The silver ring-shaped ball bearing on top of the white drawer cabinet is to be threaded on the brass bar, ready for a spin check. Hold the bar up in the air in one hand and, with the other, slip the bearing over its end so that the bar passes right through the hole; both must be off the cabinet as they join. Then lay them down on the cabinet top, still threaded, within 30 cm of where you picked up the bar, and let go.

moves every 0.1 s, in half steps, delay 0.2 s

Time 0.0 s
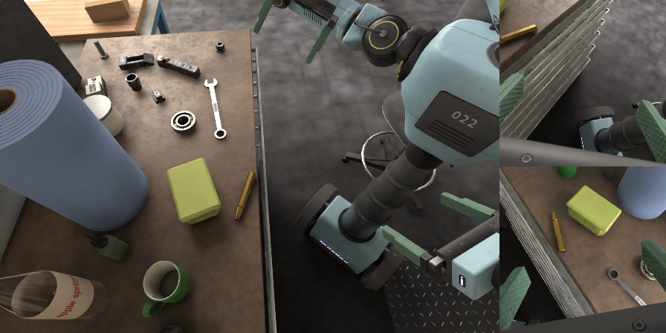C560 R514588370450568446414466538110e521600452 L563607286465560572589499545110e640621239

hold
R486510504498502500500
R466524510494504498500e441588435 Le500498500
R448538513492506496500e447614429
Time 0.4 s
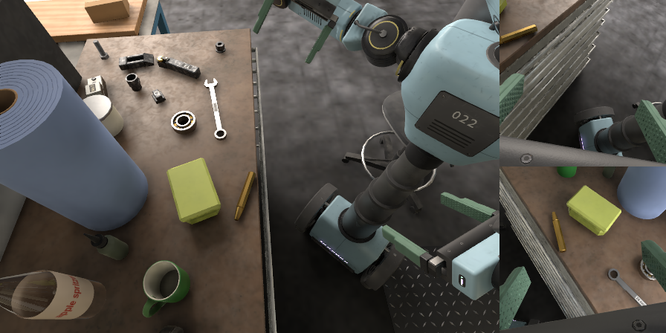C560 R513589371449567446414466539110e518603450 L563607286465560572589499545110e640621239

R438546517492508494500e480606454
R438546523492510496500e504596478
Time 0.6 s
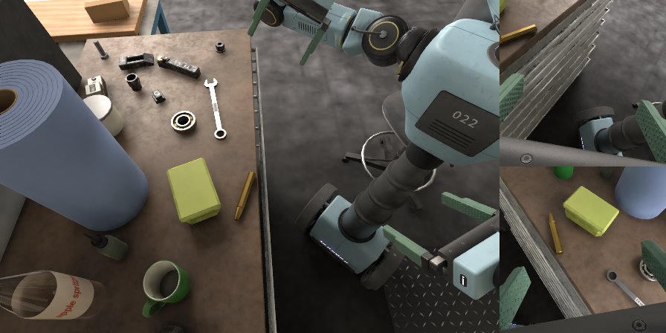C560 R508593372450566445414469541110e512615442 L563608286465560572589499545110e640621239

R434550527490510496500e522596494
R422560527488512494500e536596504
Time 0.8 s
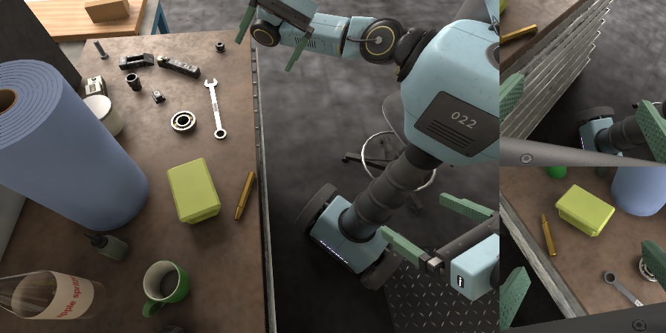C560 R501598374449565444415472544110e512626439 L563607286465560572589499545110e640621239

R414564527490512494500e546582516
R414564529490512496500e554566527
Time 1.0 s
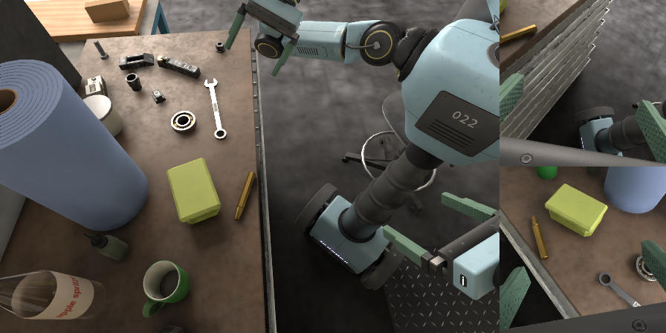C560 R493604376449564443416476549110e516637439 L563607286465560572589499545110e640621239

R416562531488512496500e558550533
R416562531488512496500e548544521
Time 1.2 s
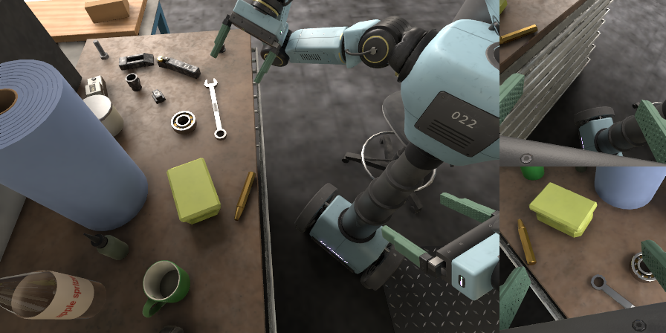C560 R484611379448563442417480553110e522644442 L563607286465560572589499545110e640621239

R412564529488512496500e536542504
R412564527488512496500
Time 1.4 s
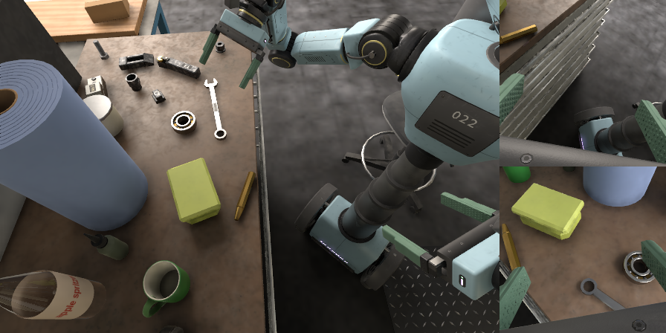C560 R475617382447561441419485557110e527649444 L563607286465560572589499545110e640621239

R414564527488512496500
R416562529488512496500
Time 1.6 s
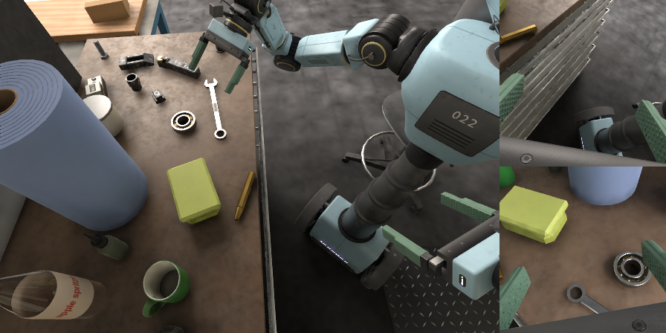C560 R465624385445559441422489561110e530653443 L563607286465560572589499545110e640621239

R420566525490510496500
R422572519490510496500
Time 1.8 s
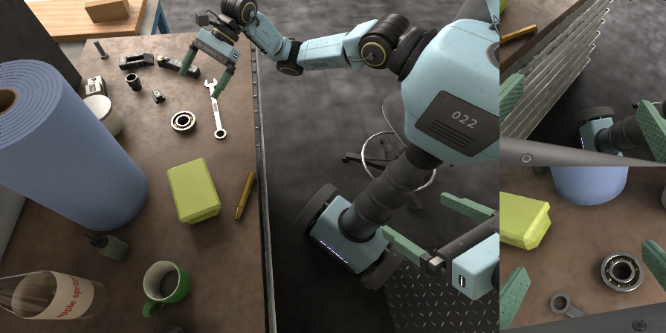C560 R456631388444557440424494565110e531656442 L563607286465560572589499545110e640621239

R436578509492508496500
R454582498
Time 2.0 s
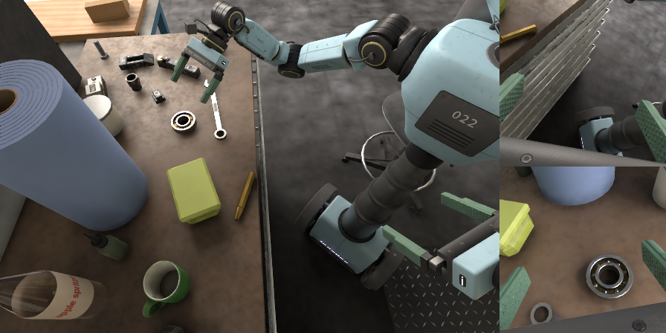C560 R448638390443556440426498567110e532658440 L563607286465560572589499545110e640621239

R472572492498502500500
R486554490e512524482
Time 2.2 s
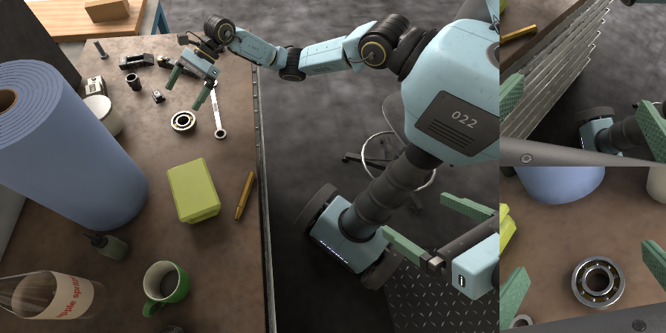C560 R442647390443556439427500568110e533661439 L563607286465560572589499545110e640621239

R494530492
R498512496
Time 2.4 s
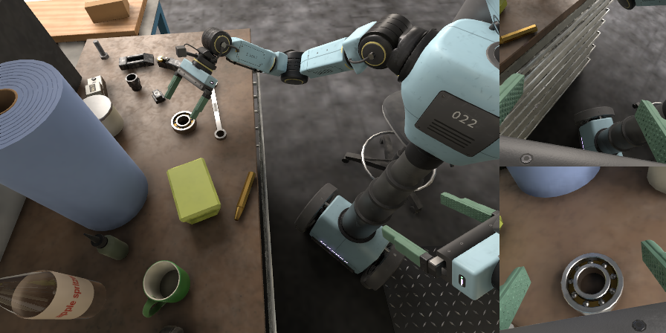C560 R441653388443555439427500569110e534663437 L563607286465560572589499545110e640621239

hold
hold
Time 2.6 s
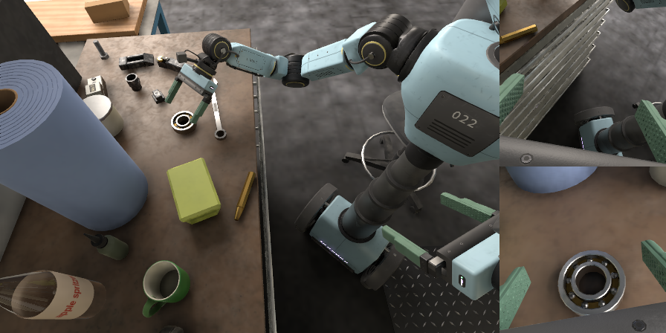C560 R440655388442555439427500569110e535664436 L563607286465560572589499545110e640621239

R500522502
R500544502
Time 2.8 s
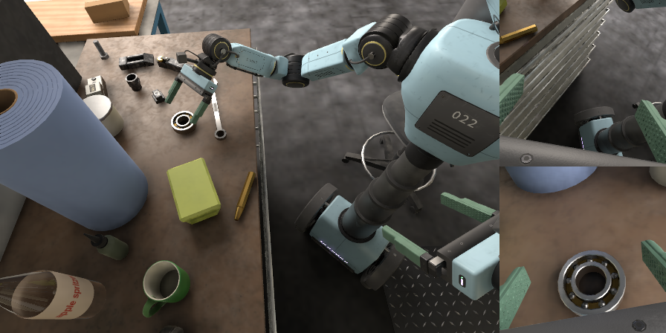C560 R440655388442555439428500569110e535664436 L563607286465560572589499545110e640621239

R498548500
R496540496
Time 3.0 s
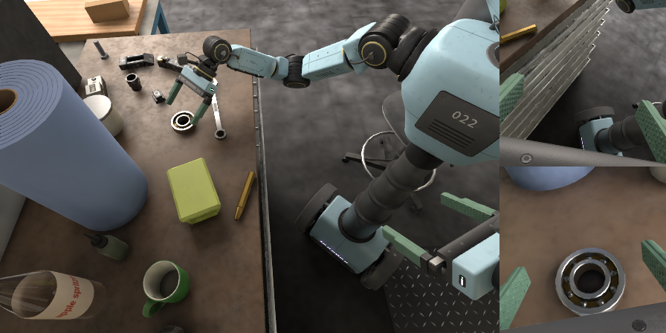C560 R440660388443555439428500569110e536666436 L563607286465560572589499545110e640621239

R494536494
R494532492
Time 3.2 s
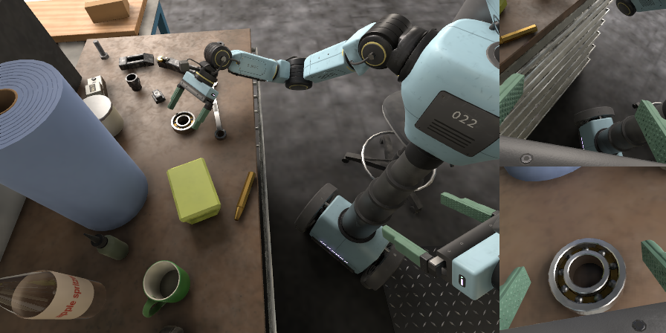C560 R440664388442555439428500569110e538667435 L563607286465560572589499545110e640621239

R496518496
hold
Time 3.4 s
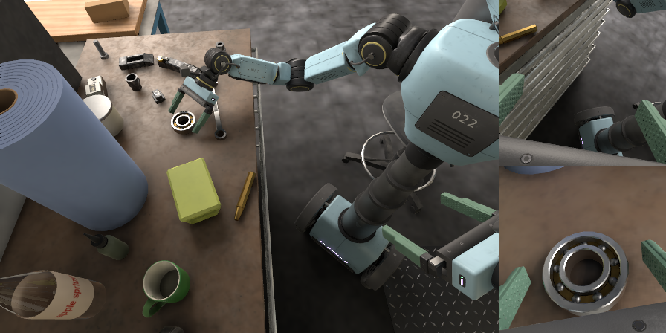C560 R439667387442555439428500569110e538668434 L563607286465560572589499545110e640621239

hold
R500502500502500500460
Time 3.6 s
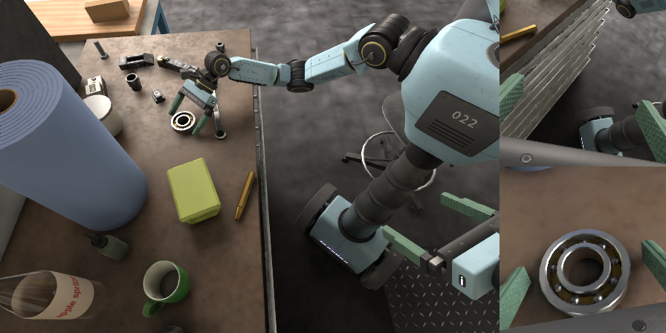C560 R439668387442555439428500569110e538668434 L563607286465560572589499545110e640621239

R500502500502500500460
R498500502502500500460
R498500502500500500460
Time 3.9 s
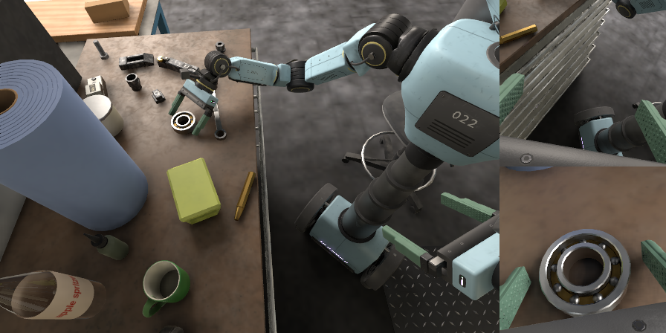C560 R439668387442555439428500569096e538668434 L563607286465560572589499545110e640621239

R498500500500500500490
R500500500500502500490
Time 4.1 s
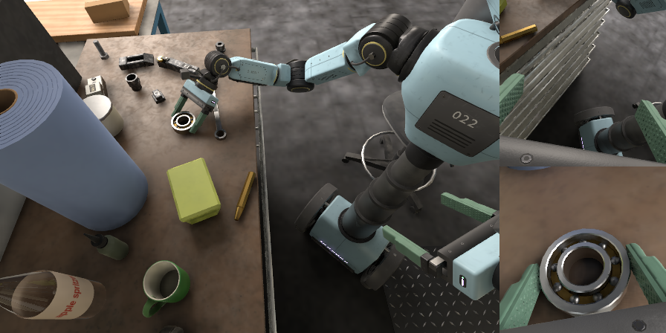C560 R439668387443555439427500569079e538668434 L563607286465560572589499545110e640621239

R500500500500502500490
hold
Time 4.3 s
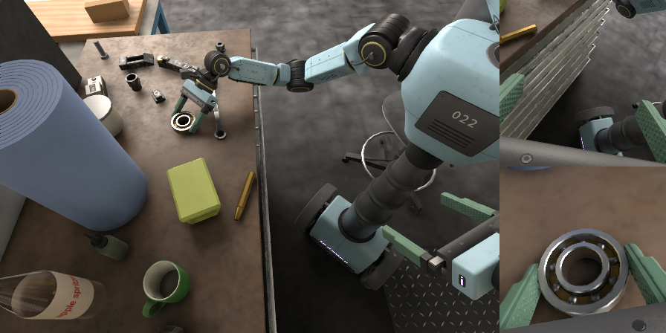C560 R439668387443555439428500569079e538668434 L563607286465560572589499545110e640621239

hold
hold
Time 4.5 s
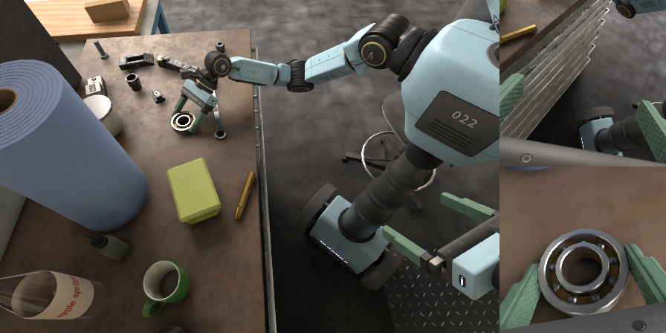C560 R439668387442555440428500569079e538668434 L563607286465560572589499545110e640621239

hold
R500472500500500496500 L488502500504494500500
R500440498498500492500 L476504500508488500500
R500406496496500488500e454458506 L468504500512482498500
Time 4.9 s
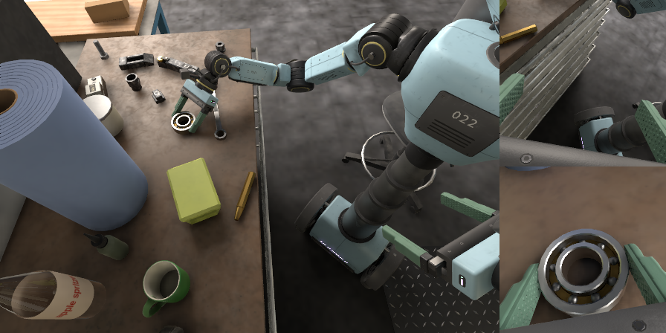C560 R439667387443556440428502569079e537667435 L562608286463559572589499546110e640621239

R506394492496500484500 L462506498516478498500
R516396472494500478500 L458506498518476498500
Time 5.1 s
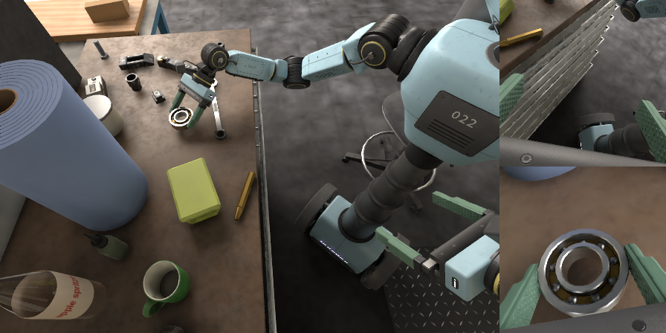C560 R439658387446558439428506569079e533663436 L558608286459557572585496552110e639622239

R529412448494498470500 L456506500518476498500
R541436428492498466500 L456506498518476498500
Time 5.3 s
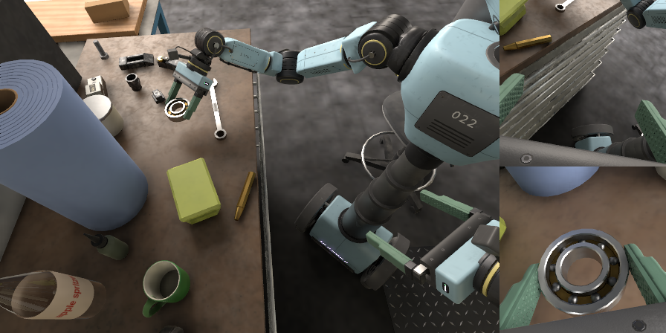C560 R441646384451562438429513569079e526656436 L554609286453552571580492559110e639624240

R547456413492500466500 L456506498516476500500
R553470405492500466500e466476468 L458506498516476500500
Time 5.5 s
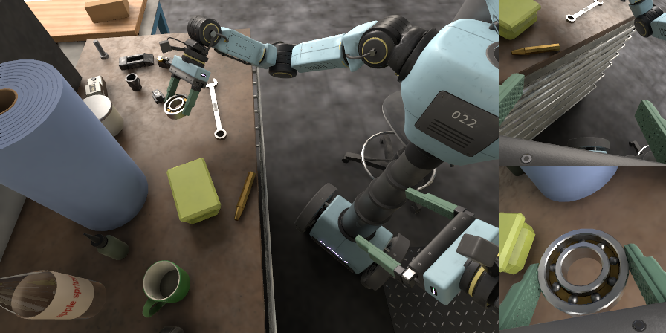C560 R445639377460566436430524568079e521650436 L549610286447548570575487565110e638626240

R555478403490498466500 L458506498518476498500
R555484401490498466500 L456508498518476498500
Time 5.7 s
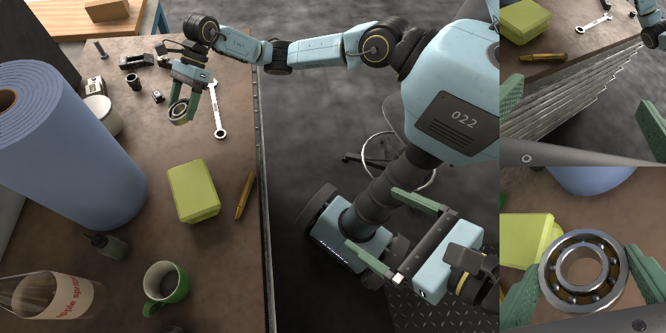C560 R451636367469569435434534567079e517646432 L544610286441544568568483571110e637628241

R555484399492498464500 L456506498516476498500
R555482399492498464500e473498436 L458506496516476500500
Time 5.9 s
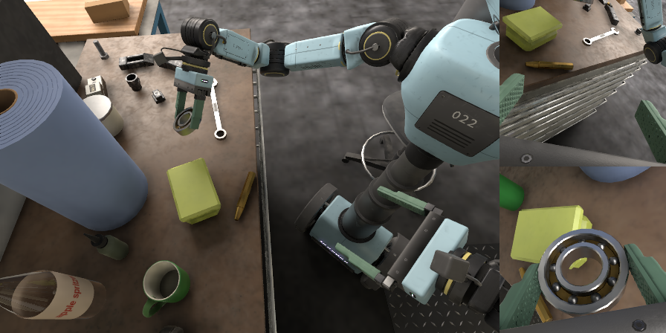C560 R457634356479571432439545566079e514645428 L539611286436540565562477575110e637629242

R557480399490500464500e477504426 L458506496518476500500
R555482399490500466500e481506424 L456508496518476498500
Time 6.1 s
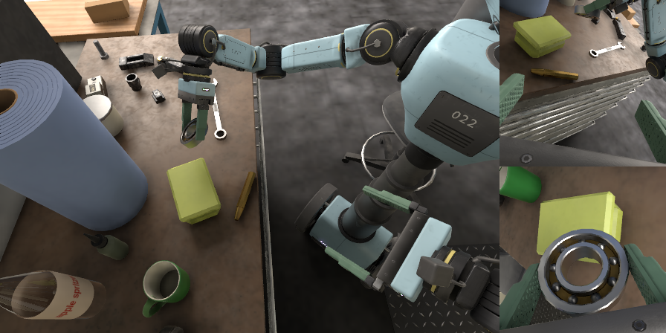C560 R463633346489571431445554564079e510644421 L534612285430537561554472579110e636630242

R555482401492498466500e485504422 L456506498516476498500
R555480401492498464500e489504418 L454508498516476498500
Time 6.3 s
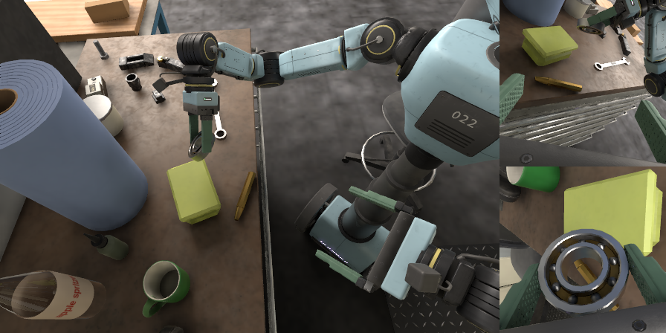C560 R469631335498570429453563562079e508644413 L529613285425533557547466581110e634631243

R555478401490500464500 L452508499518476498500
R555480403492500466500 L448510501518476498500
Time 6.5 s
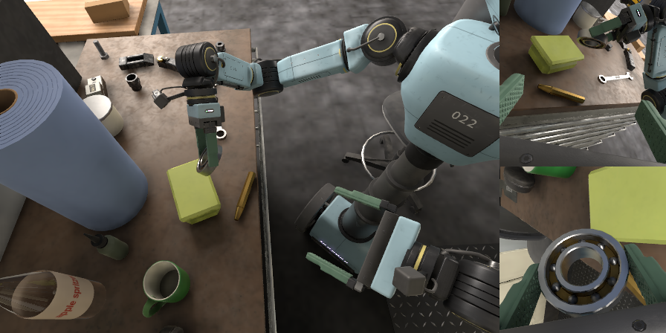C560 R475629324508568427462570560079e507645404 L524614285420531552539461583110e632632244

R555480403492498466500 L442512505516476500500
R551480409492498466500 L440514511510482500500
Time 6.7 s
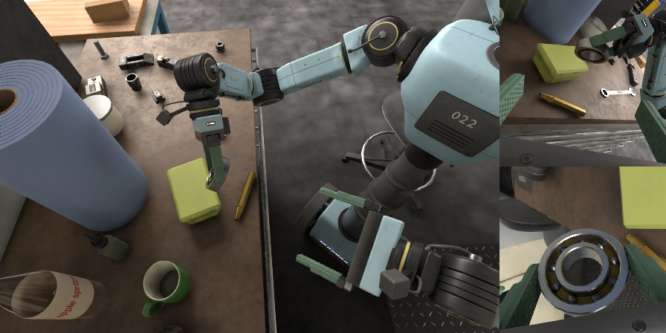C560 R481627313517564425471576558079e507645395 L518615285416528547531454583110e630633246

R547480417492500468500e513504428 L442516517506490500500
R535484436494500476500 L454512516504496500500
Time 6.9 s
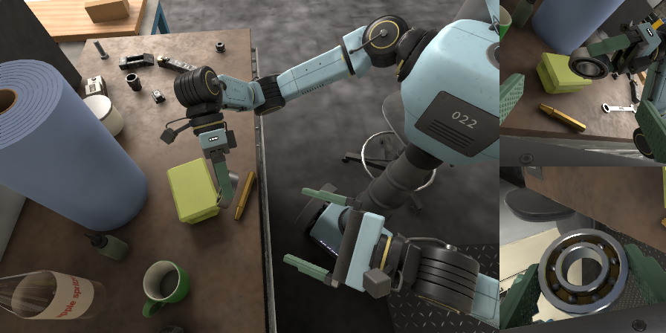C560 R486625303526559424481580556079e507645387 L512617286413526542525451583110e625633248

R527488452496500482500 L470508514
R516492476 L486504508
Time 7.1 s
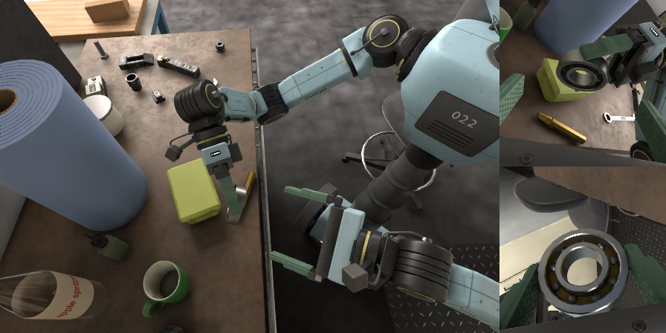C560 R490624295531555423489583555079e509645380 L506618288412526541524449583110e621633251

R506494494498500498500 L496500504
hold
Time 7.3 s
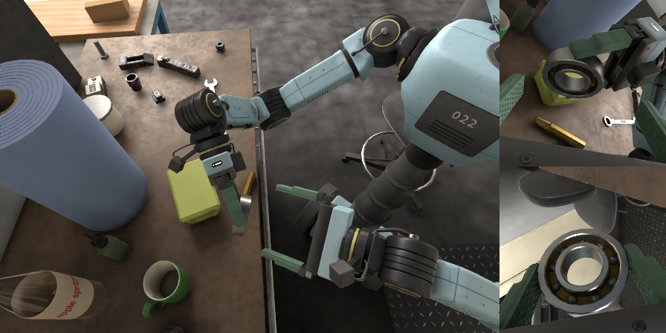C560 R492623292534553422492584554079e509645378 L504619289412526541524449583110e620633252

hold
hold
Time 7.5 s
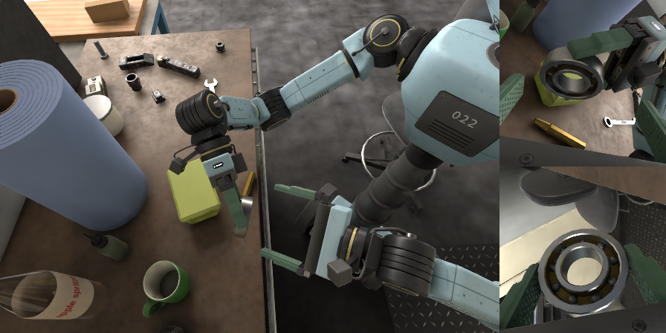C560 R492623292534553422492584554079e509645378 L504619289412526541524449583110e620633252

hold
L482512502
L464522506
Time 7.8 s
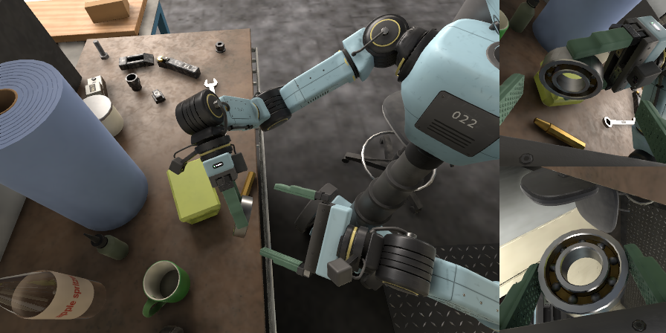C560 R492623292534553422492584554079e509645378 L504619289412526541524449583110e620633252

L458524510
L462520512
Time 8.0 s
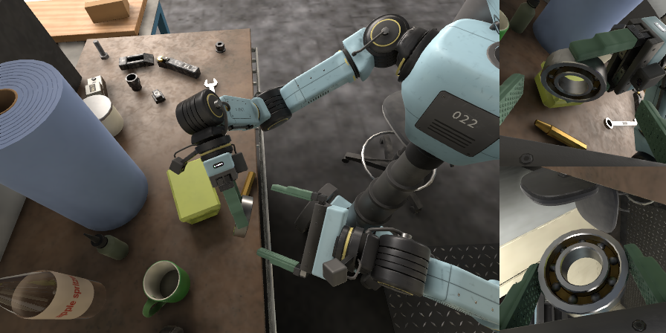C560 R492623292534553422492584554079e509645378 L500621289412525541524449583110e617634255

L468514512
L472510512
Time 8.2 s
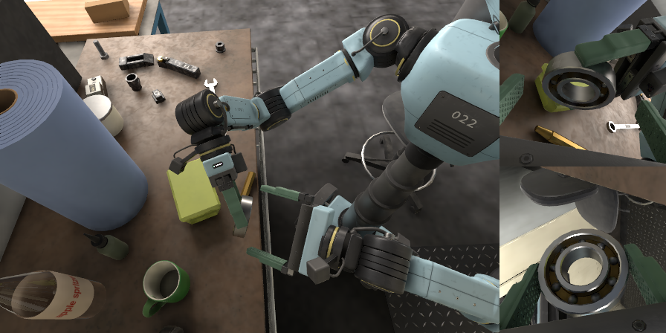C560 R492623292534553422492584554079e509645378 L496623291412526541524449583110e614634258

L472508512
L474508512
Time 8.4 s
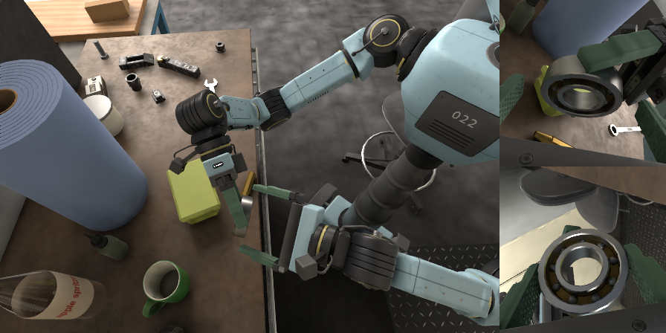C560 R492623292534553422492584554079e509645378 L493624292412526541524449583110e611634260

L484504506
L496500502
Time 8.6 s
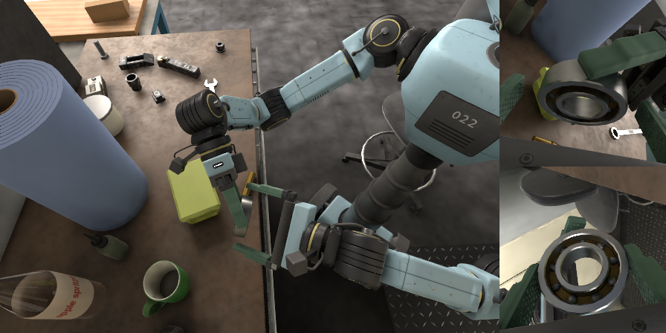C560 R492623292534553422492584554079e509645378 L490625293412526541524449583110e609633262

hold
hold
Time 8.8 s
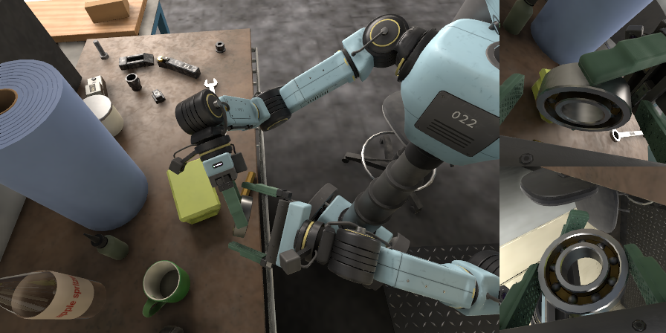C560 R492623292534553422492584554079e509645378 L489626294412526541524449583110e608633263

L500500500500500500460
L500500500500500500460
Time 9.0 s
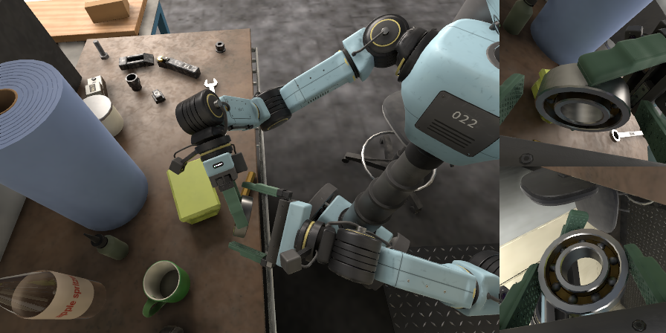C560 R492623292534553422492584554079e509645378 L489626294412526541524449583110e608633263

L502500500500500500460
L502500500500500500460
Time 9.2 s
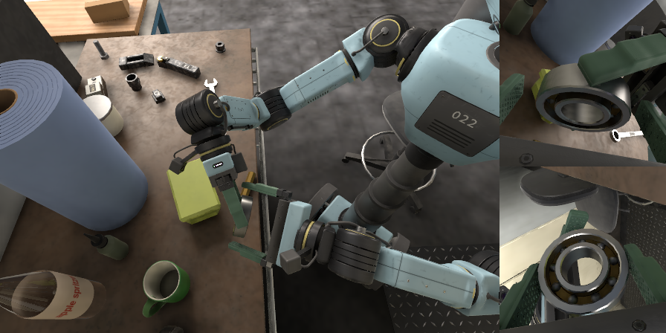C560 R492623292534553422492584554079e509645378 L489626293412526541524449583096e608633263

L502500500500500500460
L500500500500500500490
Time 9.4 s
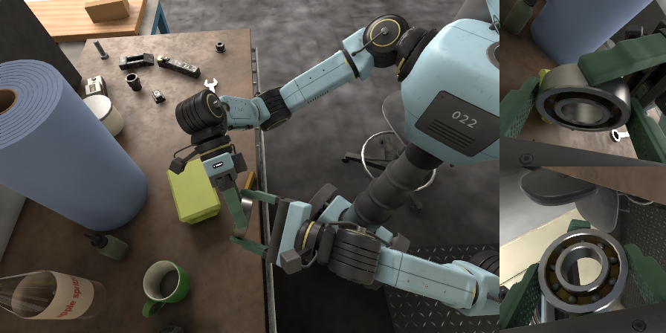C560 R492623292534553422492584554079e509645378 L489626293412526541524449583079e608633263

L500500500500500500490
L500500500500498500490
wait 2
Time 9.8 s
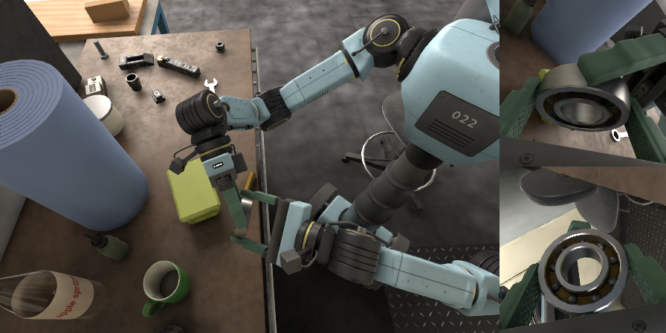C560 R492623292534553422492584554079e509645378 L489626293412526541524449583079e608633263

hold
hold
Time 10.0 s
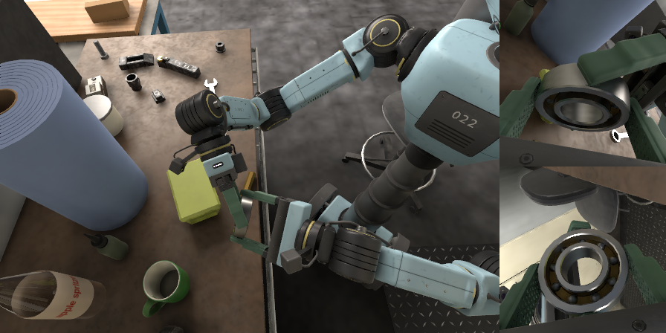C560 R492623292534553422492584554079e509645378 L489626293412526540523449583079e608633263

hold
R500500500498500500525
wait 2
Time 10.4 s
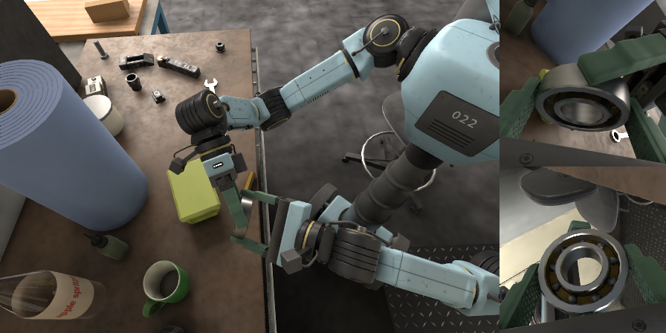C560 R492623292534553422492584553080e509645378 L489626293412526540523450583079e608633263

hold
hold
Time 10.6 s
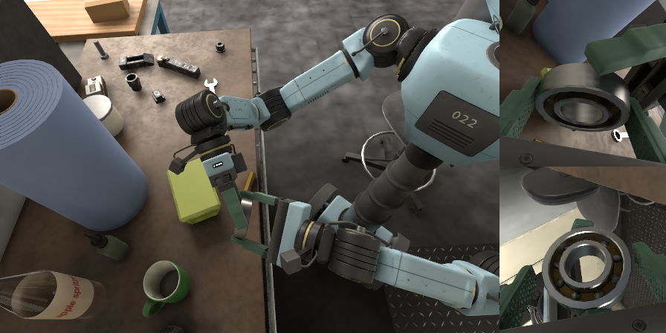C560 R492623292534552422492584553104e509645378 L489626293412526540523449583079e608633263

hold
R488494508
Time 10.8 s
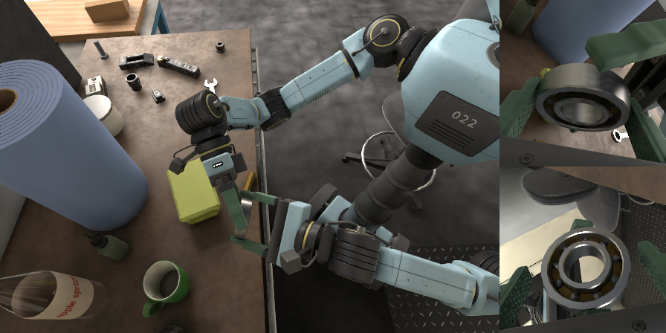C560 R492623292534552422492584553104e509645378 L489626293412526540523449583079e608633263

R466486518
R450482533502498506496
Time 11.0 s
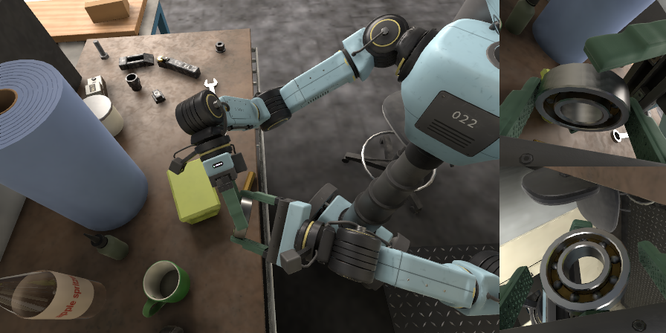C560 R491622293534552422492584553104e509644378 L489626293412526540523449583079e608633263

R446486545502496516500
R461494548500494524495
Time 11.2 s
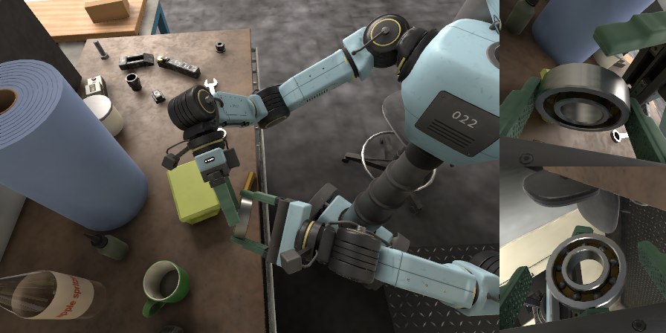C560 R486620296533553422490584553100e507641379 L489626293412526540523449583079e608633263

R484506542500492530500
R500514536500490534495
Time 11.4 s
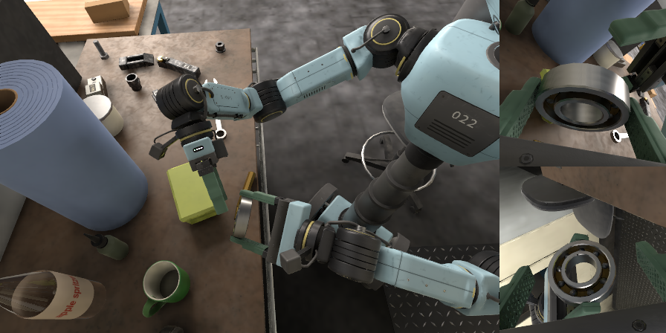C560 R481619301530556423482583553095e505639383 L489626293412526540523449583079e608633263

R508518532500490536500e504522534
R512518530498490536495
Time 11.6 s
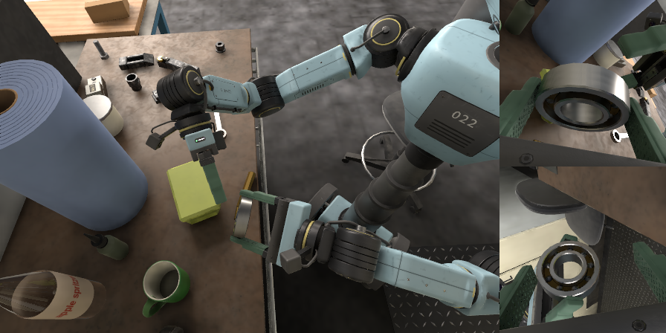C560 R481621305525560424469580552090e505640387 L489626293412526540523449583079e608633263

R512520530498490534500
R514520530500490534495
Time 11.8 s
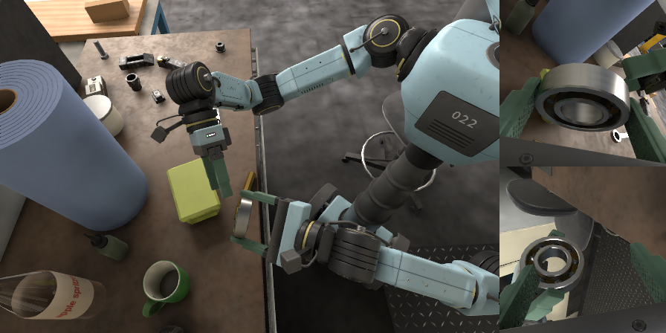C560 R482623308520562424457575550085e506643391 L489626293412526540523449583079e608633263

R514518530500492534500
R512518528500490534495
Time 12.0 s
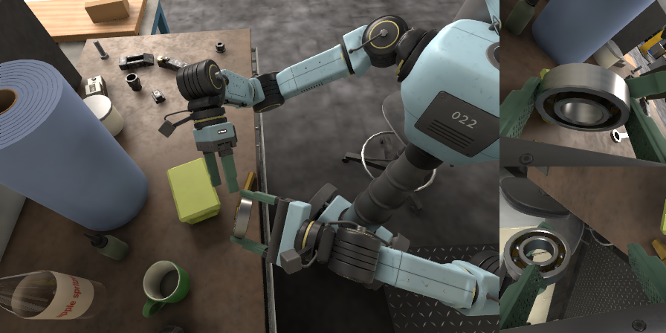C560 R483626312514564425446568549080e507645395 L489626293412526540523449583079e608633263

R512518528500490536500
R512518530500490536495
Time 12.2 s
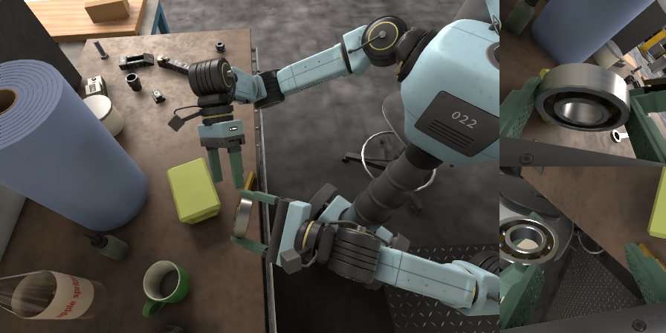C560 R485628315508566425436561547075e508646400 L489626293412526540523449583079e608633263

R514518530500490534500
R514518528500490534495e518520542
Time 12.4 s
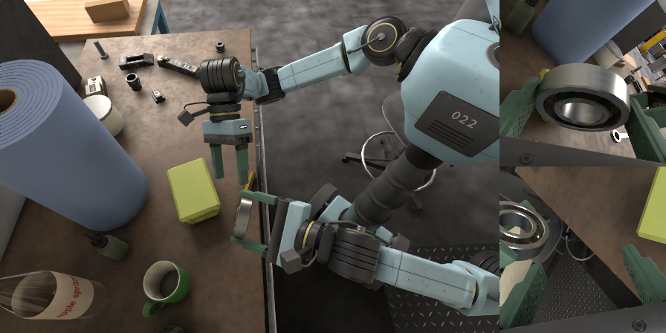C560 R486630318501567425426551544070e509648405 L489626293412526540523449583079e608633263

R512518528498490534500
R512520528498490534495
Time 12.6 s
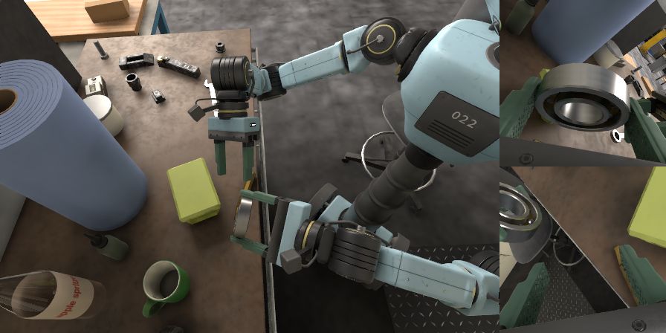C560 R488632321495566425419541541065e511650410 L489626293412526540523449583079e608633263

R512522530500492534500
R512526530500492534495
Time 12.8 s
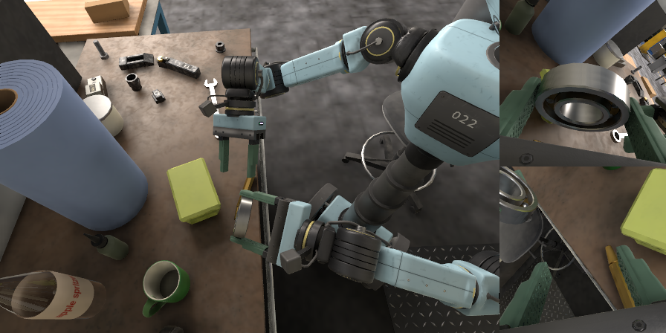C560 R489634324489565424413530538060e513652416 L489626293412526540523449583079e608633263

R514530530500490536500
R512542526500490532497
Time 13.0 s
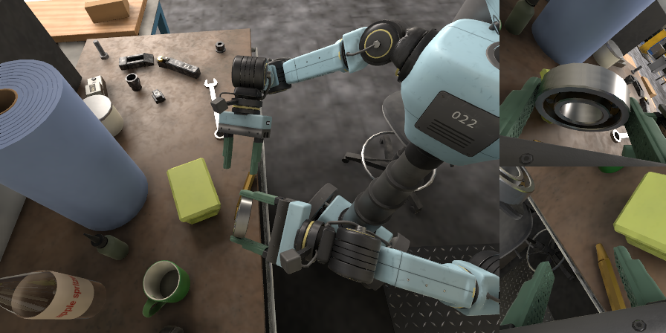C560 R490637327483563424408518536055e517654421 L489626293412526540523449583079e608633263

R510560520500494524500
R506564514500496514500
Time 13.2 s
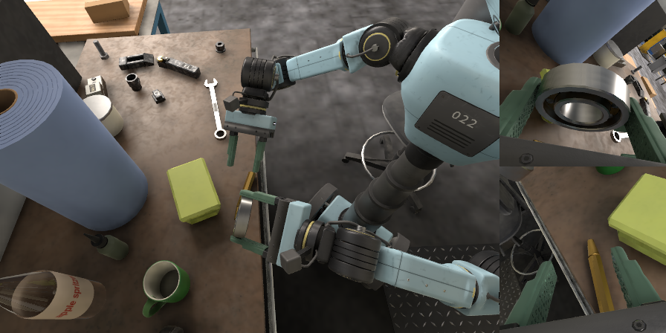C560 R491641330478560423405506532052e521657427 L489626293412526540523449583079e608633263

R504556506
R502538502500500502500
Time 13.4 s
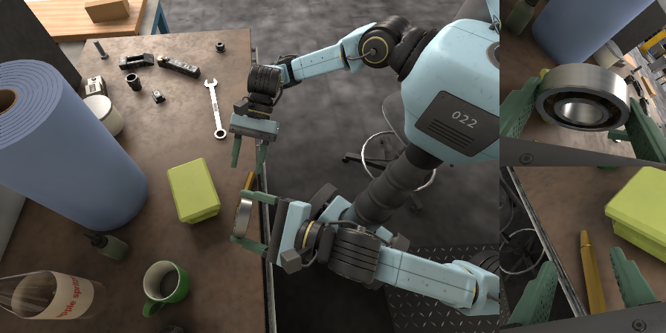C560 R492649331476559423405501531052e527661431 L489626293412526540523449583079e608633263

R500516500
hold
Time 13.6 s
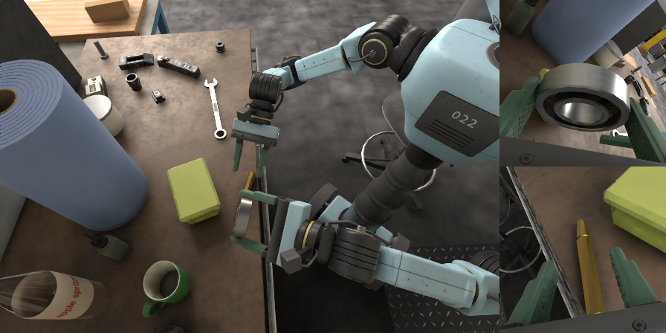C560 R492653332475558423405500530052e530663432 L489626293412526540523449583079e608633263

hold
R500520492
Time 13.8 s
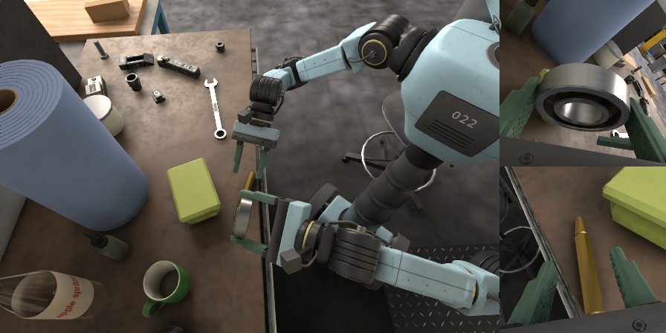C560 R492653332475558423405500531052e530663432 L489626293412526540523449583079e608633263

R500540486
R498544484
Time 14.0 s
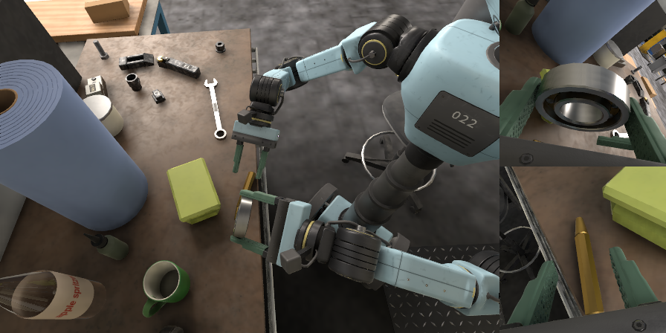C560 R492655331475558423405500531052e531663432 L489626293412526540523449583079e608633263

R498538486
R498534490
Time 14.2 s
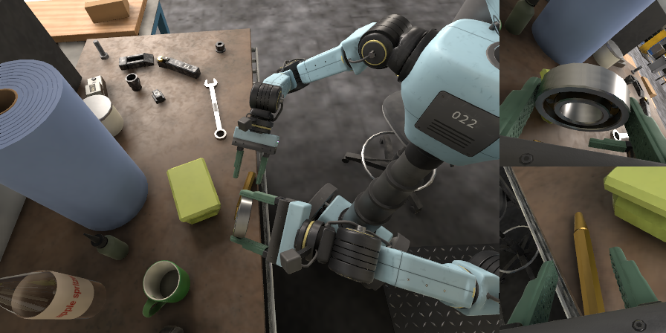C560 R492660329475559423405500531052e532665431 L489626293412526540523449583079e608633263

R498530492
R498526492
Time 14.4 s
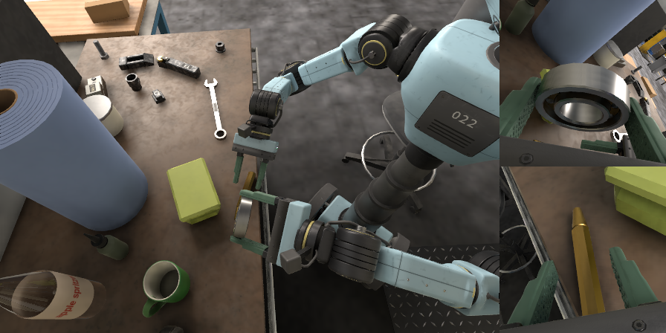C560 R491664328475558423405500531052e534667431 L489626293412526540523449583079e608633263

R500526492
R500516496
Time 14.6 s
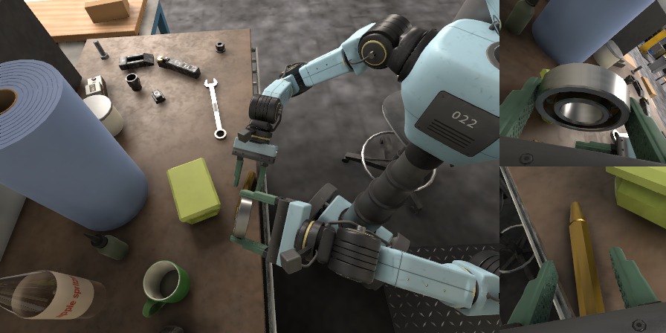C560 R491667327475558423405500531052e535668430 L489626293412526540523449583079e608633263

Re504506494
R500504500502500500500
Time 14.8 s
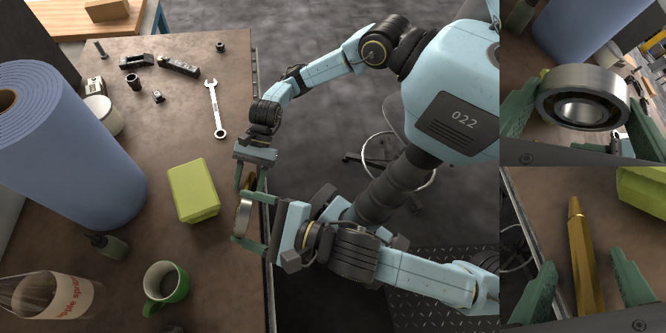C560 R491668326475558422405500531052e535669430 L489626293412526540523450583079e608633263

hold
R500504500502500500460
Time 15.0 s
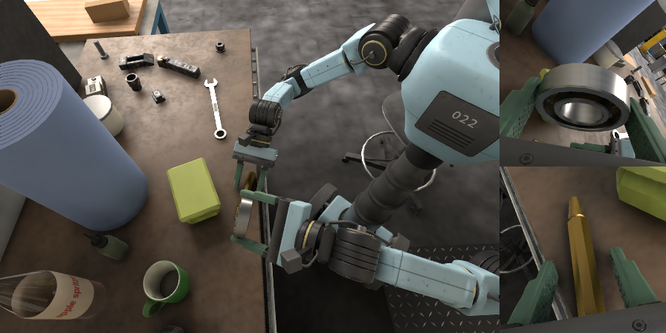C560 R491668326475558423405500531052e536669429 L489626293412526540523449583079e608633263

R500504500502500500460
R500504500502500500460
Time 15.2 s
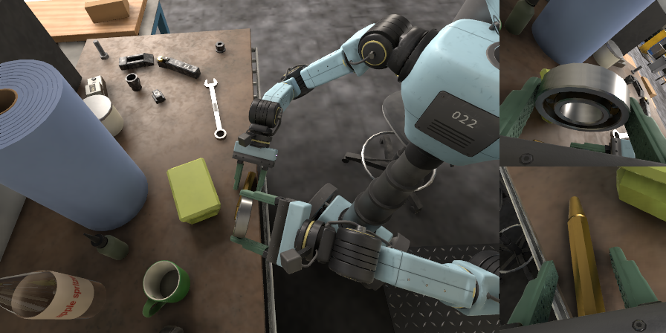C560 R491668326475558423405500530050e536669429 L489626293412526540523449583079e608633263

R494504502502500500464
hold
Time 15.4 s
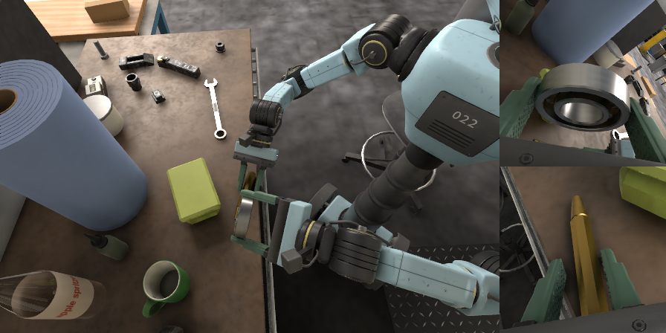C560 R491668326476559423405500530021e536669429 L489626293412526540523449583079e608633263

hold
hold
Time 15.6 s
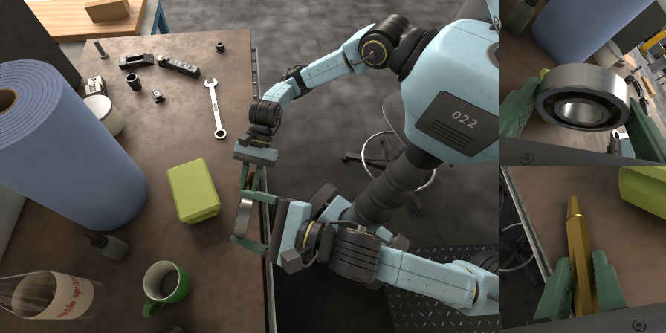C560 R491668326476559423405501530021e535669429 L489626293412526540523450583079e608633263

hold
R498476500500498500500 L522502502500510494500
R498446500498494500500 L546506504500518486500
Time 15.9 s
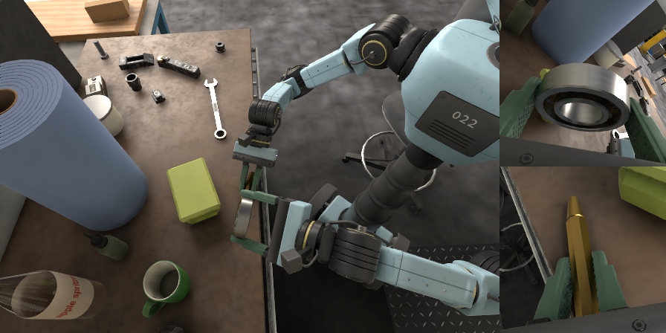C560 R491668326476559423405500530021e535669429 L489626293412526540523450583079e608633263

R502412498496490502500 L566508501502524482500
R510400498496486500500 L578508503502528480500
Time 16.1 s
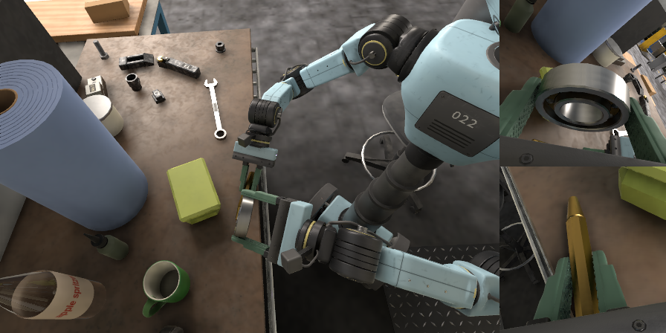C560 R491666326477559422404501528021e532667429 L492627294415529544525449582079e610633260

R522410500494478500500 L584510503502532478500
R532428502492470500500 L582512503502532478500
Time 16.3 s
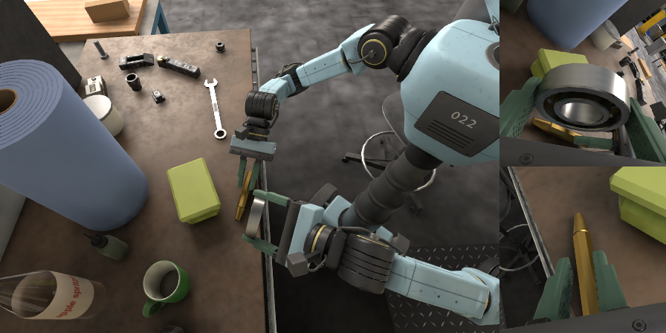C560 R491655326480558421403500524018e527662428 L500628294422534552529446579079e614633257

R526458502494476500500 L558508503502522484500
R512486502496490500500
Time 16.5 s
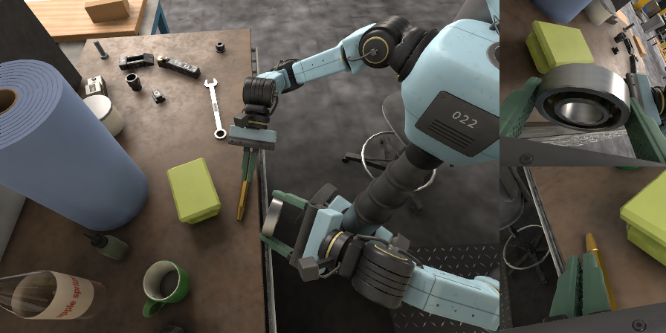C560 R494646326488556418401501515000e524659428 L509629294431540561533443575079e616632254

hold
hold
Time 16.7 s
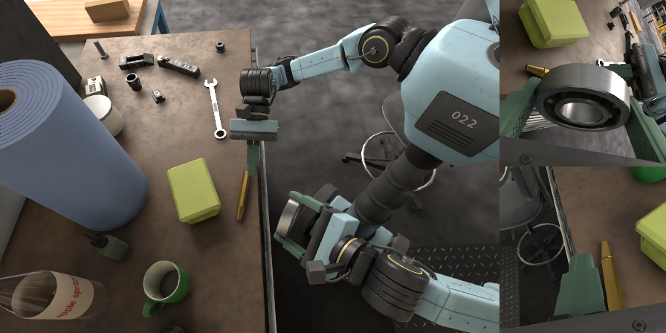C560 R497642326494554416400501508000e523659428 L514630295438543565535441573079e617632254

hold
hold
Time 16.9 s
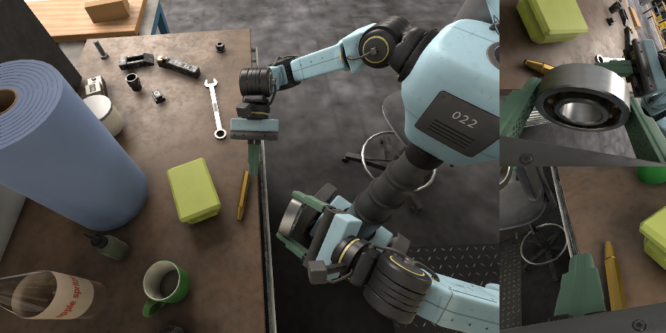C560 R497643326494554416400501508000e523659428 L514630295438543565535441573079e617632254

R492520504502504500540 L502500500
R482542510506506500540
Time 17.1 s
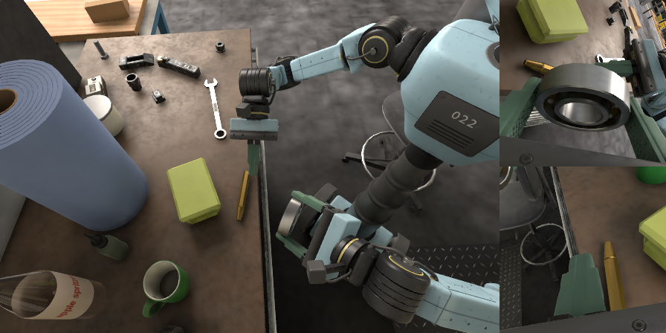C560 R497643326494554416400501508000e524659428 L514630295438543565535441573079e617632254

R476552512506508500540
R478552510506508500535
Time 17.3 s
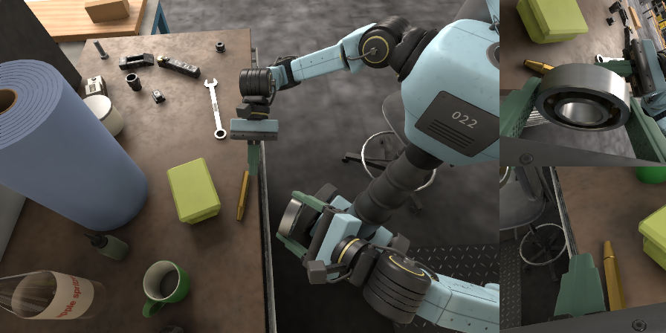C560 R495646327493555417400501509010e525660429 L514630295438543565535441573079e617633254

R482548506506506500500
R488544500504504502500
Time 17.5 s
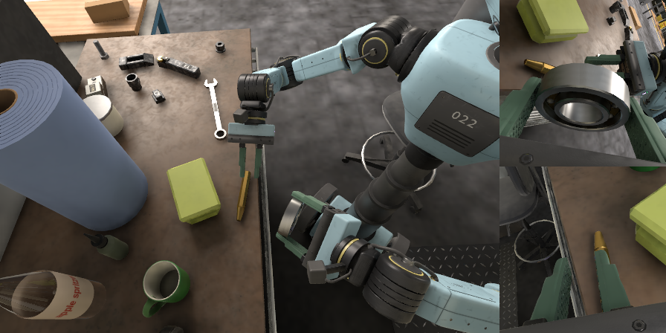C560 R493651328490556418401501512039e527661430 L514630295438543565535441573079e617633254

R492538496
R496534492502502500500
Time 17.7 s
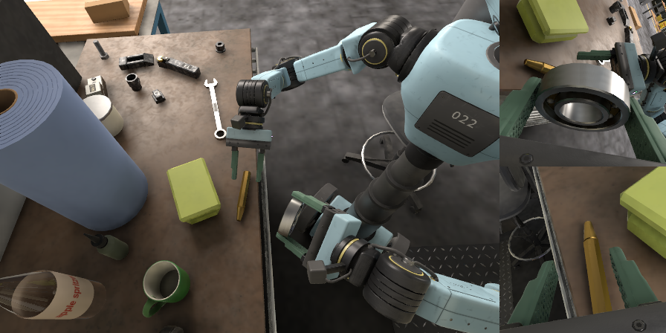C560 R491656328489558419401500514052e528662431 L514630295438543565535441573079e617632254

R498532490
R498532490
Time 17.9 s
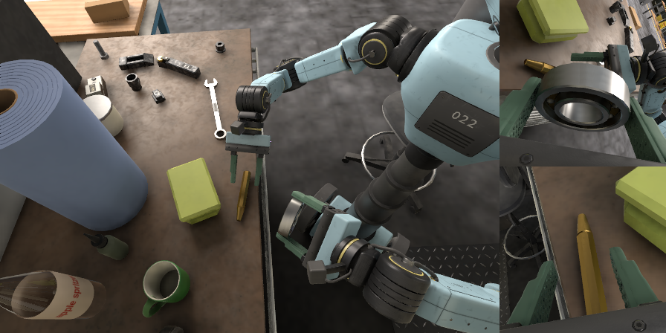C560 R490660328488558420401500515052e529663430 L514630295438543565535441573079e617632254

R500532490
R500530492
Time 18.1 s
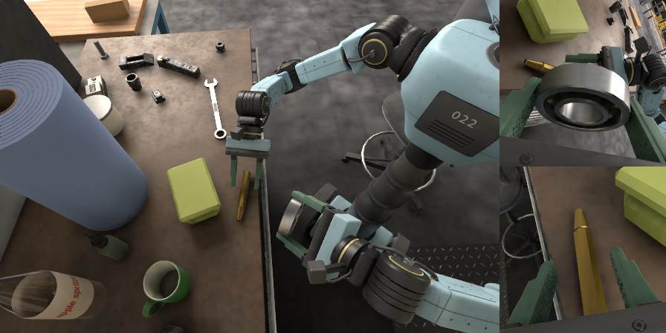C560 R490664326488559420401500515052e530665430 L514630295438543565535441573079e617632254

R500518494
R500506498
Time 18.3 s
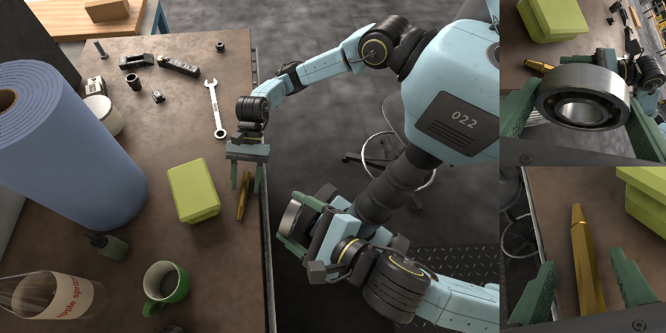C560 R490668325488559420401500515052e531666429 L514630295438543565535441573079e617632254

hold
hold
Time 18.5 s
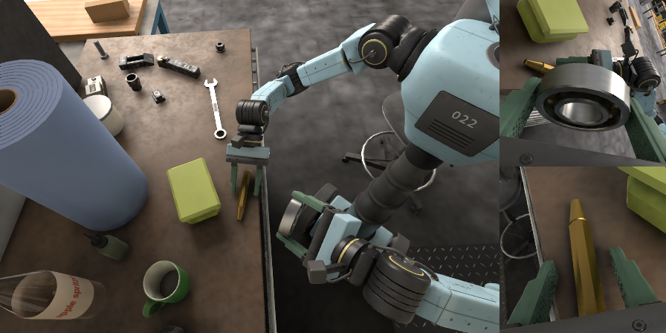C560 R490668325488558420401500515052e532666429 L514630295438543565535441573079e617632254

R500502498
R500500498500500500460
R500500498500500502460
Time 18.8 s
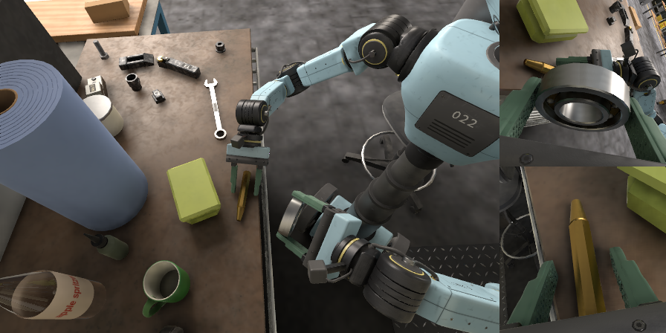C560 R490668325488558420401500515052e531666429 L514630295438543565535441573079e617633254

R500500498500502502460
R500500500500500500467
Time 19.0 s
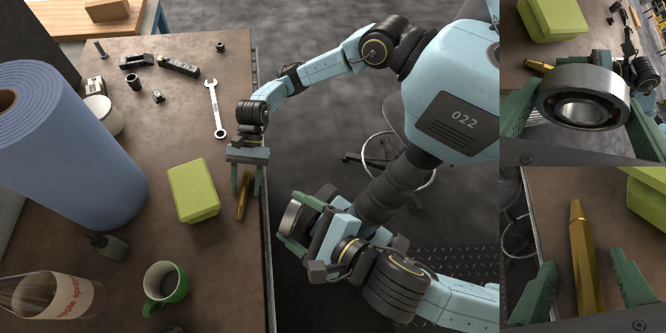C560 R490668325488558420401501515040e531666429 L514630295438543565535441573079e617633254

hold
hold
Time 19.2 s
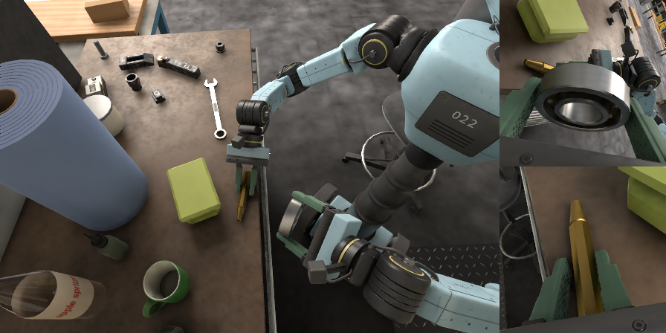C560 R489668325487558420401500516021e531666429 L514630295438543565535441573079e617633254

hold
hold
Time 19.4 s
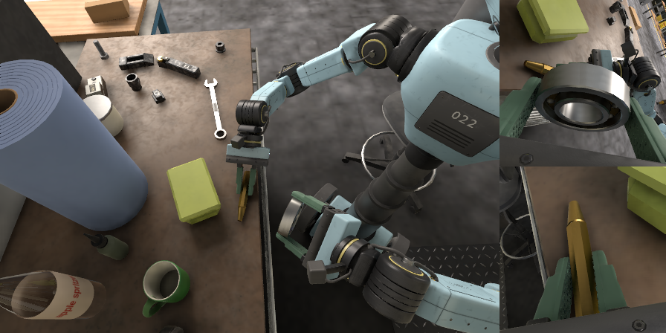C560 R490668325488558420401500515021e531666429 L514630295438543565535441573079e617632254

R500472500500498500500 L518500502500506496500
R502442500498494500500e476484490 L538502502500514490500
R502412498496490500500 L556504499502520486500
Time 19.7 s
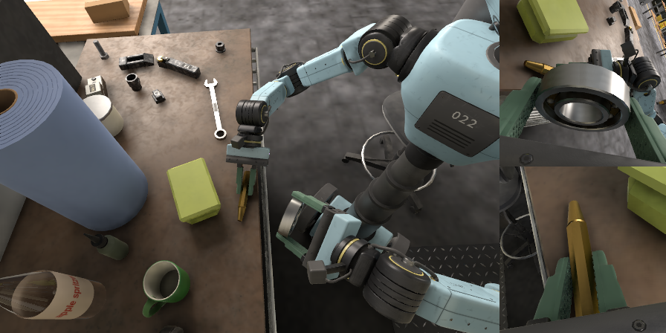C560 R490668325488559420401500515021e530665429 L514630295438543566535441572079e618632253

R510400500494488500500 L568506499502524482500
R524402502492480500500 L572506501502526480500
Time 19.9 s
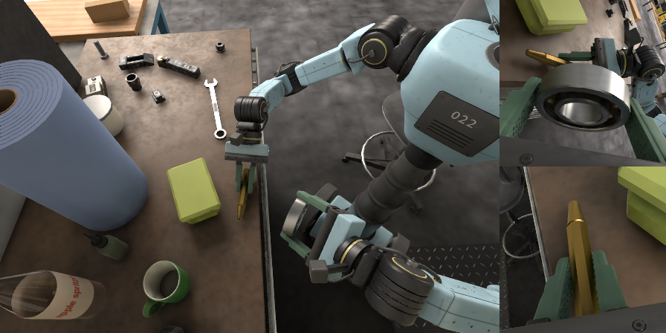C560 R490661325491558419401501512021e527663427 L519631295445546569537439570079e619632252

R540418504490472500500 L572504501502526480500
R550438503488468500500 L566506501502524482500
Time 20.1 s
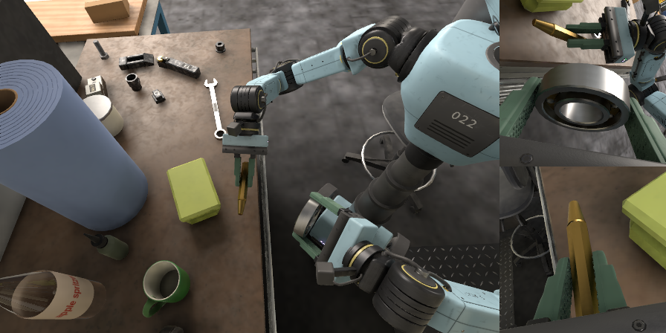C560 R491650325495557418400501507021e522658427 L526632295455549574539436566079e621631251

R556456505488466498500e498502490 L560504501502522484500
R558466507488466498500e502510488 L548502499500518488500
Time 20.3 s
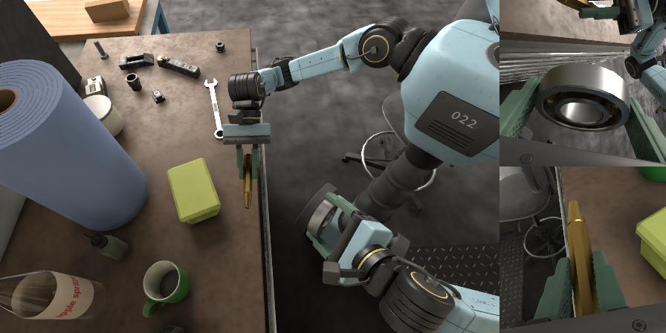C560 R496642326505554416400501495021e521657426 L534632295466552578540433562079e622631250

R560474507488466498500 L534502500500512492500
R560480507490466498500 L520500500502506494500
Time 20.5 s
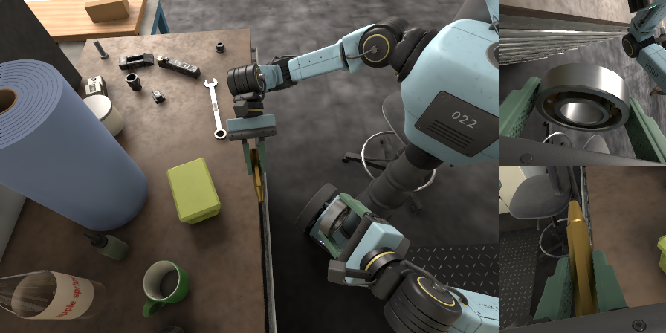C560 R502638326516550415402501482021e521658425 L540633296475553581541430559079e623631249

R560480509490466500500
R562480507488468500500 L500498500500500500500
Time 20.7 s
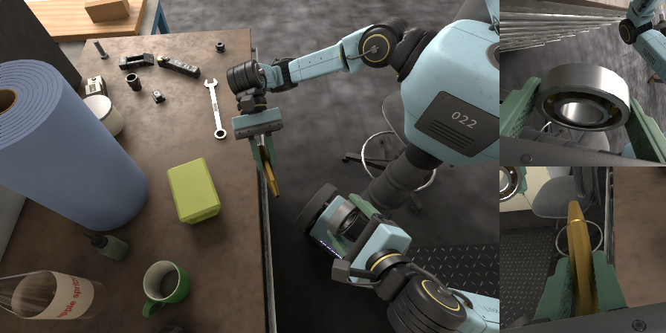C560 R509635327527546416405500469021e521659424 L543633296479554582541429557079e624631249

R562480505488468498500 L500498500
R564480501490468498500
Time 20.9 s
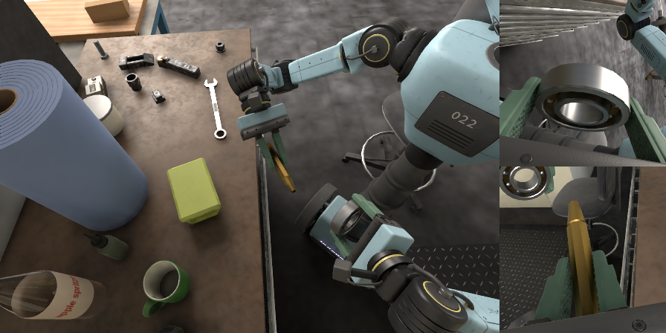C560 R516633328538543418410498457021e521660423 L543633295480553582541428557079e624631249

R562478495492472498500
R550482483494482498500
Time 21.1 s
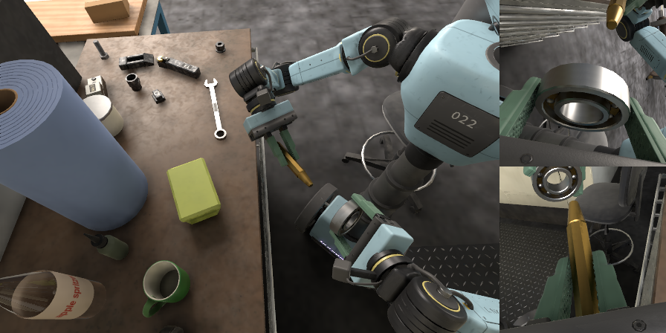C560 R522631329548540422415497447021e521660421 L543633296480554582541429557079e624631249

R534486476
R516492482
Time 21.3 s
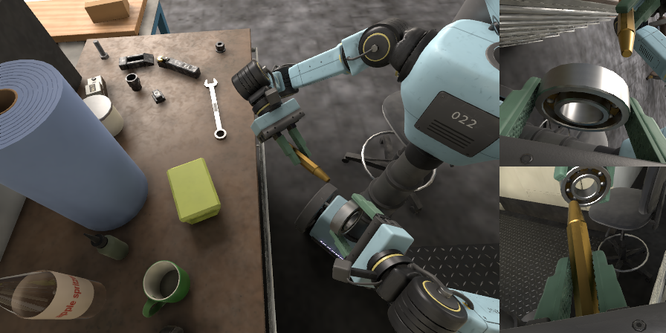C560 R529629328555538426421496439021e520661418 L543633296480554582541429557079e624631249

hold
R500498502
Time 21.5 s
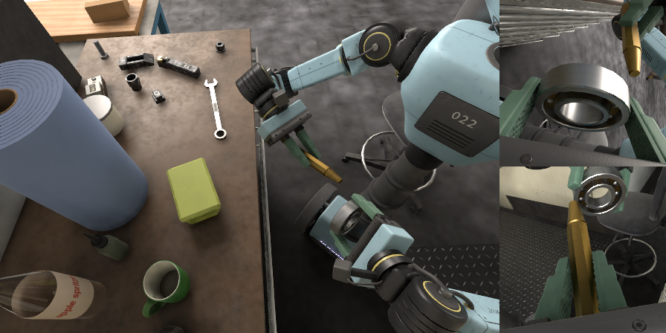C560 R532628325557537426422495438021e520661416 L543633295479554582541429557079e624631249

R500498502
hold
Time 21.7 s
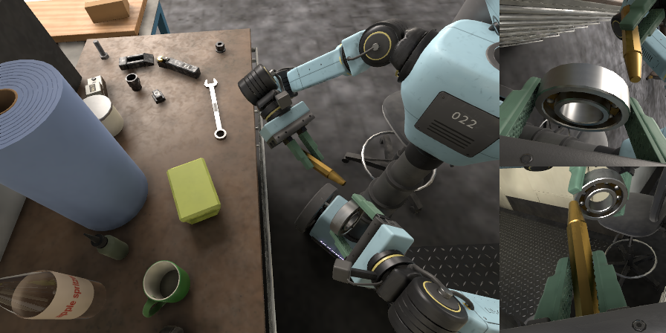C560 R532628325556537426422495438021e520661416 L543633295479554582541429557079e624631249

hold
hold
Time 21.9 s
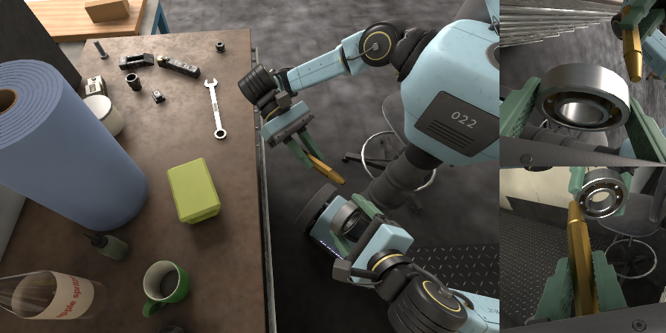C560 R532628325556537426422496438021e520661416 L543633296479554582541429557079e624631249

L502496500
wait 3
L508482520500502500500
L516466538
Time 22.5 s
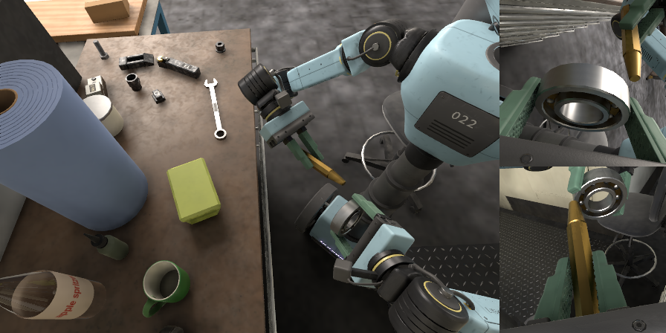C560 R532628325556537426422496438021e520661416 L543633295479554582541429557079e624631248

L518460546
L514466542502502500500
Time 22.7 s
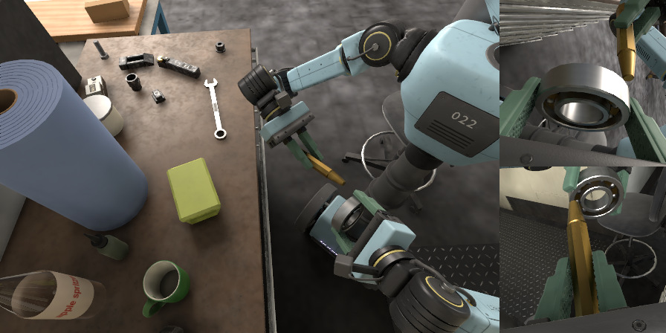C560 R532628325556537426422496438021e520661416 L545630299480554582541429557079e624630248

L504480534
L492490526
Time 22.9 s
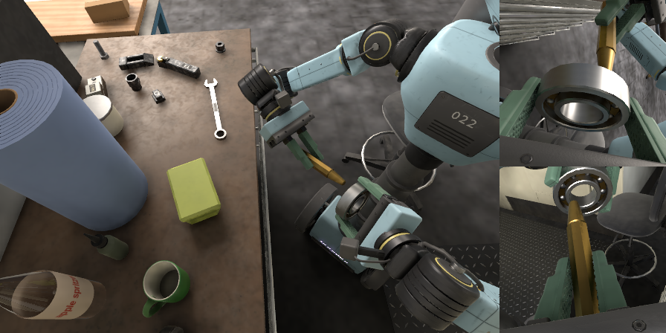C560 R532628325556537426422495438021e520661416 L546626304481554582542429556079e623629248

L486498524
L484502522
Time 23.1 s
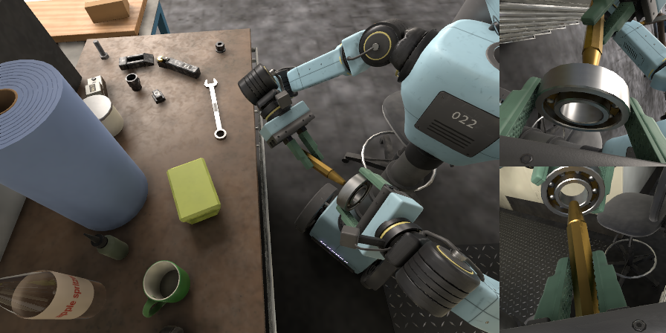C560 R532628325556537426422496438021e520661416 L546625307481553582542428556079e622628249

L484504522
L482504522
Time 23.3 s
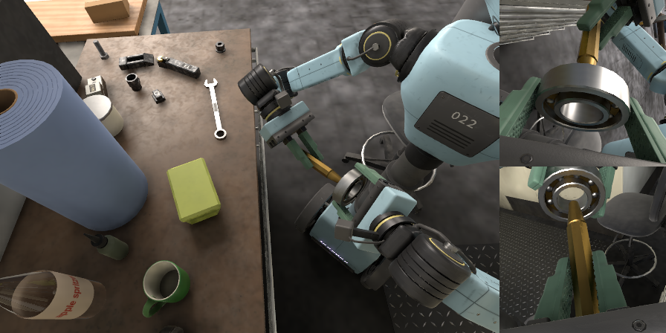C560 R532628325556537426422496438021e520661416 L544626310481553582542428556079e620628250

L480506526
L476508530
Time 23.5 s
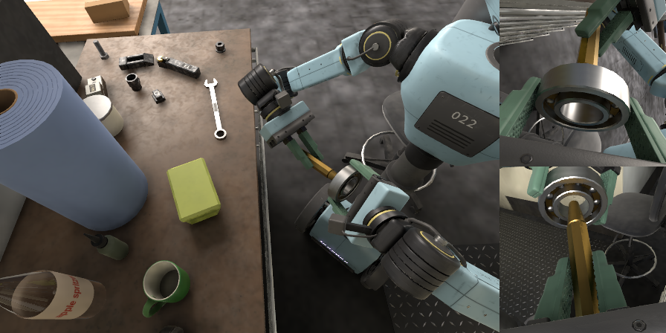C560 R532628325556537426422496438021e520661416 L542626312481553582542428556079e618628252

L476508530
L478508530
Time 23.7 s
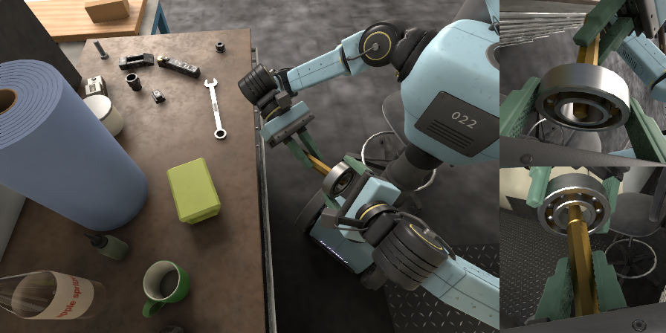C560 R532628325556537426422496438021e520661416 L539628315481553582542428556079e615629254

L482508524
L488508516
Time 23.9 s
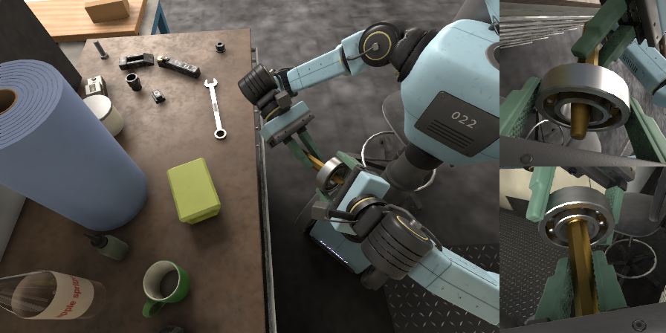C560 R532628325556537426422496438021e520661416 L537629319481553582542428556079e613629256

L494504508
hold
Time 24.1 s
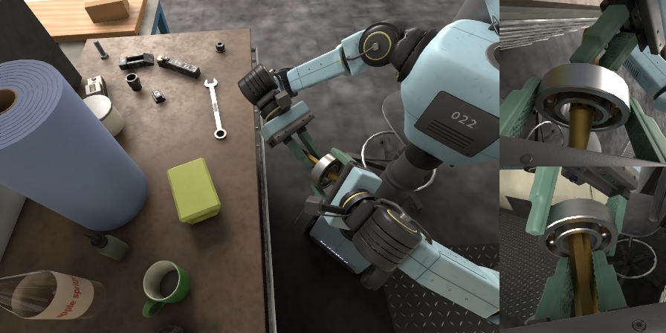C560 R532628325556537426422496438021e520661416 L535630321481553582542428556079e612629257

hold
hold
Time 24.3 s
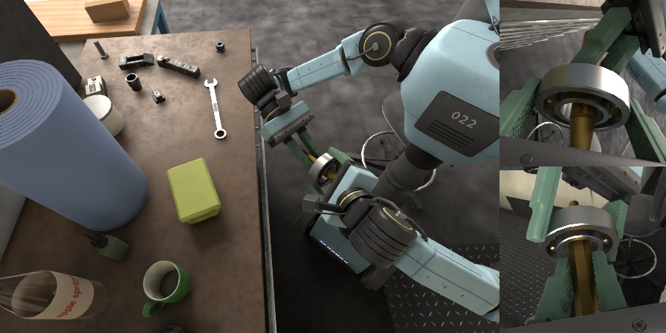C560 R532628325556537426422496438021e520661416 L535630321481553582542428556079e611629258

L502500500500500500522
hold
L500500500
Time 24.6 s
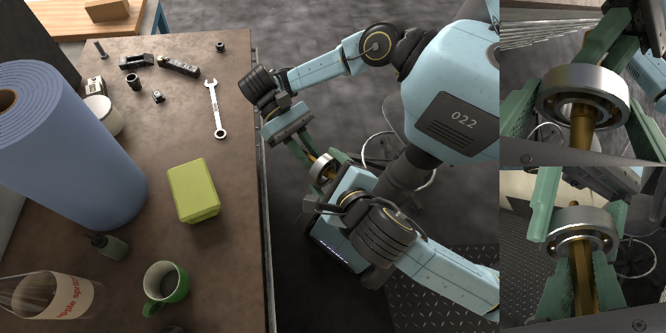C560 R532628325556537426422496438021e520661416 L535630321481553582542428556082e612629258

hold
hold
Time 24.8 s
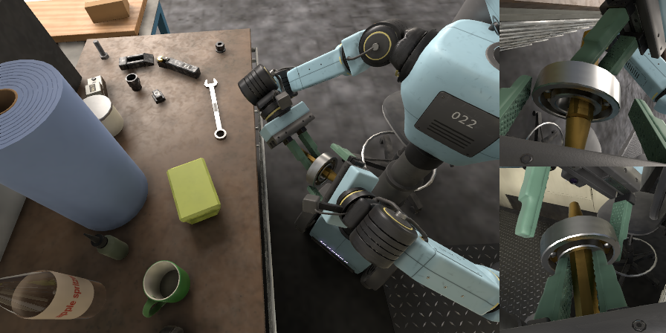C560 R532629325556538427422496438021e519660416 L535630321481553582542428556101e612629258

hold
L510498490500500500504
L526492470
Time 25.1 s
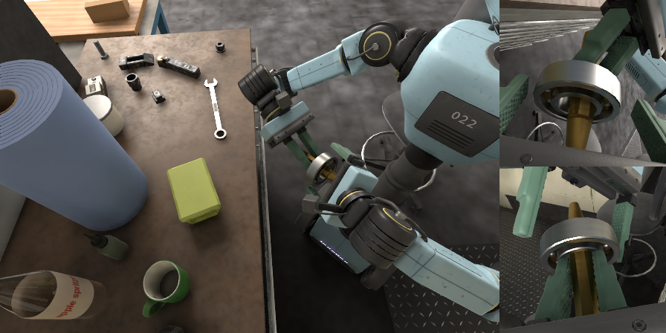C560 R532628325556538426422496438021e520660416 L535630321481553582542428556101e611629258

R490498512 L541484450500500500506
R470506532498502498500 L551476433
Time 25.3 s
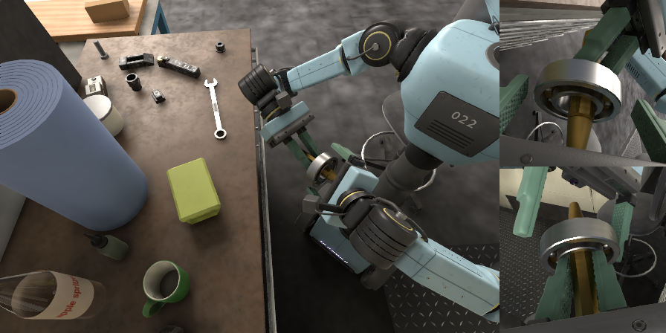C560 R532628325556538426422496438021e520660416 L536630319481553582542428556105e614629255

R443510549498510498500e518504536 L553472423
R419512555500518498500e518500540 L549468419
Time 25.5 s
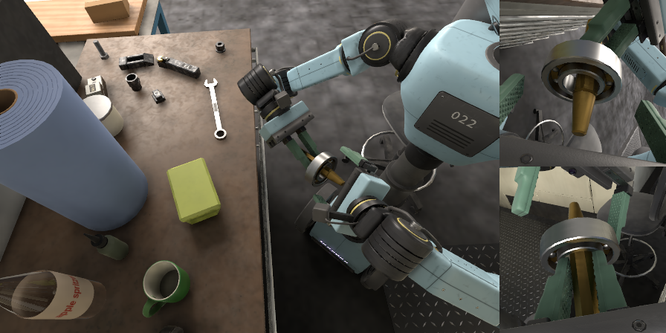C560 R530629326556538426422496438021e521661419 L541628313481553582542428556110e619629251

R405510553502524498500e514494540 L545468422
R399510551502528498500e510492536 L541470424
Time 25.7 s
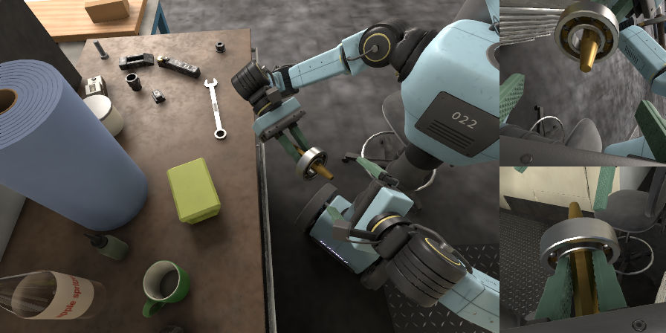C560 R523630332553537424419496442021e523661423 L547625304481553582542428556110e624627247

R397510551502530500500e508492530 L535476436
R399510553502528500500 L526482454
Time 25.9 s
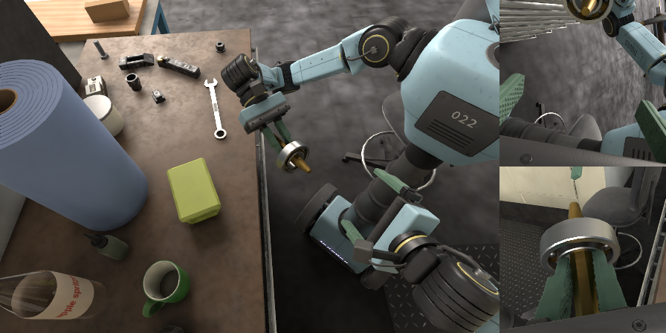C560 R512632338545538419414497450021e524660427 L551621296481553582542428556110e629626244

R397508553502528498500 L516488472
R397508553502530498500 L508494488
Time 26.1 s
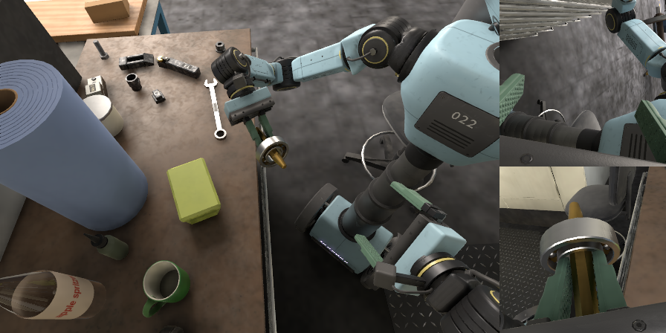C560 R501633343536539415409497460021e525659430 L555619289481553583542428556110e631625243

R395510553502530500500
R397510555502530500500
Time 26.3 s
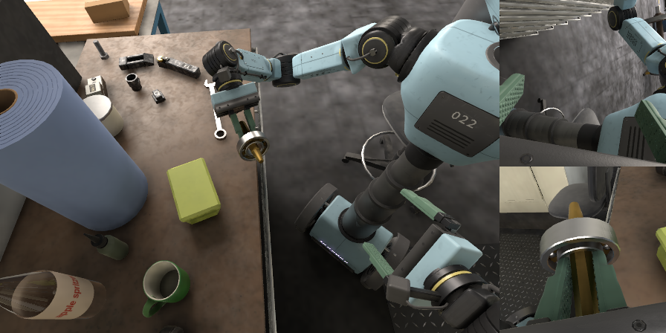C560 R490635349528540413405499469021e524657432 L556617287481553583542428556110e632624242

R397510555502530500500
R397510553502528500500
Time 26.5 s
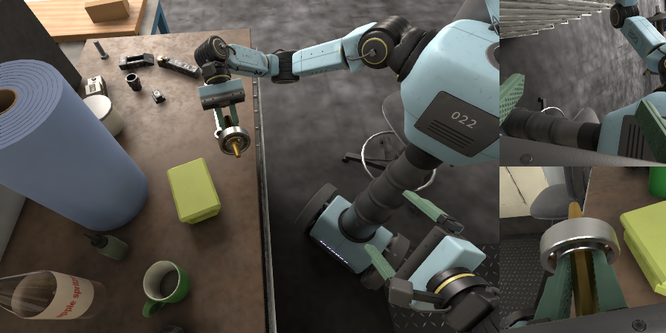C560 R478636354518541411402499480021e524655434 L556617287481553583542428556110e632624242

R405520549502526500500e488484498
R416534545504524500500e494494496
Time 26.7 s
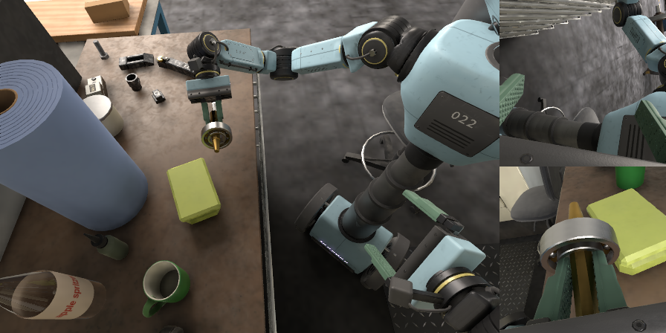C560 R467638360508542410400500491021e522652435 L556617287481553582542428556110e632624242

R442552533504518500500
R470566518
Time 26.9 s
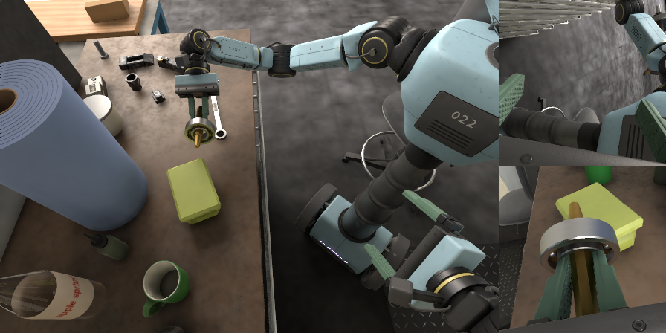C560 R457641365500544410400500500021e521651435 L556617287481553582542428556110e632624242

R492566506502502500500
R500550502
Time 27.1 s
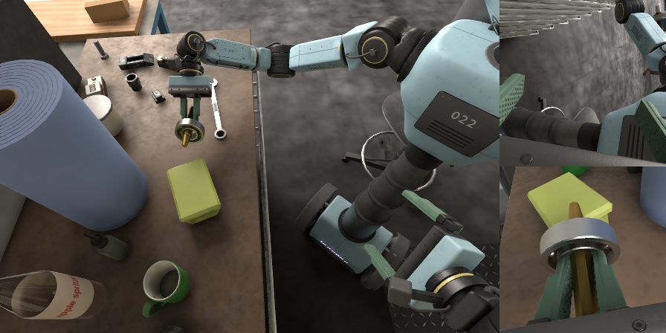C560 R451648368495545411400500506021e522653434 L556617287481553582542428556110e632624242

R502534502
R502528502496500500500
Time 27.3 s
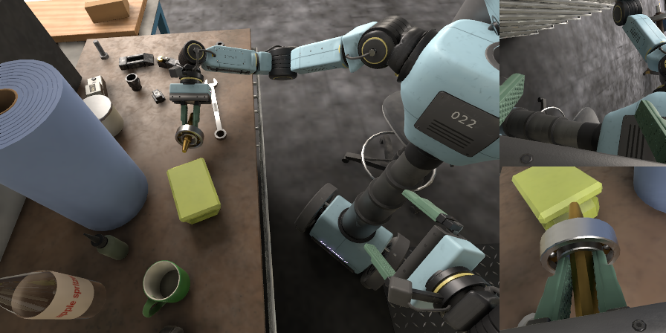C560 R451656369495547412400500506021e523655434 L556617287481553582542428556110e632624242

R502520500490500502500
R502518500486502500500
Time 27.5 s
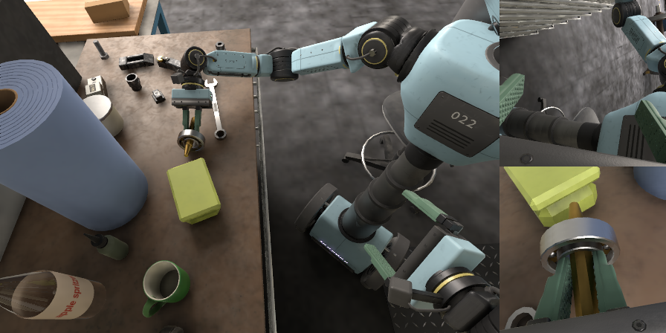C560 R451659369495546411400500506021e524656434 L556617287481553583542428556110e632624242

R502514500484500500500
R502512498486500502500
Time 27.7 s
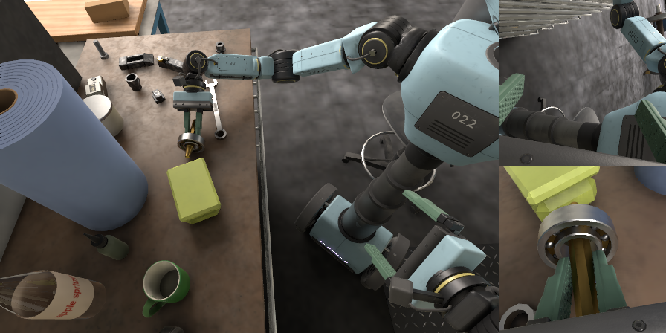C560 R451661369494542410400500506021e526658433 L556617287481553582542428556110e632624242

R502510498490500500500
R502508498496500500500
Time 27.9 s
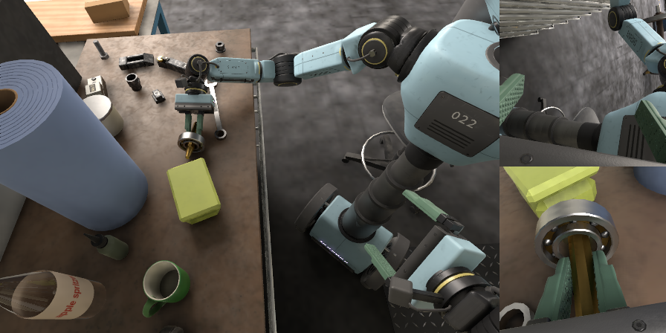C560 R451663369494536407400500507021e527660431 L556617287481553583542428556110e632624242

hold
hold
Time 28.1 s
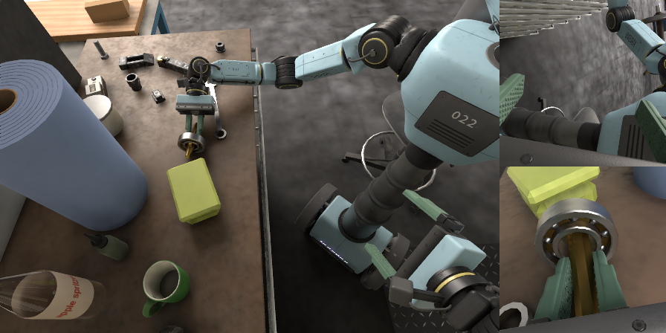C560 R451663369493533406400500507021e527661431 L556617287481553582542428556110e632624242

hold
hold
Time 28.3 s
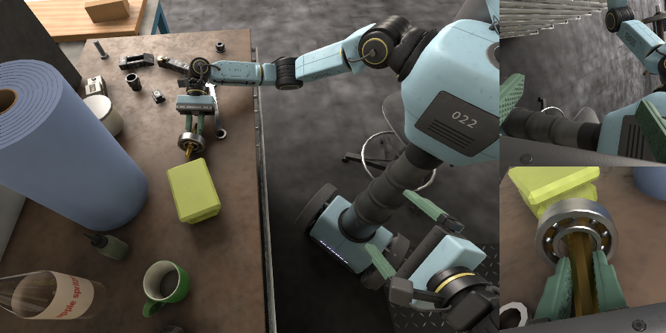C560 R451663369493532406400499507021e527661431 L556617287481553583542428556110e632624242

L498502500
hold
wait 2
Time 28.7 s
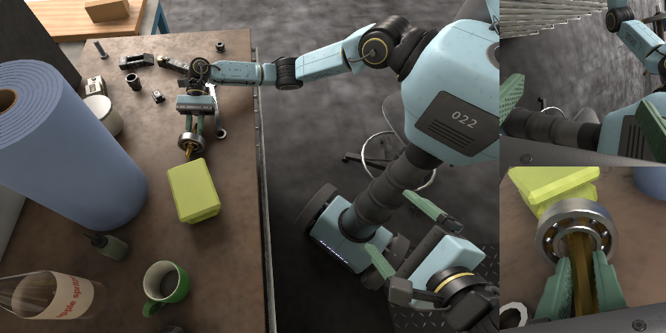C560 R451663369493532406400499507021e527661431 L556618287481553583542428556110e632624242

R500498500500500500500
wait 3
R500500500500500500529
hold
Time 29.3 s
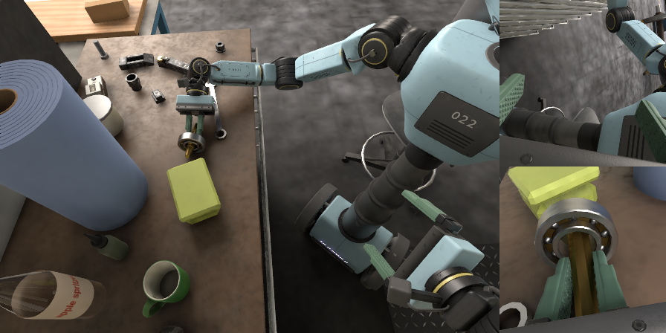C560 R451663369493532406400499507021e528661431 L556618287481553583542428556110e632624242

hold
hold
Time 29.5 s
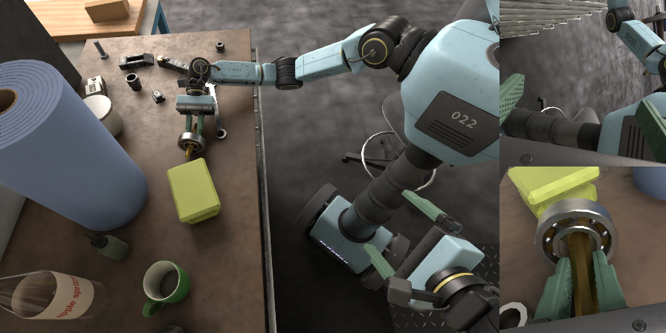C560 R451663369493532406400499507030e527661431 L556618287481553583542428556110e632624242

hold
hold
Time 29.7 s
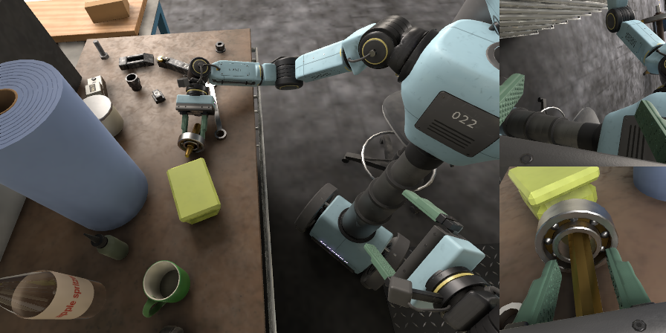C560 R451663369493532406400499507050e527661431 L556618287481553583542428556110e632624242

R502494500
R502478504502500498500
R500460510504500498505
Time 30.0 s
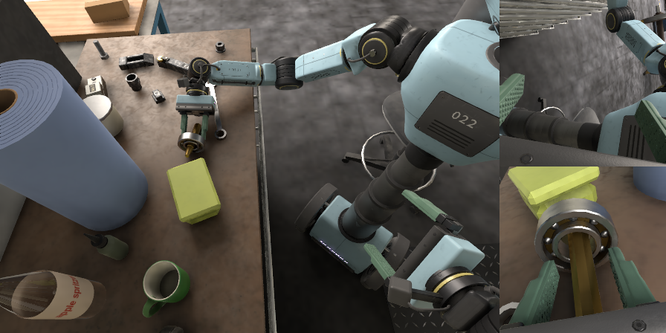C560 R451663369493532406400499507050e527661431 L556618287481553583542428556110e632624242

R500448514
R502440522500498500524
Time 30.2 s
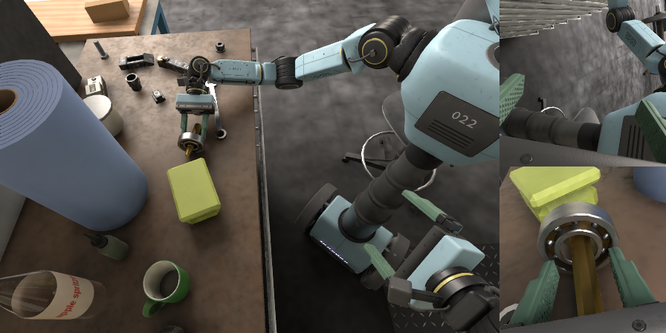C560 R451659369493533406400500507050e527659433 L556618287481553583542428556110e632624242

R502434530
R500430538500500500529
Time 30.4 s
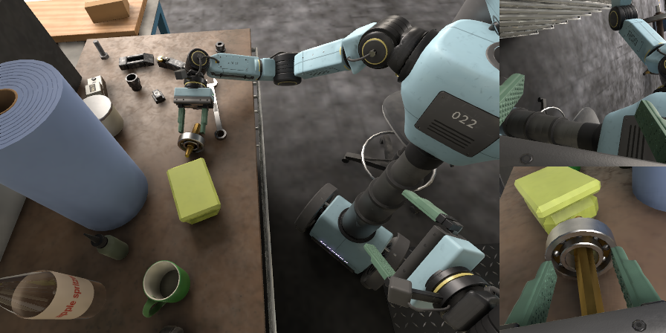C560 R451654371494534406400500507062e525657434 L556618287481553583542428556110e632624242

R502434542
R502440538500500500521
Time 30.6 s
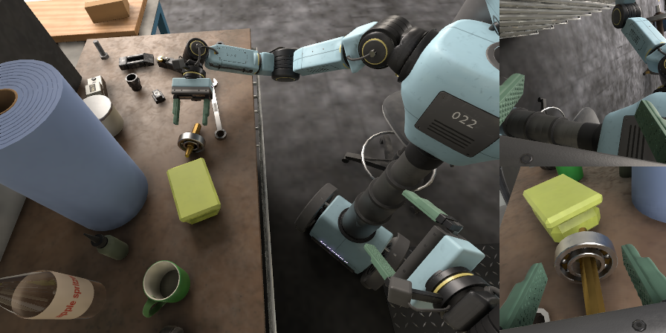C560 R451646375494534406400500506081e524653437 L556618287481553583542428556110e632624242

R502456530
R500470520
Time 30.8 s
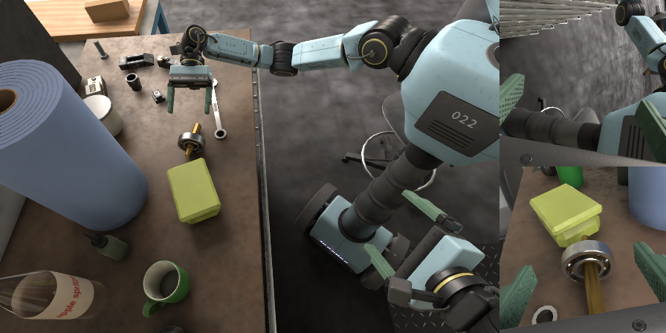C560 R452639380494534406400500507104e523650439 L556618287481553583542428556110e632624242

R500486510
R500496502
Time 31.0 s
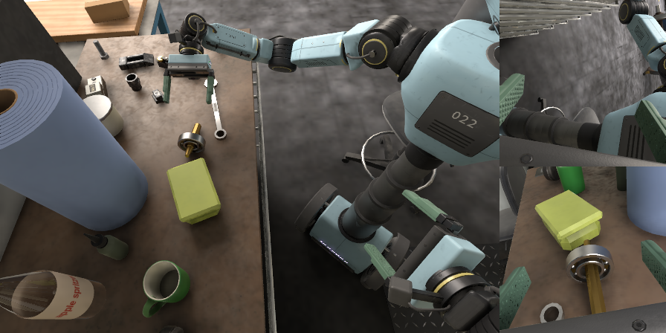C560 R452635383494534406400500506109e523648440 L556618287481553583542428556110e632624242

hold
hold
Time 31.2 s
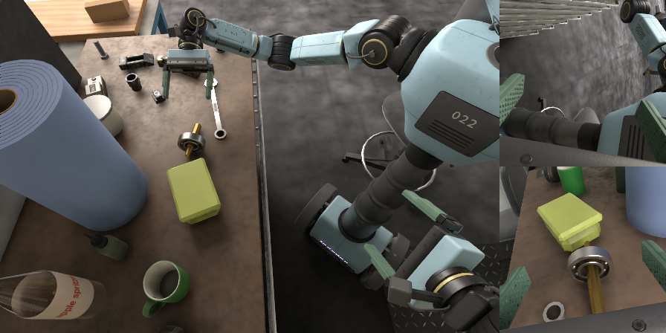C560 R452634384494534406400500506109e523648440 L556618287481553583542428556110e632624242

hold
hold
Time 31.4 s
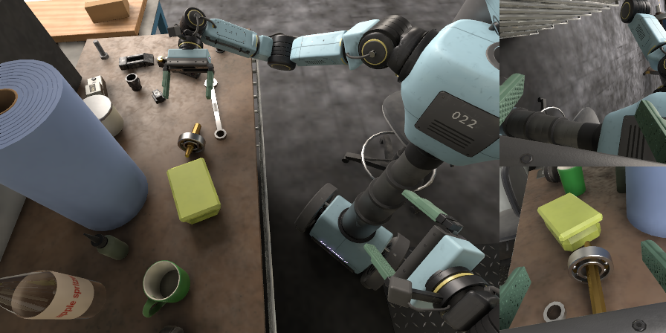C560 R452634383494534406400500506109e523648440 L556618287481553583542428556110e632624242

hold
hold
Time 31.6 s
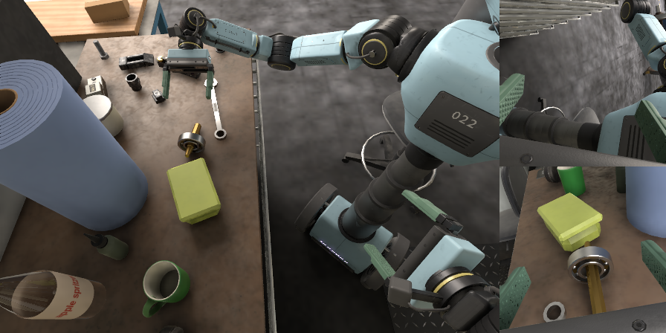C560 R452634383494534406400500506109e523648440 L556618287481553583542428556110e632624242

hold
hold
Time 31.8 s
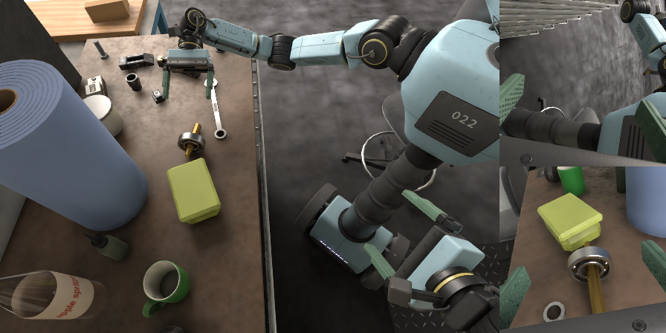C560 R452634383494534406400500506109e523648440 L556618287481553583542428556110e632624242

hold
hold
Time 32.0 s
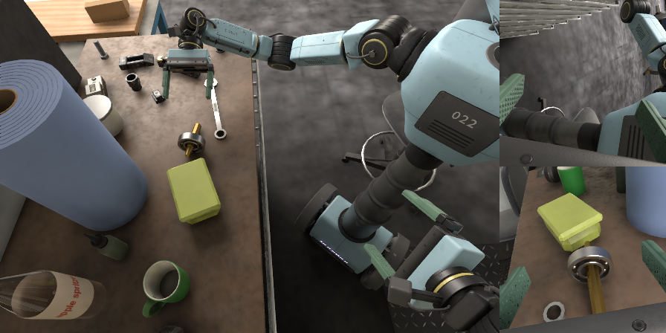C560 R452634383494534406400500506109e523648440 L556618287481553583542428556110e632624242

done
